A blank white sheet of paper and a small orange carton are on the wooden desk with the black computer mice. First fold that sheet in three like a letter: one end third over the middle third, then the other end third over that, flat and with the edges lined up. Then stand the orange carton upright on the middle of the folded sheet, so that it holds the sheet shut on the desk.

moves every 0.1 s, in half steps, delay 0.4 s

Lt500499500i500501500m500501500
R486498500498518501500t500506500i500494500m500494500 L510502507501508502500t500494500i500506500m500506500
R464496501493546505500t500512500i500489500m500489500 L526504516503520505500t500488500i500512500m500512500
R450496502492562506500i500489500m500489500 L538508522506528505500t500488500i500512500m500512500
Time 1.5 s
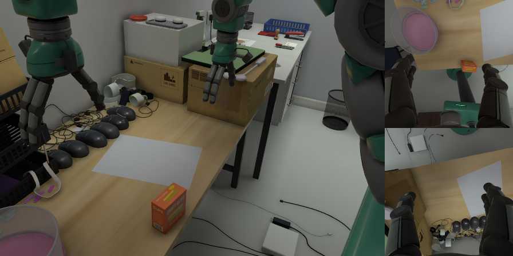C531 R529593463500600500445500416126t500425646i512574647m488574647e571487432 L448569373500600500555500584126t500575645i512426647m488426647e500481343

R445496502490566507500t500510499i500490499m500490499 L543514526506532505500t500490500i500511500m500511500
R445500502489568505500t500507500i500489500m500489500 L544516527505532507500t500493500i500511500m500511500
R444498504489566505500t500506500i500489500m500489500 L544520527506530508500t500495500i500511500m500511500
R439500504488566504500t500505500i500488500m500488500 L549524527505530507500t500495500i500511500m500511500
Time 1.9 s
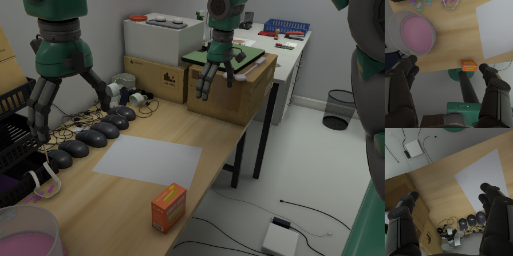C531 R524592463498600497428496431115t500433646i512566647m488566647e570488433 L451570375498600502563500578115t500567646i512435647m488435647e503480343

R437506505485566503500t500506500i500489500m500489500 L551522527506530508500t500494500i500511500m500511500
R436508507485566503500t500507500i500489500m500489500 L556526526504530509500t500493500i500511500m500511500
R436510507484566502500t500508500i500488500m500488500 L558528530503530508500t500492500i500511500m500511500
R433514509484566502500t500509500i500488500m500488500 L561530530503530508500t500491500i500505500m500505500
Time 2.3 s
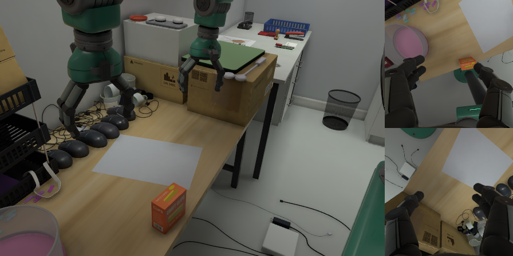C531 R511591464492599492404490475094t500442646i512553647m488553647e563492437 L461574381493600507579501561093t500558646i512448647m488448647e511478342

R431518510483566500500t500509500i500488500m500488500 L564532531504530509500t500491500i500504500m500504500
R429522511482566498500t500509500i500488500m500488500 L565532532504530509500t500491500i500502500m500502500
R430530508482566498500t500508500i500488500m500488500 L568534530503530508500t500502500
R433532509480566497500t500511500i500487500m500487500 L568536530501530509500t500494499i500508499m500508499
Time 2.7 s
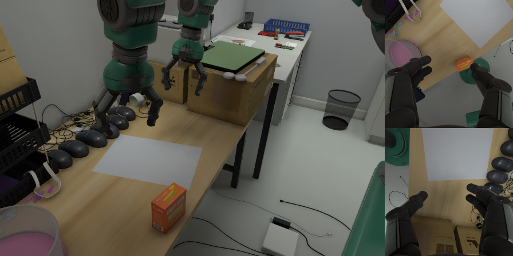C531 R496593465486598486404490526073t500450646i512540647m488540647e556499443 L473580388489599511591506541073t500550646i512460647m488460647e520478343

R436538507478566496500t500512500i500487500m500487500 L567536531503530510500t500498500i500501500m500501500
R439540507478564496500t500512500i500489500m500489500 L568536530503530510500t500496500
R444546504477564495500t500513500i500494500m500494500 L565536529503530510500t500498500
R445546502477564495500t500513500i500496500m500496500 L563536529501530512500
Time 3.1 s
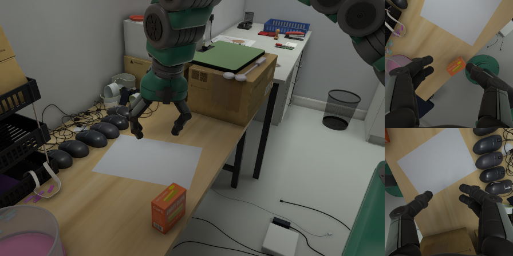C531 R481599467480596481428499569049t500460646i512526647m488526647e548510450 L488588394484597516597512520064t500543646i512462647m488462647e530479346

R451550501475562493500t500513500 L558534530501528512500
R456548500475562493500t500506498i500493498m500493498 L557536528501528512500t500499500
R462550498474562491500t500503500i500499500m500499500 L554534528498530511500
R467548494471562491500t500502500 L549532527499530513500
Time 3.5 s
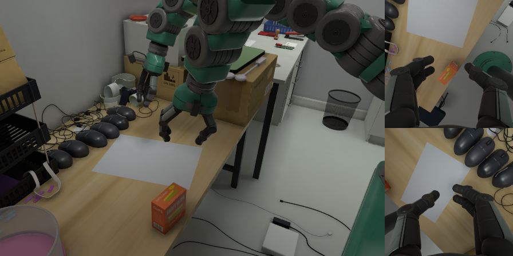C531 R468607468474593475469516594023t500475646i512515647m488515647e540523456 L502596401480596521598521497059t500539646i512464647m488464647e540482351

R471546494470560489500 L546532523499528513500
R474546491469560488500 L544530523499528513500
R477542492471560487500i500501500m500501500 L539530524499528513500
R483540493475548489500 L534532523499528513500
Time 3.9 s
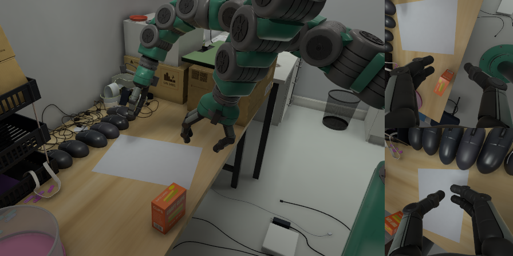C531 R458618468468590470515536592010t500484645i512511646m488511646e535537458 L514603408476594525592530476058t500538646i512463647m488463647e550486358

R488540494483530493500 L530536521498528514500
R496530498490516497500 L520528515498522511500
R500514500
hold
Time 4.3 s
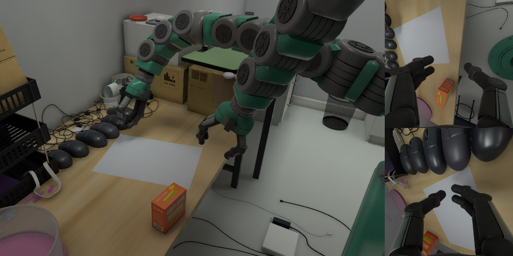C531 R453628466462586466556551566010t500486646i512513647m488513647e532548459 L523610413472591530581539457058t500538646i512463647m488463647e560491365

L500500500
hold
R499506506
R499514513
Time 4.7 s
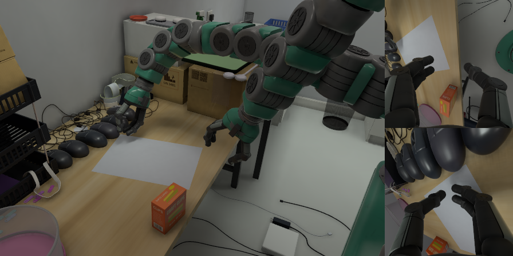C531 R452633465461585464563553556011t500486646i512513647m488513647e531553460 L527615415470590532573544447058t500538646i512463647m488463647e567496370

R500522514
R501526512
R502520506
R502510503
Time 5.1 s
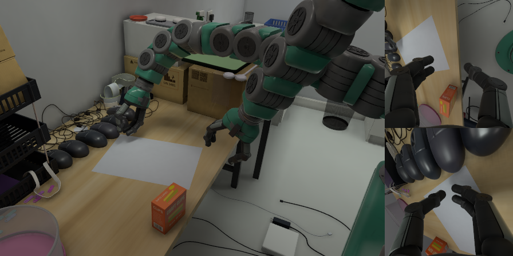C531 R452634466461585464563553557011t500486646i512513647m488513647e531554460 L527615415470590533573544447058t500538646i512463647m488463647e567496370

hold
hold
hold
R499504498
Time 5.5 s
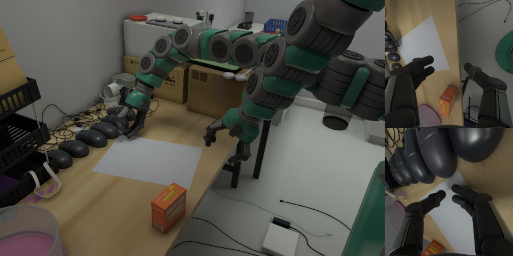C531 R452638468460585464563553557011t500486646i512513647m488513647e530559462 L527615415470590533573544447058t500538646i512463647m488463647e567496370

R499506498
R500508500
R500510500
R500510500
R500510500
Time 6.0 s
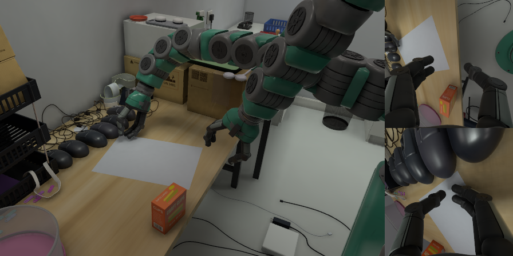C531 R452638468461585464563553557011t500486646i512513647m488513647e531559462 L527615415470590533573544447058t500538646i512463647m488463647e567496370

R501510502
R500500500
hold
hold
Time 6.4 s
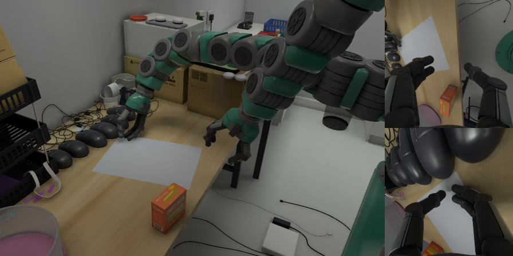C531 R452640468461585464563553557010t500486646i512513647m488513647e530560462 L527615415470590533573544447058t500538646i512463647m488463647e567496370

hold
hold
hold
Ri500501500
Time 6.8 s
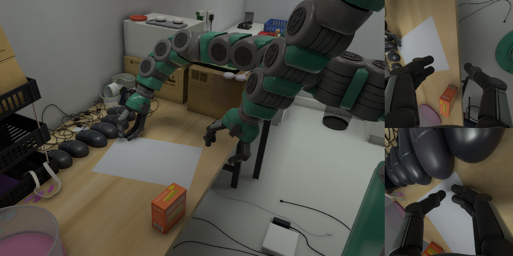C531 R452640468461585464563553557010t500486646i512513647m488513646e530561462 L527615415470590533573544447058t500538646i512463647m488463647e567496370

hold
hold
hold
Ri500502501
hold
Rm500501500
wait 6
Le492498499
hold
hold
hold
hold
hold
Ri500502500 Le493498497
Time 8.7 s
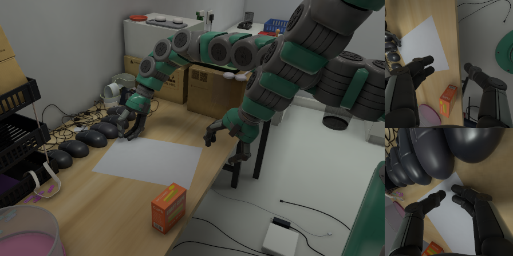C531 R452640468461585464563553557010t500486646i512513647m488513646e530560462 L527615415470590533573543447058t500538646i512463647m488463647e566496370

hold
hold
Ri500502501
hold
Ri500502501
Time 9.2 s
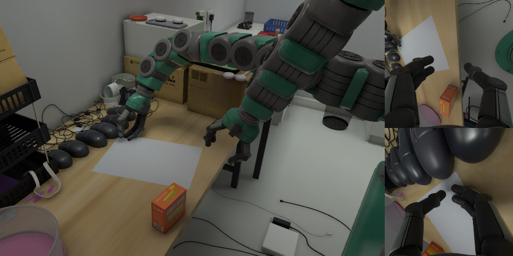C531 R452640468461585464563553557010t500486646i512513647m488513646e530560462 L527615415470590532573543447058t500538646i512463647m488463647e565496370

Le492498499
hold
hold
hold
Le490498497
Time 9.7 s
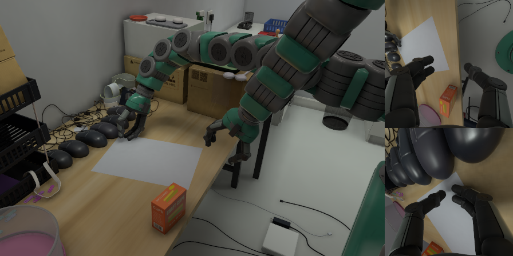C531 R452640468461585464563553557010t500486646i512513646m488513646e530560462 L527615415470590533573544447058t500538646i512463647m488463647e565496370

hold
hold
Le488498497
hold
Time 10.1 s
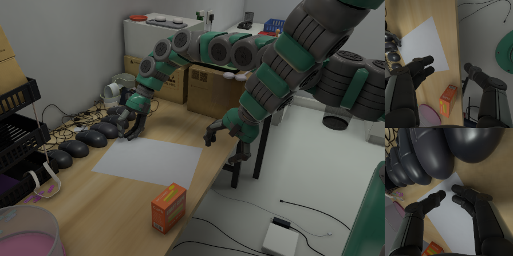C531 R452640468461585464563553557010t500486646i512513646m488513646e530560462 L527615416470590533573544447058t500538646i512463647m488463647e564496369

Le484498494
hold
Le477498492
Ri500502501 Le469500491
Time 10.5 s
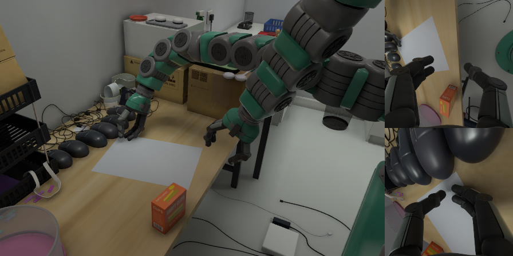C531 R452640468461585464563553557010t500486646i512513646m488513646e530560462 L527615415470590533573544447058t500538646i512463647m488463647e562495369

Le467500489
Le466502487
Le462504485
Le460506485
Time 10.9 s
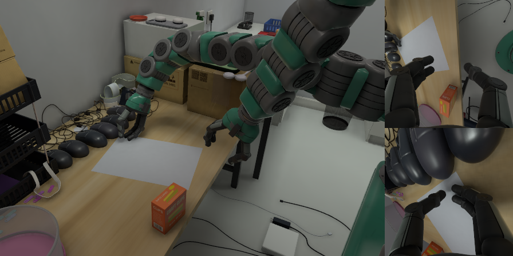C531 R452640468461585464563553557010t500486646i512513646m488513646e530560462 L527615415470590533573544447058t500538646i512463647m488463647e558495368

Le458510483
Le457512481
Le457514481
Le459518480
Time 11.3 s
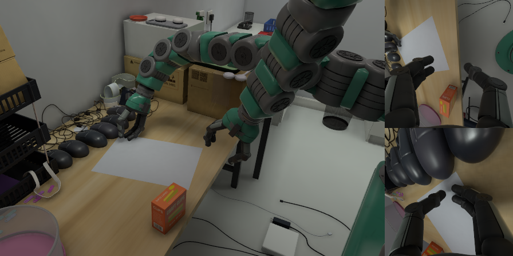C531 R452640468460585464563553557010t500486646i512513647m488513646e530560462 L527615415470590533573544447058t500538646i512463647m488463647e550496365

Le459520480
Le462522481
Le463526480
L501502502500498503500e472526488
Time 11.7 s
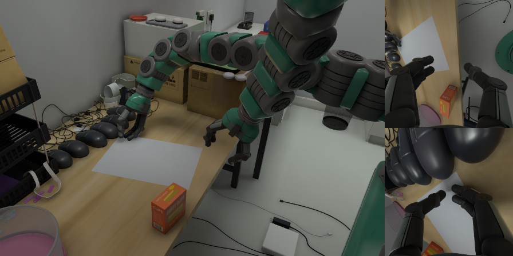C531 R452640468460585464563553557010t500486646i512513647m488513646e530560462 L527615415470590533573544447058t500538646i512463647m488463647e540498361

R499504498502502499500 L509510509501496509500e500524514
R500504497 L515518514505492514500
R514504500500504500500i500503501 L518524519504490517500
R530504503500508500500 L517526520504490517500
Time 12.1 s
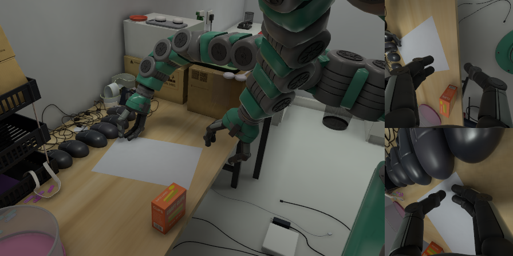C531 R452640468460585464563553557010t500486646i512513647m488513646e530560462 L527615415470590533573543447058t500538646i512463647m488463647e532503356

R541502505500508500500 L520528520506490515500
R543502506500508500500i500506502 L521530522506490515500
R551502505499508498500m500503502 L520534520506492515500
R553500509500508500500i500507503m500505502 L520540520506492515500
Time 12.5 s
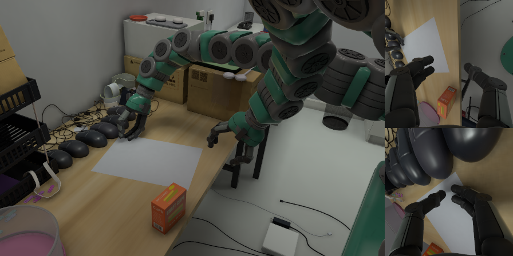C531 R453641468460585466564553556009t500486646i512511646m488511646e531558461 L529618418461586533571551452058t500538646i512463647m488463647e534509362

R557502508500508500500i500507503 L517542517507492517500
R557502508500508497500m500505502 L515542514507492517500
R555502508500508497500i500508503 L514542512506492515500
R553504509500508500500i500508502m500505502 L510540510506492515500
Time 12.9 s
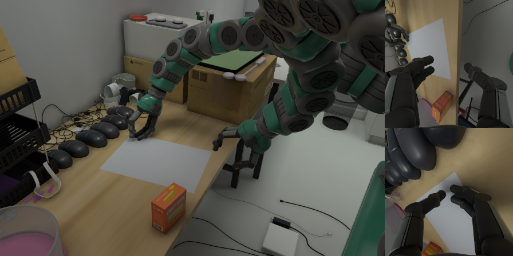C531 R462641470458585469568553551008t500486646i512511646m488511646e537549462 L533625423450580533568560459058t500538646i512463647m488463647e540519373

R550502508500508500500 L509540506506492515500
R545502507499508498500i500509502m500507502 L508534504507494513500
R539504506499508498500 L506534501
R534504503499506498500i500508502 L501528502
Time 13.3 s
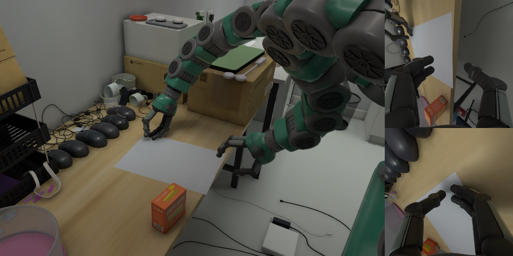C531 R474641471456585472571553547008t500486646i512511646m488511646e546541464 L536634426439571534563570466058t500538646i512463647m488463647e548532384

R517502503m500507502 L501514502
R505502504i500509503
R501504502500500500500m500507502
hold
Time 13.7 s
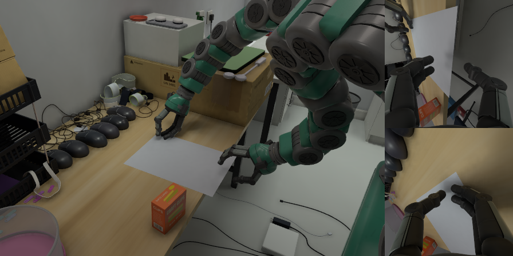C531 R484641473454585474574553542009t500486646i512512646m488511646e554537467 L537642427431565534558576472058t500538646i512463647m488463647e555543391

Ri500509503 L493500500
L474500501500502500500
L459500505500504500500
L458500510
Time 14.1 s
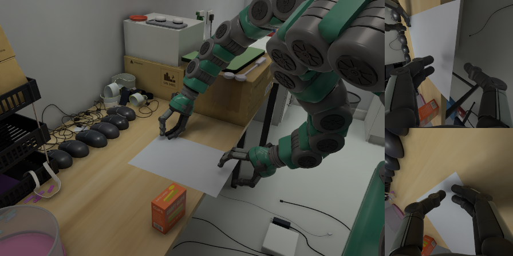C531 R487640473454585475574553541010t500486646i512513646m488512646e556536467 L537644427431565534558576472058t500538646i512463647m488463647e555544392

L466494514
L480476510
Rm500507503 L491460504t500503500i500497500m500497500
L493452505
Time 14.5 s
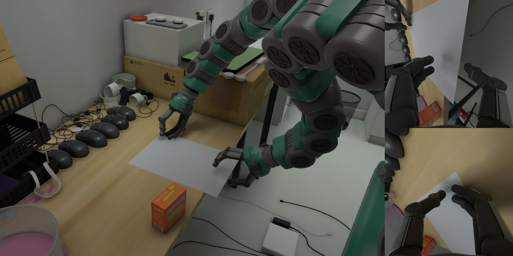C531 R487640473454585475574553541010t500486646i512513646m488513646e556536467 L532644428432564535558576471058t500538646i512463647m488463647e552543391

L491452504t500503500i500496500m500496500
L489452505t500504500i500496500m500496500
L486454508499502498500
L478454511500504490500t500505500i500495500m500495500
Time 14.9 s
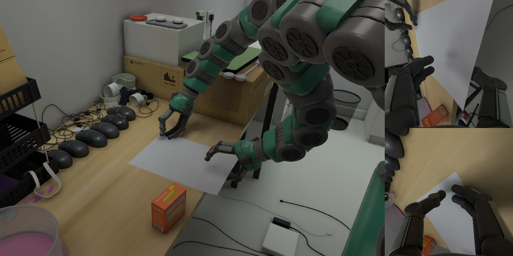C531 R487640473454585475574553541010t500486646i512513646m488513646e556536467 L527639430432565535558576471058t500538646i512463647m488463647e549538389

L472456513502506482500t500503500
L463460514500508480500t500505500i500494500m500494500
Rm500508502 L458464518499508478500t500503500i500497500m500497500
L455468520501508477500t500506500i500494500m500494500
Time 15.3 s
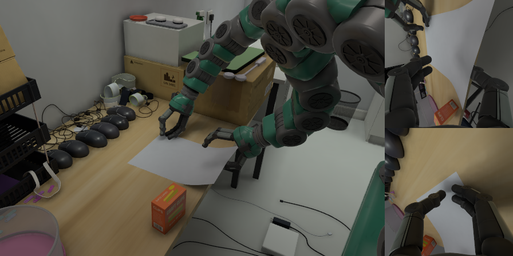C531 R487640473454585475574553541010t500486646i512513647m488513647e556536467 L525628431433565535558576470067t500543646i512459647m488459647e547529385

L454476521503508476500t500504500i500496500m500496500
L452486519502510479500t500506500i500494500m500494500
L449492522502510479500t500503500i500497500m500497500
L447502523504508478500t500506500i500494500m500494500
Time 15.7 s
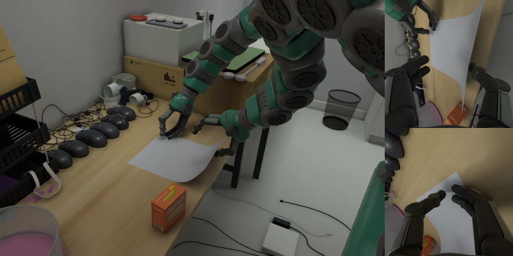C531 R487640473454585475574553541010t500486646i512513647m488513647e556536467 L518620434444574538567567467077t500547646i512454647m488454647e538517376

L452512522504508478500t500502500i500498500m500498500
L454522521502510479500t500506500i500494500m500494500
L460528519503510480500t500502500i500498500m500498500
Rm500508502 L467536516503508480500t500507500i500493500m500493500
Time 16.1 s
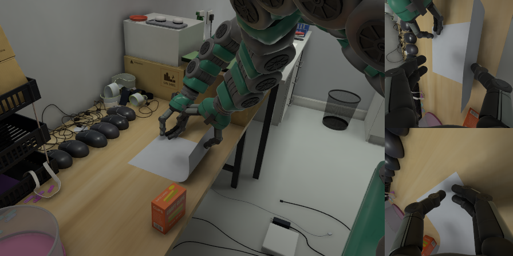C531 R487640473454585475574553541010t500486646i512513647m488513647e556536467 L508616439460581542574556463087t500553646i512448647m488448647e528510371

L469540512503506483500t500502499i500497499m500497499
L475538510t500507499i500493499m500493499
L475528513t500502500i500498500m500498500
L472520515t500507500i500493500m500493500
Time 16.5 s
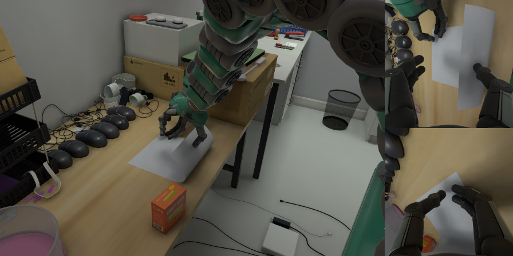C531 R487640473454585475574553541010t500486646i512513647m488513647e556536467 L499620444476586545580544459097t500558646i512444647m488444647e518512371

L473516514t500501500i500499500m500499500
L480510510t500506500i500494500m500494500
L485502506t500505500i500495500m500495500
Ri500508503m500507502
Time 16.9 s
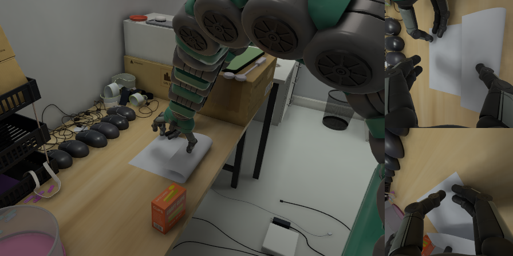C531 R487640473454585475574553541011t500486646i512513647m488513647e556536467 L493627447483587547582539457108t500563645i512438647m488438647e508522370

hold
L500502500500500500500
hold
hold
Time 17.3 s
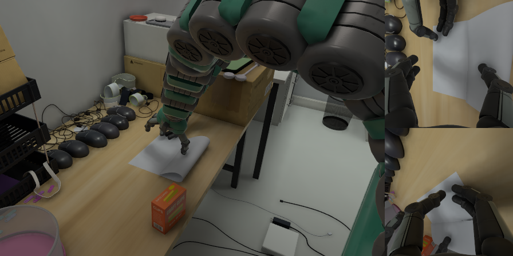C531 R487640473454585475574553541011t500486646i512513647m488513647e556536467 L488629449483587547582539457119t500569645i512432647m488432647e506525371

hold
Ri500508502 L498500504500498500500t500503500i500497500m500497500
L496500508
L499500508500498500500t500503500
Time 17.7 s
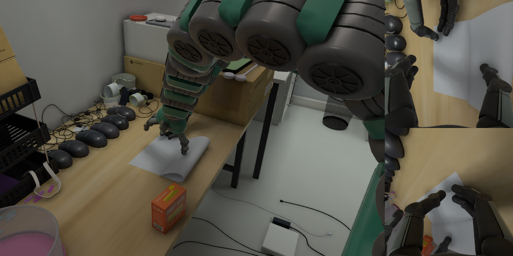C531 R487640473454585475574553541011t500486646i512513647m488513647e556536467 L488629449483587547582539458123t500571645i512430647m488430647e506526371

L502500506
hold
hold
hold
L496506505500502500500
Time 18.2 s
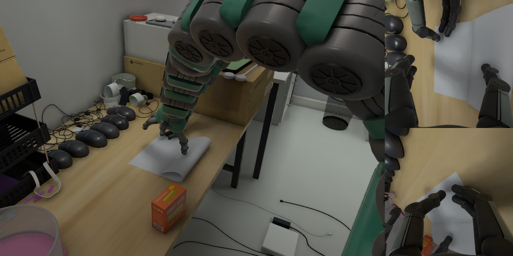C531 R487640473454585475574553541011t500486646i512513647m488513646e556536467 L487630450483587547582539458126t500574645i512427647m488427647e507526372

L493512507500506500500
L495516506
L494518502
L498518501
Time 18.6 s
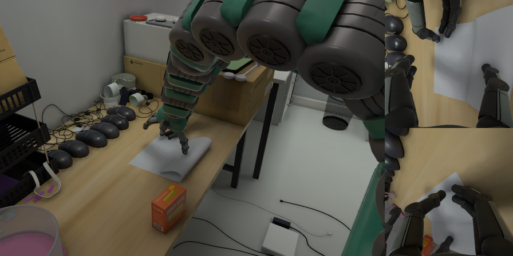C531 R487640473454585475574553541011t500486646i512513647m488513646e556536467 L488630451483587547582539459126t500574645i512427647m488427647e507526373

R498504501 L500516500
R498496501 L500510500
R501486502500502500500
R513468501500506500500m500504502
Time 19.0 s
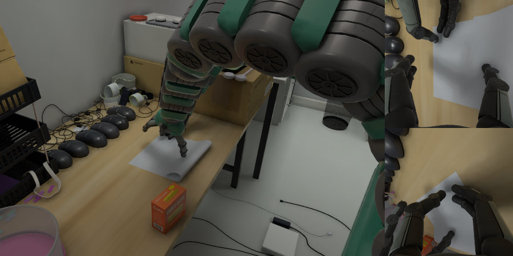C531 R487640473454585475574553541011t500486646i512513647m488513646e556536467 L487633452484587547581539456126t500574645i512427647m488427647e506529374

R526456499500508500500i500498500m500497500
R545458487500510500500i500494499m500494499 L497506502
R560462474500510500500i500493498m500494498
R571476459499510498500 Lt500502499
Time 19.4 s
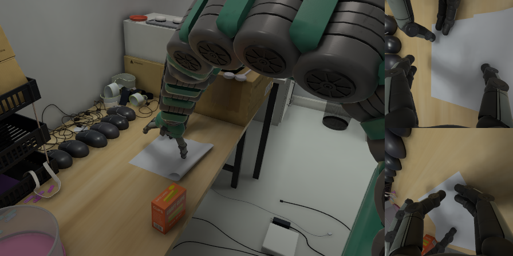C531 R487638473454585475575553540017t500486646i512519649m488519648e557535467 L487635452485587547582538456126t500573646i512427647m488427647e506530374

R575486454500512500500
R571498452500510500500 Lt500503499
R564506452499510498500
R548520453499510498500 Lt500503499
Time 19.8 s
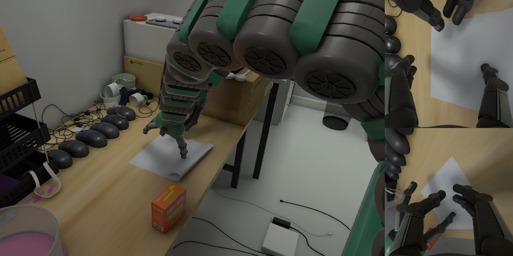C531 R498630469451585479578553535012t500486646i512515647m488514647e567524465 L487635452485587547582537456126t500573646i512427647m488427647e506530374

R531526458499510498500
R518530477 Lt500504499
R511534492
R510530503
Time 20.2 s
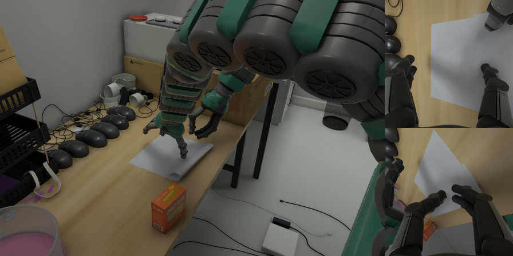C531 R513630459449585484580553528011t500486646i512513647m488513647e581518462 L487635452485587547582537456126t500573646i512427647m488427647e506531374

R510524503 Lt500504498
R510518503
R507514503
R504510502 Lt500505498
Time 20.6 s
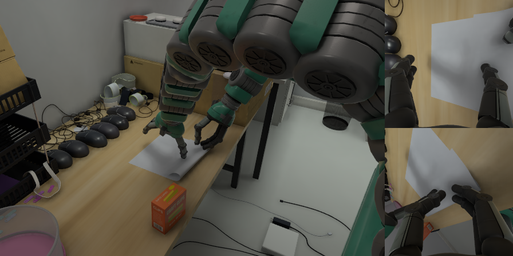C531 R517637454449585485581553525011t500486646i512513647m488513647e585523463 L487635452485587547582537457126t500573646i512427647m488427647e506530374

R501508502
R500506500
Ri500503501m500503501
Rm500504501
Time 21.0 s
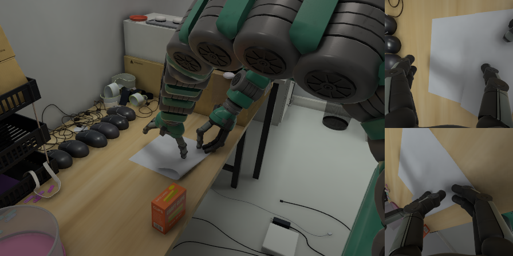C531 R518640455449585485581553525010t500486646i512512646m488512646e586527465 L487635452485587547582537457126t500573646i512427647m488427647e506530374

Ri500504502 Lt500505498
Ri500505502m500505502 L498504501
L498496504502506503500
Ri500506502m500506502 L502486506502510503500
L516480506t500501500
Rm500507502 L536480502t500498501
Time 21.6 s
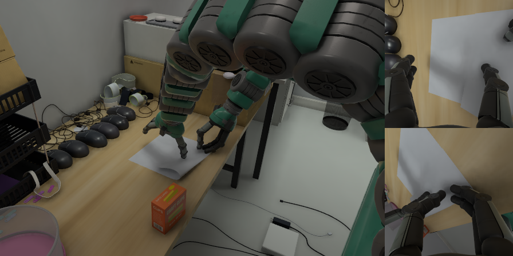C531 R519641455450585485581553525008t500486646i512510646m488510645e586527466 L487635452485587547582537457126t500574646i512427647m488427647e506530374

Ri500507503m500507503 L553488502t500497501
L561500503t500497501
Rm500507503 L548512502e529490526
Ri500508503m500508503 L529520499e517502520
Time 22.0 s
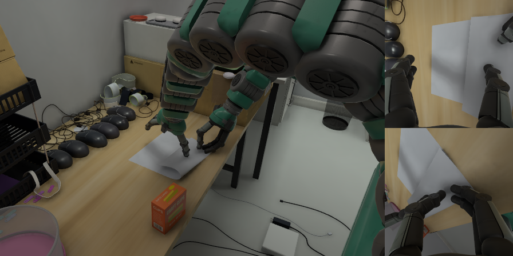C531 R519641455450585485581553525008t500486646i512511646m488511646e586527465 L490632453486586548579539453126t500578644i512427647m488427647e506529373

Ri500508502 L516520498e510504517
Ri500508502m500509503 L505516494e503504510
Ri500509502 L490510480e490502493
L478508466e475504471
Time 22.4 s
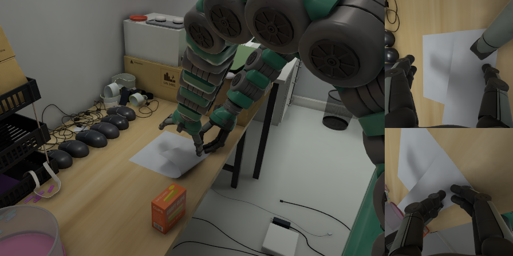C531 R519641455450585485581553525009t500486646i512511646m488511646e586527465 L500632453485586548579539454126t500575645i512427647m488427647e513523379

L467506457498502501500e461510452
Ri500509503m500510503 L462506454e459512446
L461504449t500502499
Ri500509503 L462504446
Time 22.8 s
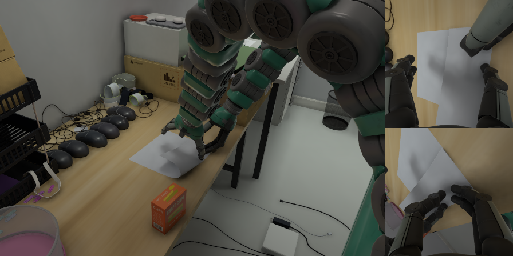C531 R519641455449585485581553525009t500486646i512512646m488511646e586527465 L501634450487586548580538454126t500572646i512427647m488427647e514523380

Rm500510503 L460504448t500502499
L460504448
Rm500511503 L463504448t500501500
Ri500510503 L466504453
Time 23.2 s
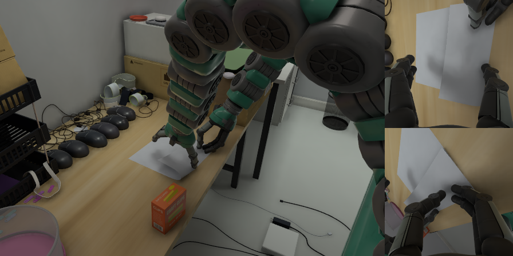C531 R518640455449585485581553525010t500486646i512512646m488512646e586527465 L495635439487587548581537454126t500574646i512427647m488427647e506524369

L477504472
hold
Rm500511503 Lt500499500
Rm500512503
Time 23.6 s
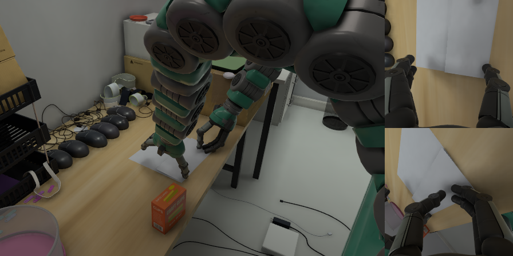C531 R518640455449585485581553525010t500486646i512512646m488512646e586527465 L488635428487587548580537454126t500575645i512427647m488427647e499524357

R500504500 L496502501t500499501
R500494500 L494492499t500499501
R500482500 L494478499
R500464500 L497460502
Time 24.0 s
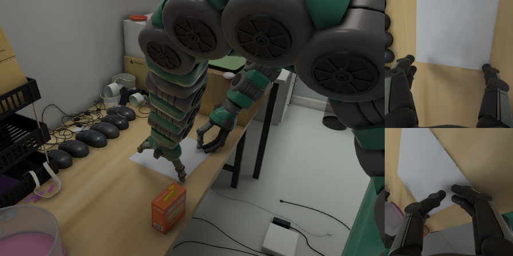C531 R518640455449585485581553525010t500486646i512512646m488512646e586527465 L486635425487587548580537454126t500575645i512427647m488427647e498523355

R501450502i500497500m500499500 L499448506500496500500
R510456510500502500500i500493498m500492498 L508462514495472486500
R522470521i500492498m500491498 L518488522488446469500
R533478528500502497500m500493498 L525504529486434463500
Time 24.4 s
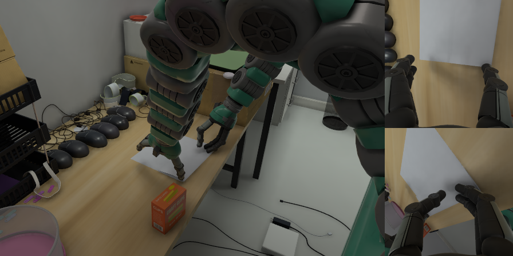C531 R519638455450585485581553525019t500486646i512521649m488522649e586525465 L486632425487587548580538453126t500574646i512427647m488427647e499521355

R539480534500502497500i500497499m500496499 L531512532486430466500
R544480540500504497500 L531514537483428470500e535508580
R546482543 L535518539481428474500e542512586
R546486541500502497500 L535520539481426477500e549514593
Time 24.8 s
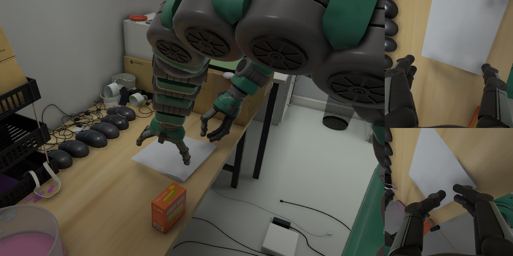C531 R522629458450585486582552524013t500486646i512515647m488516648e590517462 L488626428489591540594522475126t500574646i512427647m488427647e501519353

R544490537500502497500 L532520538480426480500e552512596
R538498532 L530518538481424484500
R529504526499502498500 L529522533479426488500
R516504516 L524522527480436490500
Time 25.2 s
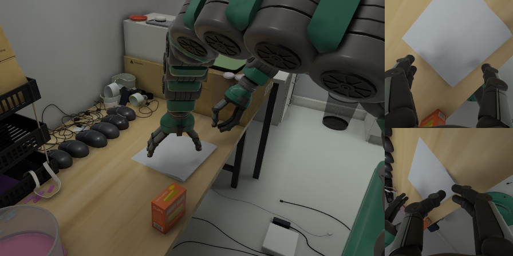C531 R532625467451586487583551522011t500486646i512513647m488513647e597512464 L495629435494597523597500526126t500574646i512427647m488427647e507522368

R506502505 L518526522484448494500
L509524513492470499500
L505526504496490501500
L498522501
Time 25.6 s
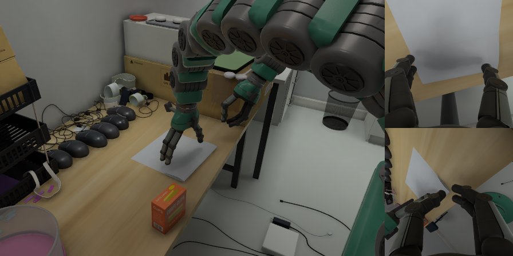C531 R539625473451587488584550521011t500486646i512513647m488513647e604511467 L502634442499600506568496573126t500574646i512427647m488427647e518526387

L498518501
L499512498
L499510498
hold
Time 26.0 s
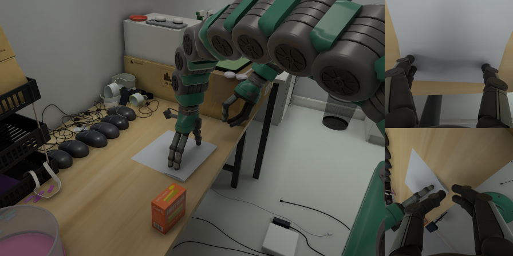C531 R540625473452587488584550521011t500486646i512513647m488513647e604511467 L504639444500600499553500585126t500574646i512427647m488427647e524532397

hold
hold
L500504500500522500500
L500504500500544500500t500499500
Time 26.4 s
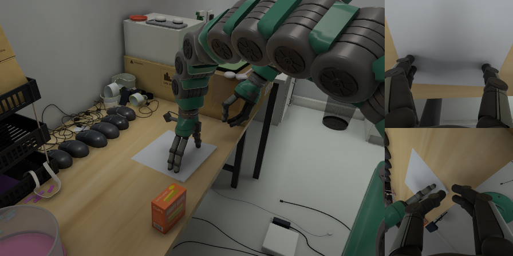C531 R539625473452587488584550521011t500486646i512513647m488513647e604511467 L504642444500600500553500585126t500575646i512427647m488427647e524534398

L500504500500556500500
L500504500500560500500
L502504499500564500500t500499500
L503504500500570500500
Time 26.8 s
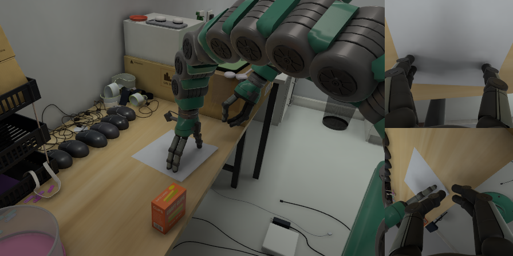C531 R539625473452587488584550521011t500486646i512513647m488513647e604511467 L504642444500600500562500579126t500575646i512427647m488427647e524533398

L502504499499576498500
L500504497499582498500
L502504499500588500500
L502504499502592499500
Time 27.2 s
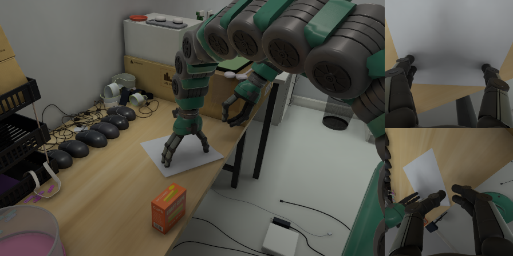C531 R539625473452587488584550521011t500486646i512513647m488513647e604511467 L504642444500600500590500544126t500574645i512427646m488427647e523532399

L502504499499594498500
L502504499500596500500
L502504499500594500500
L502504499499594498500
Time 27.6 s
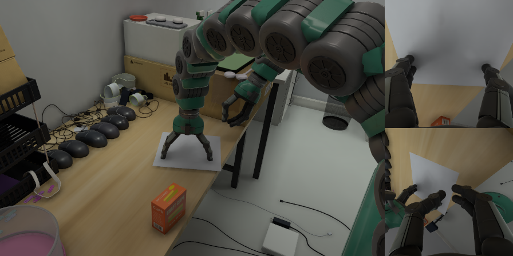C531 R539625473452587488584550521011t500486646i512513647m488513647e604511467 L504642444500600500599500483126t500574645i512427646m488427646e522531400

L502504499499590498500
L502504499500586500500
L503504498500580500500i500501501
L502504499499574498500
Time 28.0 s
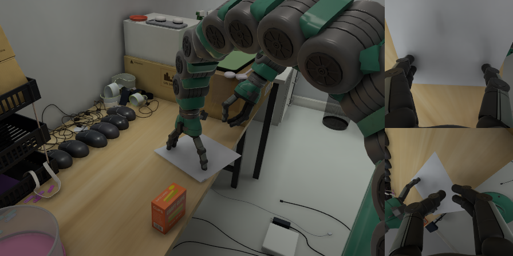C531 R539625473452587488584550521011t500486646i512513647m488513647e604511467 L505642444500600500564500423126t500574645i512427646m488427646e522530400

L502504499499568498500
L502504499500562500500t500500501m500501501
L502504499500558500500
L500504500499552498500
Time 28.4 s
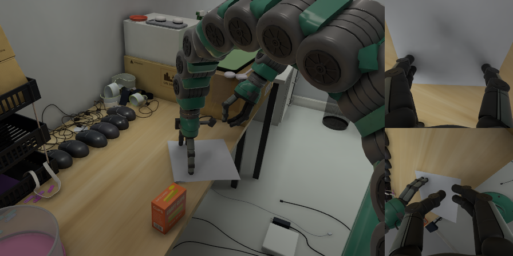C531 R539625473452587488584550521011t500486646i512513647m488513647e604511467 L505642444500600500508500400126t500574645i512427647m488427646e522530400

L500504500500532500500
hold
hold
Lt500500499i500500499
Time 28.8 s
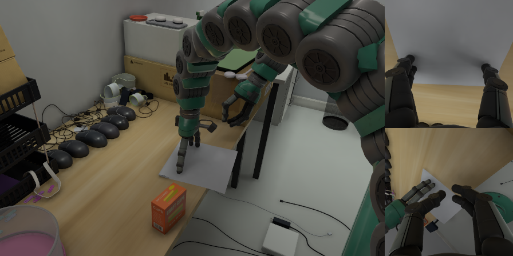C531 R539625473452587488584550521011t500486646i512513647m488513647e604511467 L505642444500600500464500407126t500574646i512427647m488427647e522529400

Lm500500499
L502494499
L502482499e503494490
L500484500m500499500e506500491
L500496500e505508494
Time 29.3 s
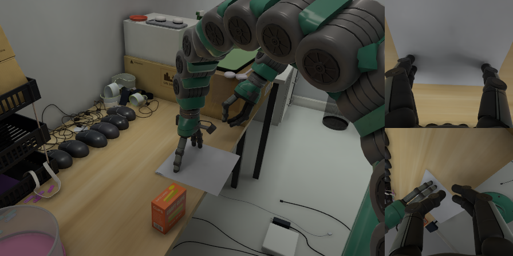C531 R539625473452587488584550521011t500486646i512513647m488513647e604511467 L505642444500600500456500410126t500574646i512427647m488428647e522529400

Le507510495
hold
L498498501e509510496
Le513514493
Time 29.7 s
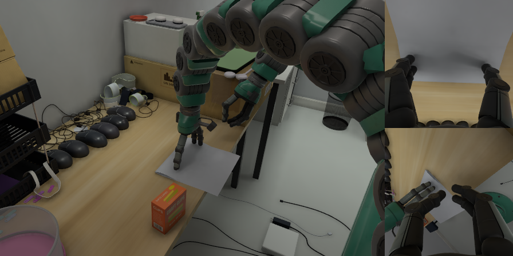C531 R539625473452587488584550521011t500486646i512513647m488513647e604511467 L505639444500600500456500410126t500574645i512428646m488428646e522529399

hold
Le514512500
Le519516499
Le519516499
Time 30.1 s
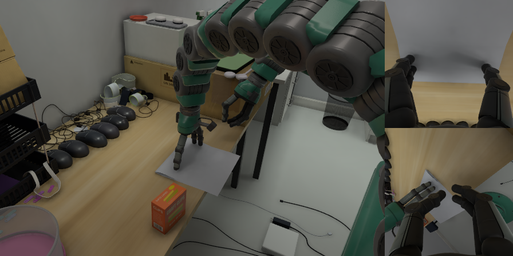C531 R540625473452587488584550521011t500486646i512513647m488513647e604511467 L505639444500600500456500410126t500574645i512428646m488427647e523531397

Le520514500
L500492500t500494500i500506500m500505500
L503474500t500489500i500511500m500510500e498480497
R492500499500498500500 L503466498501492504500t500488500i500512500m500511500e483462487
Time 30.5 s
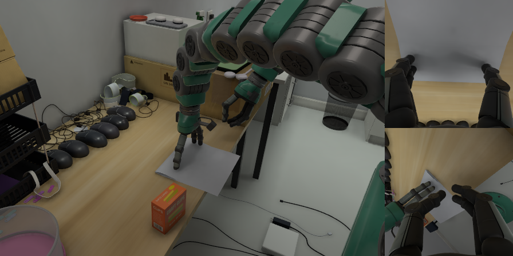C531 R539625473452587488584550521011t500486646i512513647m488513647e604511467 L505639444500600500456500410126t500574645i512428646m488427647e526534396

R475504496500490500500 L508472494505476511500t500490500i500512500m500511500e479454474
R461508494500482500500 L513480491510462517500t500493500i500512500m500511500
R450508489500480500500 L520482486514456520500t500494500i500512500m500511500
R445510488500480500500 L525486487518456519500t500495500i500512500m500511500
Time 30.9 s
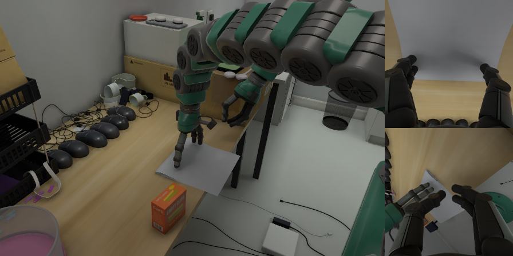C531 R539625473452587488584550521011t500486646i512513647m488513647e604511467 L505636444500600500456500410119t500569646i512433647m488432647e528533395

R439514490500480503500 L528486485519456516500t500494500i500512500m500511500
R438516485500480503500 L530490483520456515500t500493500i500512500m500511500
R436514487500482503500 L532492482522458514500t500492500i500505500m500511500
R436516487500482503500 L534492483524458513500t500491500i500505500m500504500
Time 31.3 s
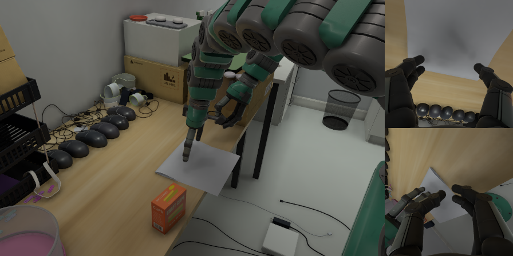C531 R532626471454587483581550530011t500486646i512513647m488513647e596513468 L508631443487599506479503402094t500558646i512448647m488445647e526525388

R442520488500482503500 L535494480525458511500t500491500m500505500
R447520491499482506500 L537496476525460511500t500491500e566480507
R459524490498486504500 L536498474525462511500t500499500i500504500m500505500e551498496
R468528493500490503500 L538498480530462511500t500499500i500501500m500501500e541508492
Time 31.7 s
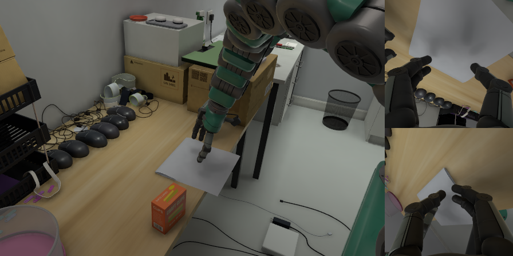C531 R518629469456586475576550542011t500486646i512513647m488513647e582518468 L514629439471595515509518402074t500550646i512460647m488458647e531517385

R480526497 L539502479531460509500t500498500i500501500m500502500e546514499
R492522499 L539502479534460510500t500488499i500507499m500507499e547520503
R498518501 L536504479537462510500t500497500i500499500m500500499
R500516500500500500500 L534504483539464509500
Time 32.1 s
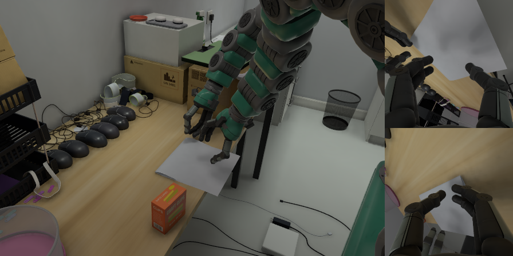C531 R507634466458585469569552551011t500486646i512513647m488513647e571525469 L522628435457587522533538414061t500541646i512463647m488462647e545513386

R500514500 L533508484537466508500t500503500m500496500
R500512500 L528510487539466506500
R500508500 L523516488529476506500
L516522491
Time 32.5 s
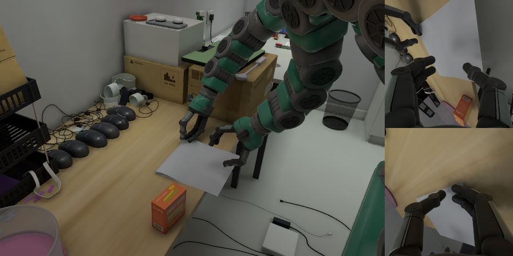C531 R504638466458585468567553552011t500486646i512513647m488513647e568530469 L530628430443577530550561439051t500535645i512467646m488467646e554517386

Ri500502501 L507536495
Ri500503501m500503501 L502548499
Ri500504501m500504501 L500554500
L497552500
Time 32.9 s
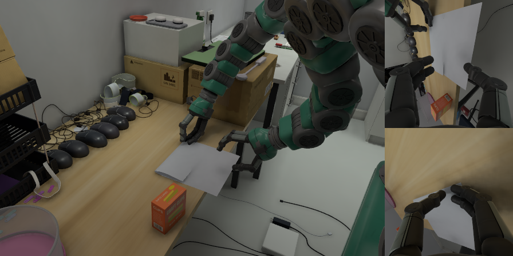C531 R504641466458585468567553552008t500486646i512511646m488511646e567532470 L536629427432565535558576470057t500538645i512463647m488463646e558528388

Rm500505502 L497534500
Ri500505502 L498514501
Rm500505502
Ri500505502
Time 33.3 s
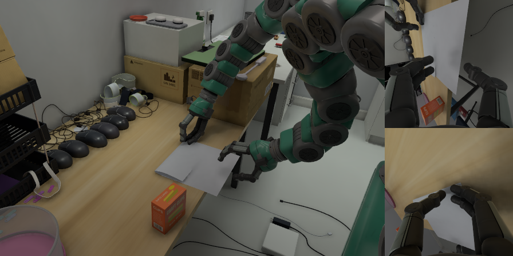C531 R504641466458585468567553552008t500486646i512511646m488511646e567532470 L537639427432564534557577471058t500538645i512463647m488463646e560537393

Ri500505502m500506502
Ri500506502 L489500505500498500500
L472500515
Rm500507502 L462500520
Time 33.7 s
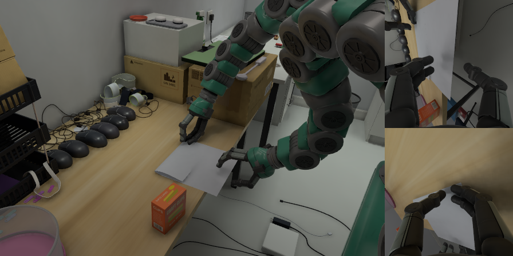C531 R504641466458585468567553552009t500486646i512511646m488511646e567532470 L536644427432564534557577471058t500538645i512463647m488463646e560541395

L463498517
Ri500507503 L472484513
Rm500507503 L486466508t500501500i500499500m500499500
L493456505t500503500i500497500m500497500
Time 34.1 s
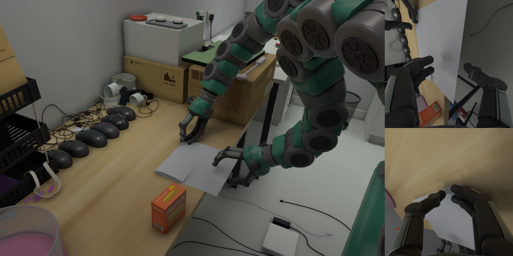C531 R504641466458585468567553552009t500486646i512512646m488512646e567531470 L532644429431564534557577471058t500538645i512463647m488463646e559540395

Rm500507503 L492456506t500501500i500499500m500499500
L489456505t500505500i500495500m500495500
Ri500508502m500508502 L489458505t500501500i500499500m500499500
L485462506500500493500t500506500i500494500m500494500
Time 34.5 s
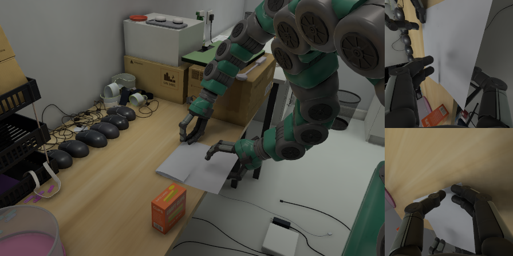C531 R504640466458585468567553552009t500486646i512512646m488512646e567531470 L528639431431565534558576471058t500538645i512463647m488463646e555537394

L478464511501504484500t500501500i500499500m500499500
L471464511502508479500t500506500i500494500m500494500
L467468512502508479500t500501500i500499500m500499500
Rm500508503 L462474515502508479500t500506500i500494500m500494500
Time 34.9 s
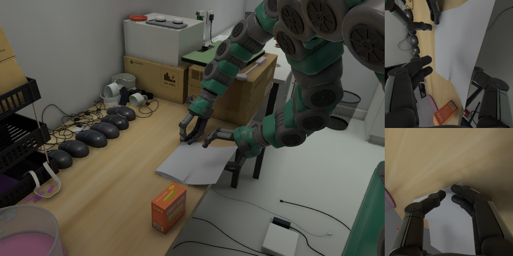C531 R504640466458585468567553552010t500486646i512512647m488512646e567531470 L525630432432565534558576471064t500541645i512460647m488460646e554528390

L460478516501508477500t500501500i500499500m500499500
Ri500508503 L458482518501508477500t500506500i500494500m500494500
Ri500508503m500509503 L456488517502510479500t500502500i500499500m500499500
L456498517502510479500t500506500i500494500m500494500
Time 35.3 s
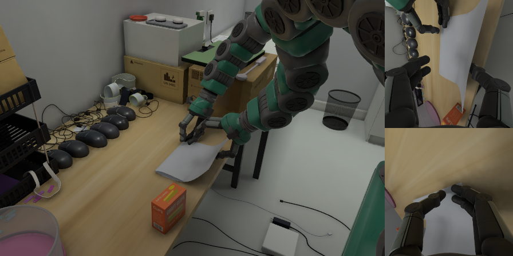C531 R504640466458585468567553552010t500486646i512512646m488512646e567531470 L519623435444574537567567469072t500545645i512456647m488456646e544517382

L456506517502508479500t500503500i500499500m500499500
Ri500509502 L458514518504508478500t500505500i500494500m500494500
L460520516504510478500t500504500i500499500m500499500
L466528514503508480500t500504500i500494500m500494500
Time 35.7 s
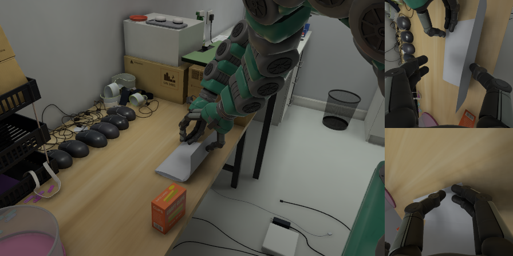C531 R504640466458585468567553552010t500486646i512513647m488513647e567531470 L510619439459581541575556465080t500550646i512452647m488452647e534511376

L474534511504508482500t500506500e444530498
L481530508503506488500t500503500i500495500m500495500e442534488
L485524506t500505500i500497500m500497500e470524499
R500500497 L488516504t500502500i500496500m500496500e494512512
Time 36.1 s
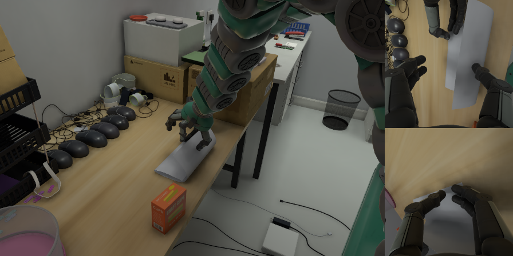C531 R504640466458585468567553552010t500486646i512513646m488513647e567531470 L502623443474586544581544461089t500555646i512448647m488448647e526510377

R502490499m500509502 L492508503t500505500i500496500m500496500e501504512
R502476506i500506502 L490500507t500503500i500495500m500495500e493504500
R502464516i500500501m500502500 L487496509t500506500i500495500m500495500e479510488
R514460530i500494499m500495499 L478496514t500503500i500495500m500495500e468520479
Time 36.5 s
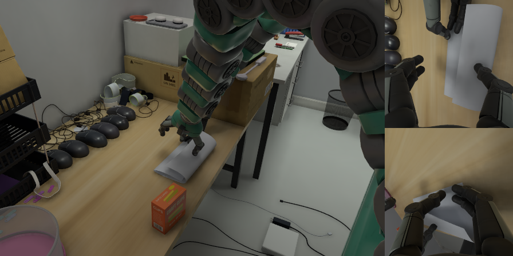C531 R504640466458585468567553552011t500486646i512514647m488513647e567531470 L498629444482587547582539459099t500560646i512444647m488444647e517516377

R533464546i500493498m500493498 L467498516500500500500t500506500i500495500m500495500
R548474537i500494498m500493498 L463500517t500503500m500496500
R559486517 L468500513t500506500i500492499m500492499
R545494505 L478500511t500506500i500493500m500493500
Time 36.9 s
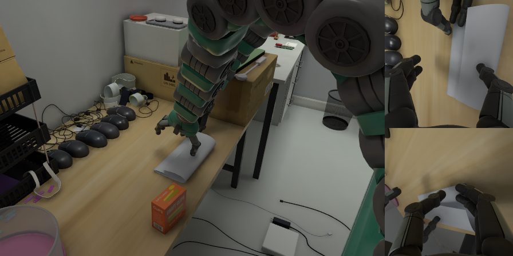C531 R504634468458585468567553552018t500486646i512520649m488521649e568528469 L495629446482587547582539459110t500565646i512438647m488438647e514517376

R520498498 L484498509
L491500504i500498500
L497500502500500500500
hold
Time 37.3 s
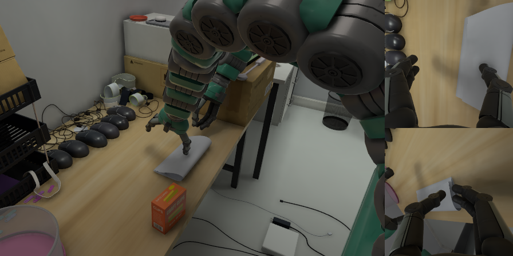C531 R515630474458585468567553552011t500486646i512514647m488514647e578523473 L489629449483587547583538459122t500570646i512431647m488431647e508523372

R500500500 L500500500
hold
hold
hold
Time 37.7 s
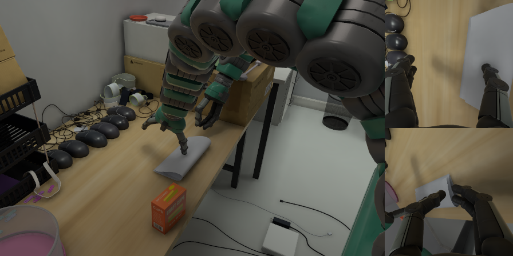C531 R516629474458585468567553552011t500486646i512513647m488513647e580522474 L487629450483587547583539459126t500574646i512427647m488427647e507525372

R502496479500514500500 L503506508500506500500
R505494455502528499500 L505514514500510500500
R505500442502534499500 L504520509500508500500
R505508435500536500500 L500520503
R500518438500536500500 L498518501
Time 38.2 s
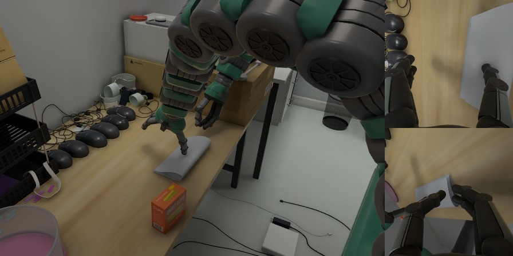C531 R516629474458585468568553551011t500486646i512513647m488513647e580522474 L487629450483587547582539459126t500574646i512427647m488427647e507525372

R495522452501532502500 L498516501
R499526474501518502500 L500510500
R506532491500506500500
R510530503
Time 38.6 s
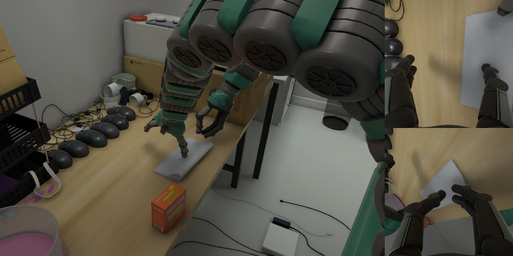C531 R517630461451585481579552532011t500486646i512513647m488513647e584518465 L488634452485587547580538455126t500574646i512427647m488427647e506529373

R511524505 Lt500502499
R510516503
R507512503 Lt500503499
R503510500 Lt500504498
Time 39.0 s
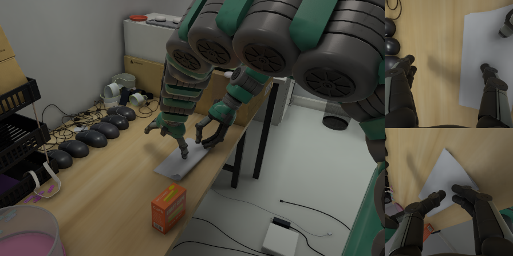C531 R518637456449585486582553523011t500486646i512513647m488513647e586523463 L488635451486587547581537454126t500572646i512427647m488427647e506530374

R500508500
R500506500 Lt500505498
Ri500502501m500502501
Ri500503501m500503501
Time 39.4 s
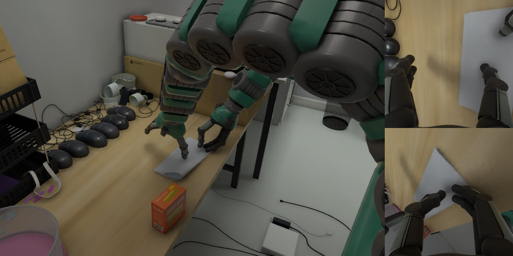C531 R519640456449585486582553523010t500486646i512513647m488513646e588527466 L488635451486587547581537454126t500572646i512427647m488427647e506530374

Rm500504502 Lt500505498
Ri500504502 L497504502
Ri500505502m500505502 L497496502t500506498
L498486501502498503500
Ri500506502m500506502 L513478501t500501500
L534480503
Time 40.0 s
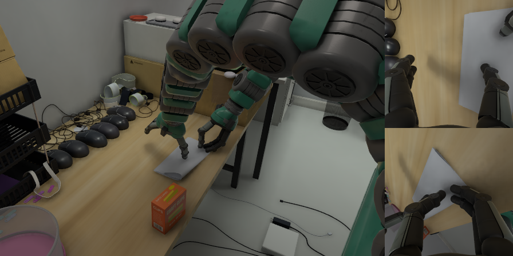C531 R520641456449585487582553523008t500486646i512511646m488511646e588527466 L488635451486587547581537454126t500573646i512427647m488427647e506530374

Ri500506502m500506502 L551490505t500497501e531474519
Ri500507502m500507502 L556500506t500497501e538478529
L545512505e536486533
L530520501
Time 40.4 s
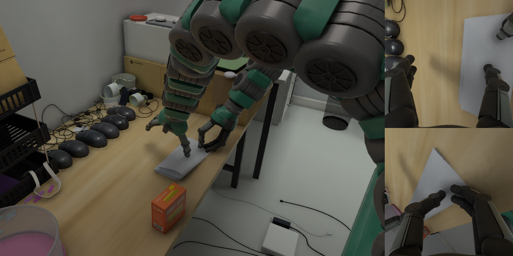C531 R520641456449585487582553523008t500486646i512511646m488511646e588527466 L490631452484586548581539456126t500577644i512427647m488427647e507527374

Ri500508502m500508503 L514520500
L503516493
L493510480499500498500e485504486
Ri500508503m500508503 L483508466e464510460
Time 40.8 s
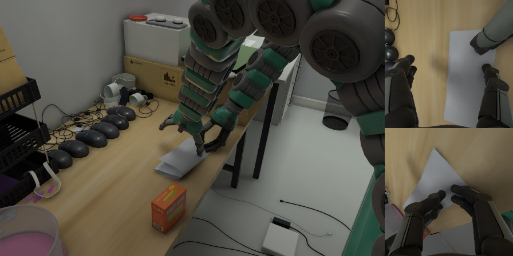C531 R519641456449585487582553523009t500486646i512511646m488511646e587527466 L501632453484586548580539455126t500575645i512427647m488427647e515522381

L472506458e458510449
R500506500i500508503m500509503 L465504451t500503499e458510444
L463504448t500503499e455512437
Ri500509503 L462504446501502504500e455514431
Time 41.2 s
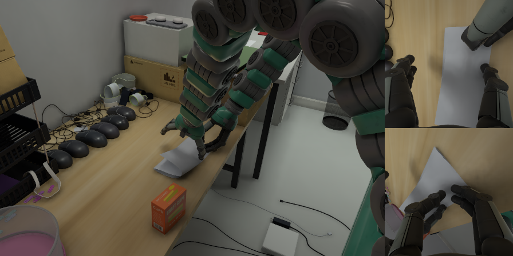C531 R519641456449585487582553523009t500486646i512512646m488512646e588527466 L501634449485587547581538456126t500572646i512427647m488427647e516522382

L460504445e457514430
Rm500510503 L463504445e459516429
L467504447e464516432
L472504454e470514441
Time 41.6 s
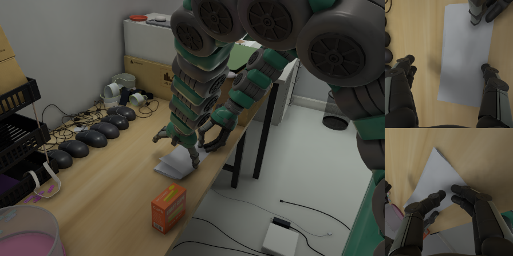C531 R519640456449585487582553523009t500486646i512512646m488512646e588527466 L495635439486587547582537456126t500574646i512427647m488427647e508522371

Ri500510503 L482504471e480512462
Rm500511503 Le490512480
hold
hold
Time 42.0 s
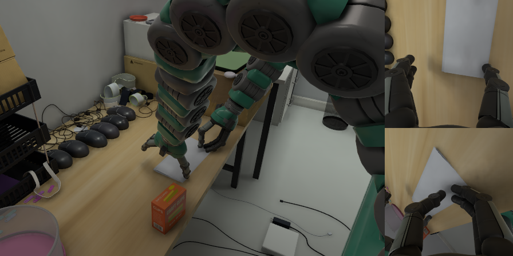C531 R519640456449585487582553523009t500486646i512512646m488512646e588527466 L488635427486587548582538456126t500575645i512427647m488427647e501523358

R500494500 L494492499t500494500i500506500m500505500
R500482500t500498500i500514503m500514503 L494480499t500488500i500511500m500511500
R500472500t500492500i500517501m500518501 L498468501t500487500i500512500m500511500
R499464498t500487500i500512499m500513499 L500462503t500490500i500511500m500511500e528456515
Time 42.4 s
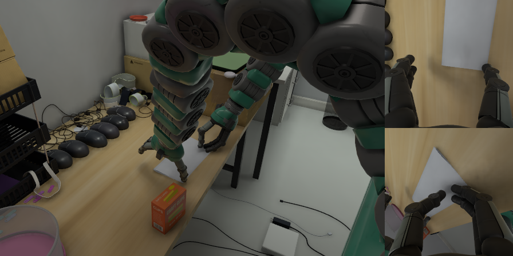C531 R519640456449585487582553523009t500486646i512512646m488512646e588527466 L487635425486587547582537456126t500575645i512427647m488427647e499522355

R499462498t500483500i500510498m500510498 L497458502501500502500t500493500i500511500m500510500e520464500
R501466502t500487500i500505498m500504498 L495460503498500501500t500494500i500511500m500511500e500482473
R504476502i500502499 L498468501494500499500t500495500i500511500m500511500
R506482501 L502476496492500496500t500494500i500511500m500511500
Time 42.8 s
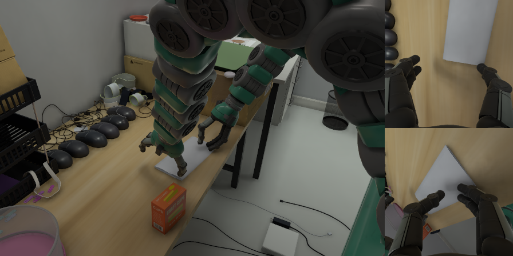C531 R520636456449585487582553523028t500482646i512527649m488527649e588524464 L487630424485587547581538455108t500563645i512439647m488438647e502518356

R507482500 L502478496490502497500t500493500i500504500m500510500
R510480500 L500472497492502499500t500492500i500505500m500504500
R523474501 L501460487489500498500t500491500i500504500m500504500
R539468499 L503452470482500496500t500495500i500500499m500500499
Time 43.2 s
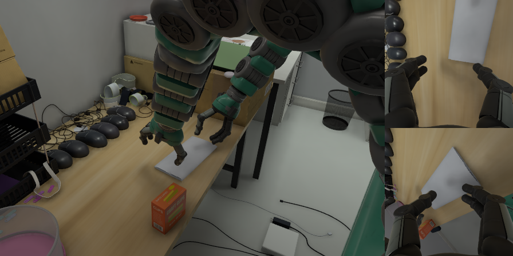C531 R520629456449585487582553523049t500467646i512533647m488533647e589517461 L486622425485588546581537455088t500556646i512451647m488450647e503514352

R548468498 L509454451479502495500t500497500i500505499m500507499e510468473
R552472497 L509458434479502495500t500502500i500501500m500501500
R549476499 L510472421479500495500t500497500i500502500m500501500
R541482502 L509486417479500495500t500494499i500504500m500503500e507470465
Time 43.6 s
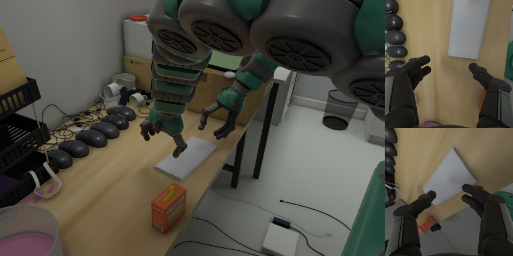C531 R524624457449585487582553523050t500466646i512533647m488533647e592512460 L487615422488591539582532451073t500547646i512457647m488457647e502514345

R524492503 L510498414478502494500t500484498i500511499m500511499e505474472
L511508419478502494500t500498500i500499500m500499500e500490473
R502500499 L511516426478500494500
L509522434478500494500i500494501
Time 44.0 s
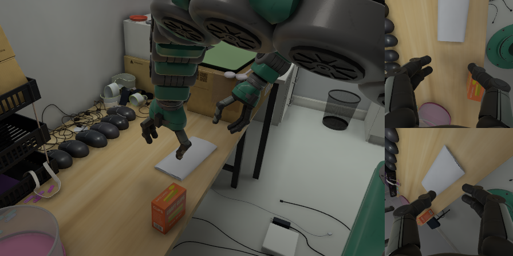C531 R535618456448585487582553523050t500466646i512533647m488533647e603506458 L490608407492596525582521447069t500545646i512459646m488460647e504508337

L506530444480502492500
L505534455481502494500
L501522474486500498500
hold
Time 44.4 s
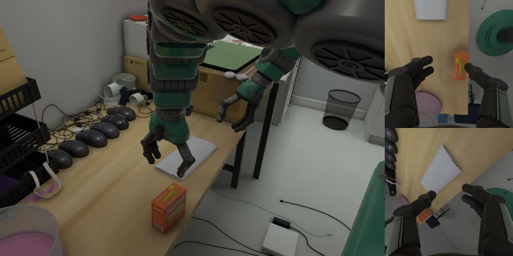C531 R537617456449585487582553523050t500466646i512533647m488533647e606505457 L492609390497599511582509443062t500540645i512460646m488461647e504505330

hold
hold
L503518498
L505536497t500499500m500501500
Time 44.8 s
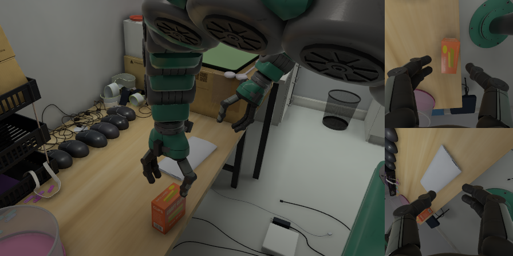C531 R537617456449585487582553523050t500466646i512533647m488533647e605505457 L493615382500600500582500442065t500542646i512459647m488459647e502507331

L503540498i500501500
L502538499t500497500i500503500m500503500
L502538499t500498500i500502500m500502500
L500540500t500494500i500504500m500504500
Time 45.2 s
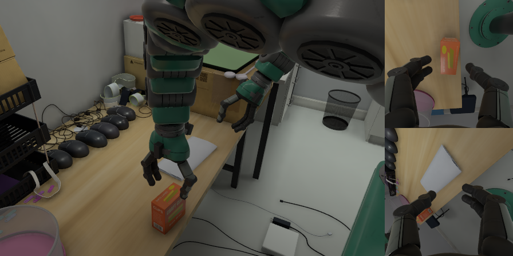C531 R537617456449585487582553523050t500466646i512533647m488533647e605505457 L494618381500600500582500442065t500542646i512459647m488459646e502508332

L500536500t500496500i500504500m500504500e487526509
L502532499t500495500i500505500m500505500e489524505
L502524499t500496500i500505500m500505500e493514507
L500516500i500502500m500502500e496508508
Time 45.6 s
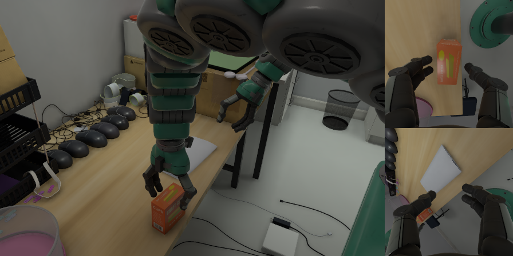C531 R537617456449585487582553523050t500466646i512533647m488533647e605505457 L494626381500600500582500442061t500539646i512461647m488461647e500512336

Lt500494499i500505499m500504499e498504504
L500502500t500499500i500502500m500501500
Lt500498500i500503500m500502500
Lt500496500i500505500m500504500
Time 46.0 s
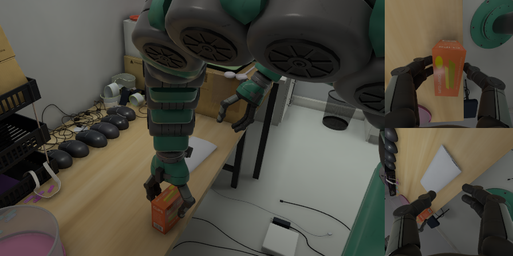C531 R537617456449585487582553523050t500466646i512533647m488533647e605505457 L494632381500600500582500442051t500534646i512466647m488466647e498516338

Lt500495500
Lt500495500i500505500m500505500
Lt500495500i500505500m500504500
Lt500501500i500501500m500504500
Lt500498499i500502499m500501500
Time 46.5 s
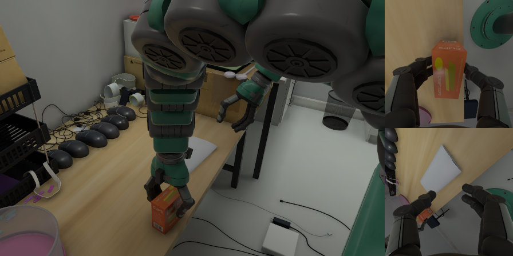C531 R537617456449585487582553523050t500466646i512533647m488533647e605505457 L494633381500600500582500442044t500530645i512469647m488469646e498516339

Lt500494498i500504499m500503499
Lt500490497i500506498m500505499
hold
Lt500491498i500507499m500506499
hold
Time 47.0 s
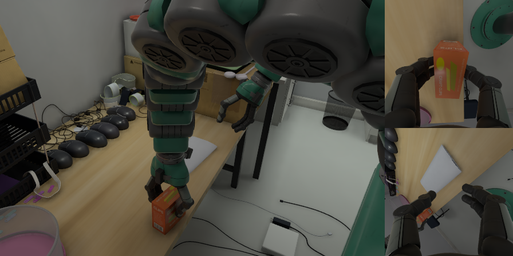C531 R537617456449585487582553523050t500466646i512533647m488533647e605505457 L494633381500600500582500442038t500528645i512473647m488473646e498516338

hold
L500490500t500492498
L501480504
L504468522
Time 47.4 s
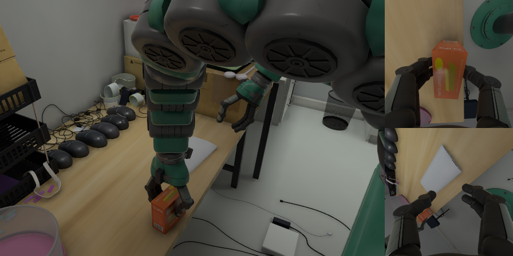C531 R537617456449585487582553523050t500466646i512533647m488533647e605505457 L494633381500600500582500442036t500525645i512473646m488473646e498516339

L508462541
L510466562
L512474578
L515482593500500500500
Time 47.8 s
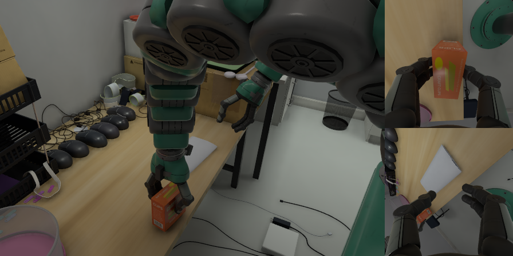C531 R537617456449585487582553523050t500466646i512533647m488533647e605505457 L494630382500600500582500442035t500525645i512473647m488473646e499515338

L517488599500498500500
L519494605
L518496610
L516498609
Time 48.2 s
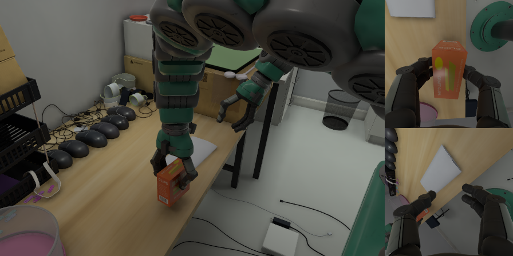C531 R537617456449585487582553523050t500466646i512533647m488533647e605505457 L496623397500600500582500442035t500525645i512473647m488473646e502512347

L517504603
L518508593501498502500
L515512586
L510518576
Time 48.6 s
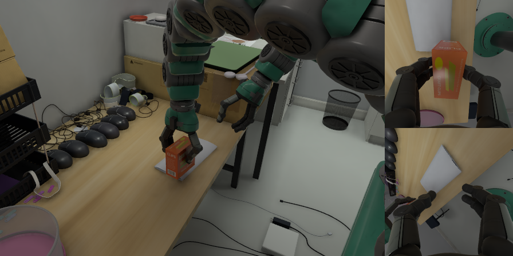C531 R537617456449585487582553523050t500466646i512533647m488533647e605505457 L500621420501600499582499443035t500525645i512473647m488473646e510514368

L508522563e539538558
L506518535e525526531
Le507508507
hold
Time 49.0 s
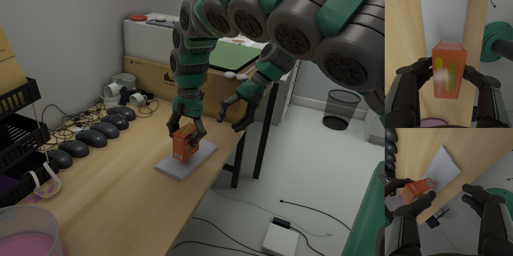C531 R537617456449585487582553523050t500466646i512533647m488533647e605505457 L504623440501600499583499444035t500525645i512473647m488473646e520519388

hold
hold
hold
hold
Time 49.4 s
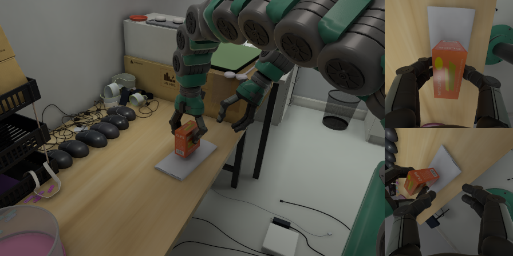C531 R537617456449585487582553523050t500466646i512533647m488533647e605505457 L505626446500600500583499444035t500525645i512473647m488473646e526524397

L499502498
hold
L499500498
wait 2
L500512500
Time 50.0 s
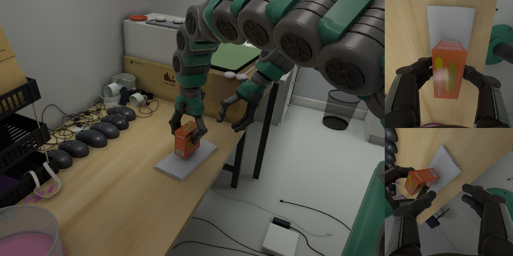C531 R537617456449585487582553523050t500466646i512533647m488533647e605505457 L505626446500600500583500444035t500525645i512473647m488473646e526524396

L503524500
L503526500
L500522500
L498516501
L498510501
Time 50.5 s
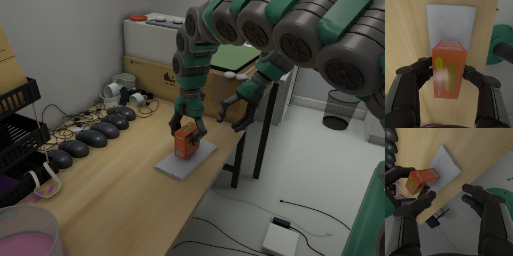C531 R537617456449585487582553523050t500466646i512533647m488533647e605505457 L505628446500600500583500444035t500525645i512473647m488473646e526525396

hold
L500502500
hold
hold
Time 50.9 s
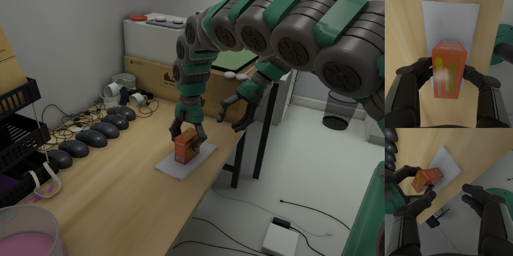C531 R537617456449585487582553523050t500466646i512533647m488533647e605505457 L505633446500600499583499444035t500525645i512473647m488473646e526528398

hold
Lt500496499i500504499m500503499
Lt500499500i500501500m500501500
Lt500501500i500499500m500499500
Lt500501500i500498500m500498500
Lt500502500i500497500m500497500
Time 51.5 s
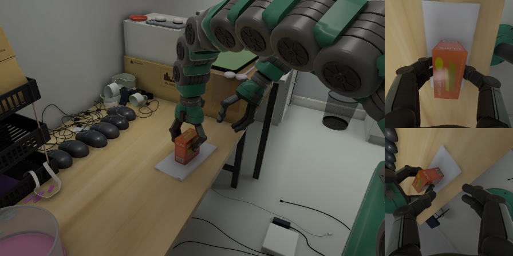C531 R537617456449585487582553523050t500466646i512533647m488533647e605505457 L505633446500600500583500444035t500525645i512473647m488473646e525528398

Lt500503500i500497500m500497500
Lt500509500i500492500m500492500
Li500494500m500494500
hold
Lt500503500
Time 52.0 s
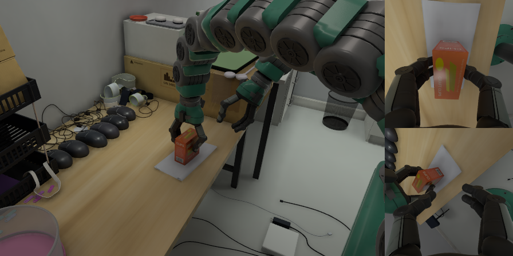C531 R537617456449585487582553523050t500466646i512533647m488533647e605505457 L505633446500600500583500444040t500528645i512471647m488471646e525528398

hold
hold
L500492500t500506500i500494500m500495500
L500480500t500508500i500492500m500493500
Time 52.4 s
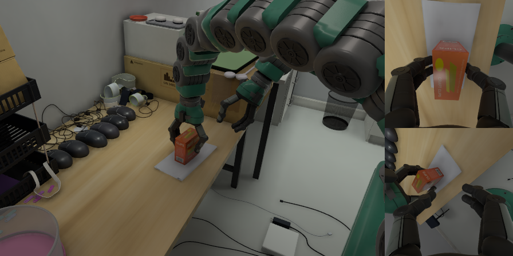C531 R537617456449585487582553523050t500466646i512533647m488533647e605505457 L505633446500600500583500444054t500536645i512465647m488465646e525528398

L498464501
L498446501
L502436496t500501500
L505436487
L511436470
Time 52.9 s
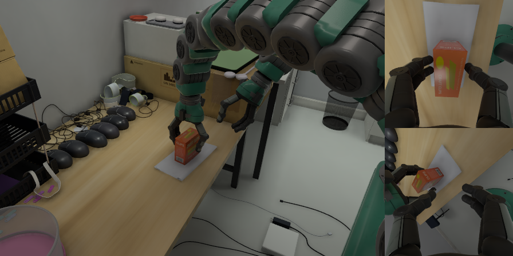C531 R537617456449585487582553523050t500466646i512533647m488533647e605505457 L505631446500600500583500444063t500541645i512461647m488461646e525527397

L515434450
L519442430
L522452420e478452410
L525462421e480464414
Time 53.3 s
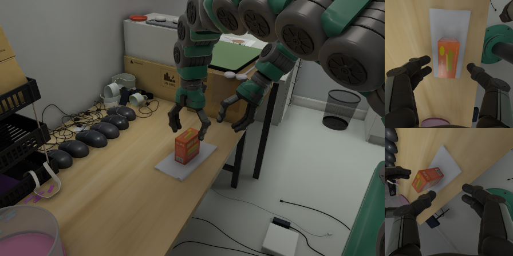C531 R537617456449585486582553523050t500466646i512533647m488533647e605505457 L505618445500600500583500444070t500544645i512457647m488458646e525518393

L522474428
L516484447
L509494474
hold
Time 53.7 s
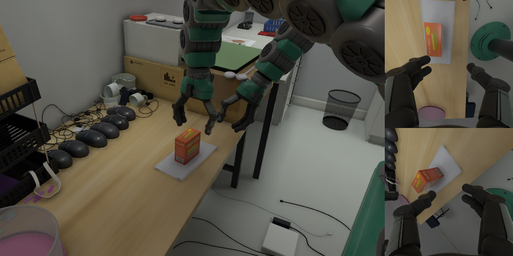C531 R537617456449585486582553523050t500466646i512533647m488533647e605505457 L509605431499600501583501444070t500544645i512457647m488458646e522505376

hold
hold
hold
L501500502
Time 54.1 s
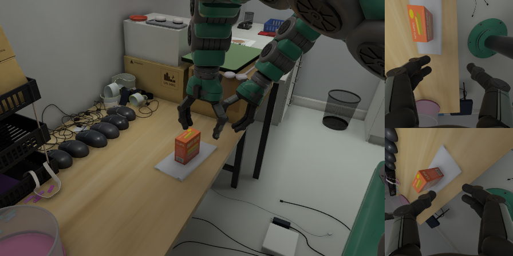C531 R537617456449585486582553523050t500466646i512533647m488533647e605505457 L512601420500600500583501444070t500544645i512457647m488458646e519500365

hold
hold
hold
hold
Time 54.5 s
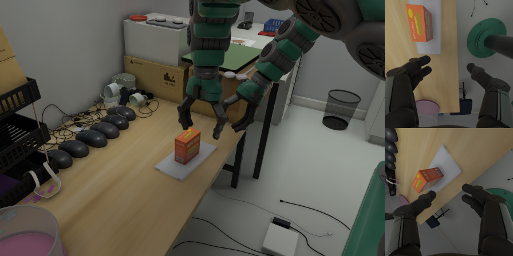C531 R537617456449585487582553523050t500466646i512533647m488533647e605505457 L513601420500600500583500444070t500544645i512457647m488458646e519501365

hold
hold
hold
hold
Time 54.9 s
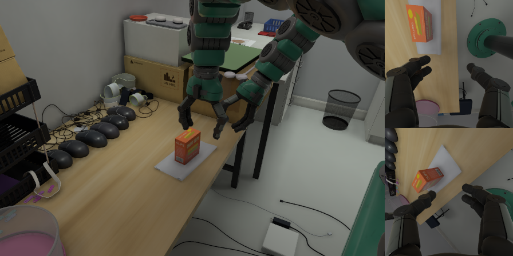C531 R537617456449585487582553523050t500466646i512533647m488533647e605505457 L513601420500600500583500444070t500544645i512457647m488458646e519501365

hold
hold
hold
hold
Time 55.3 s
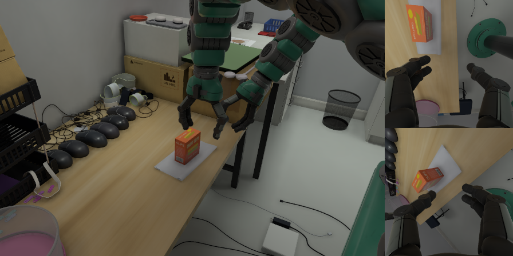C531 R537617456449585487582553523050t500466646i512533647m488533647e605505457 L513601420500600500583500444070t500544645i512457647m488458646e519501365

done
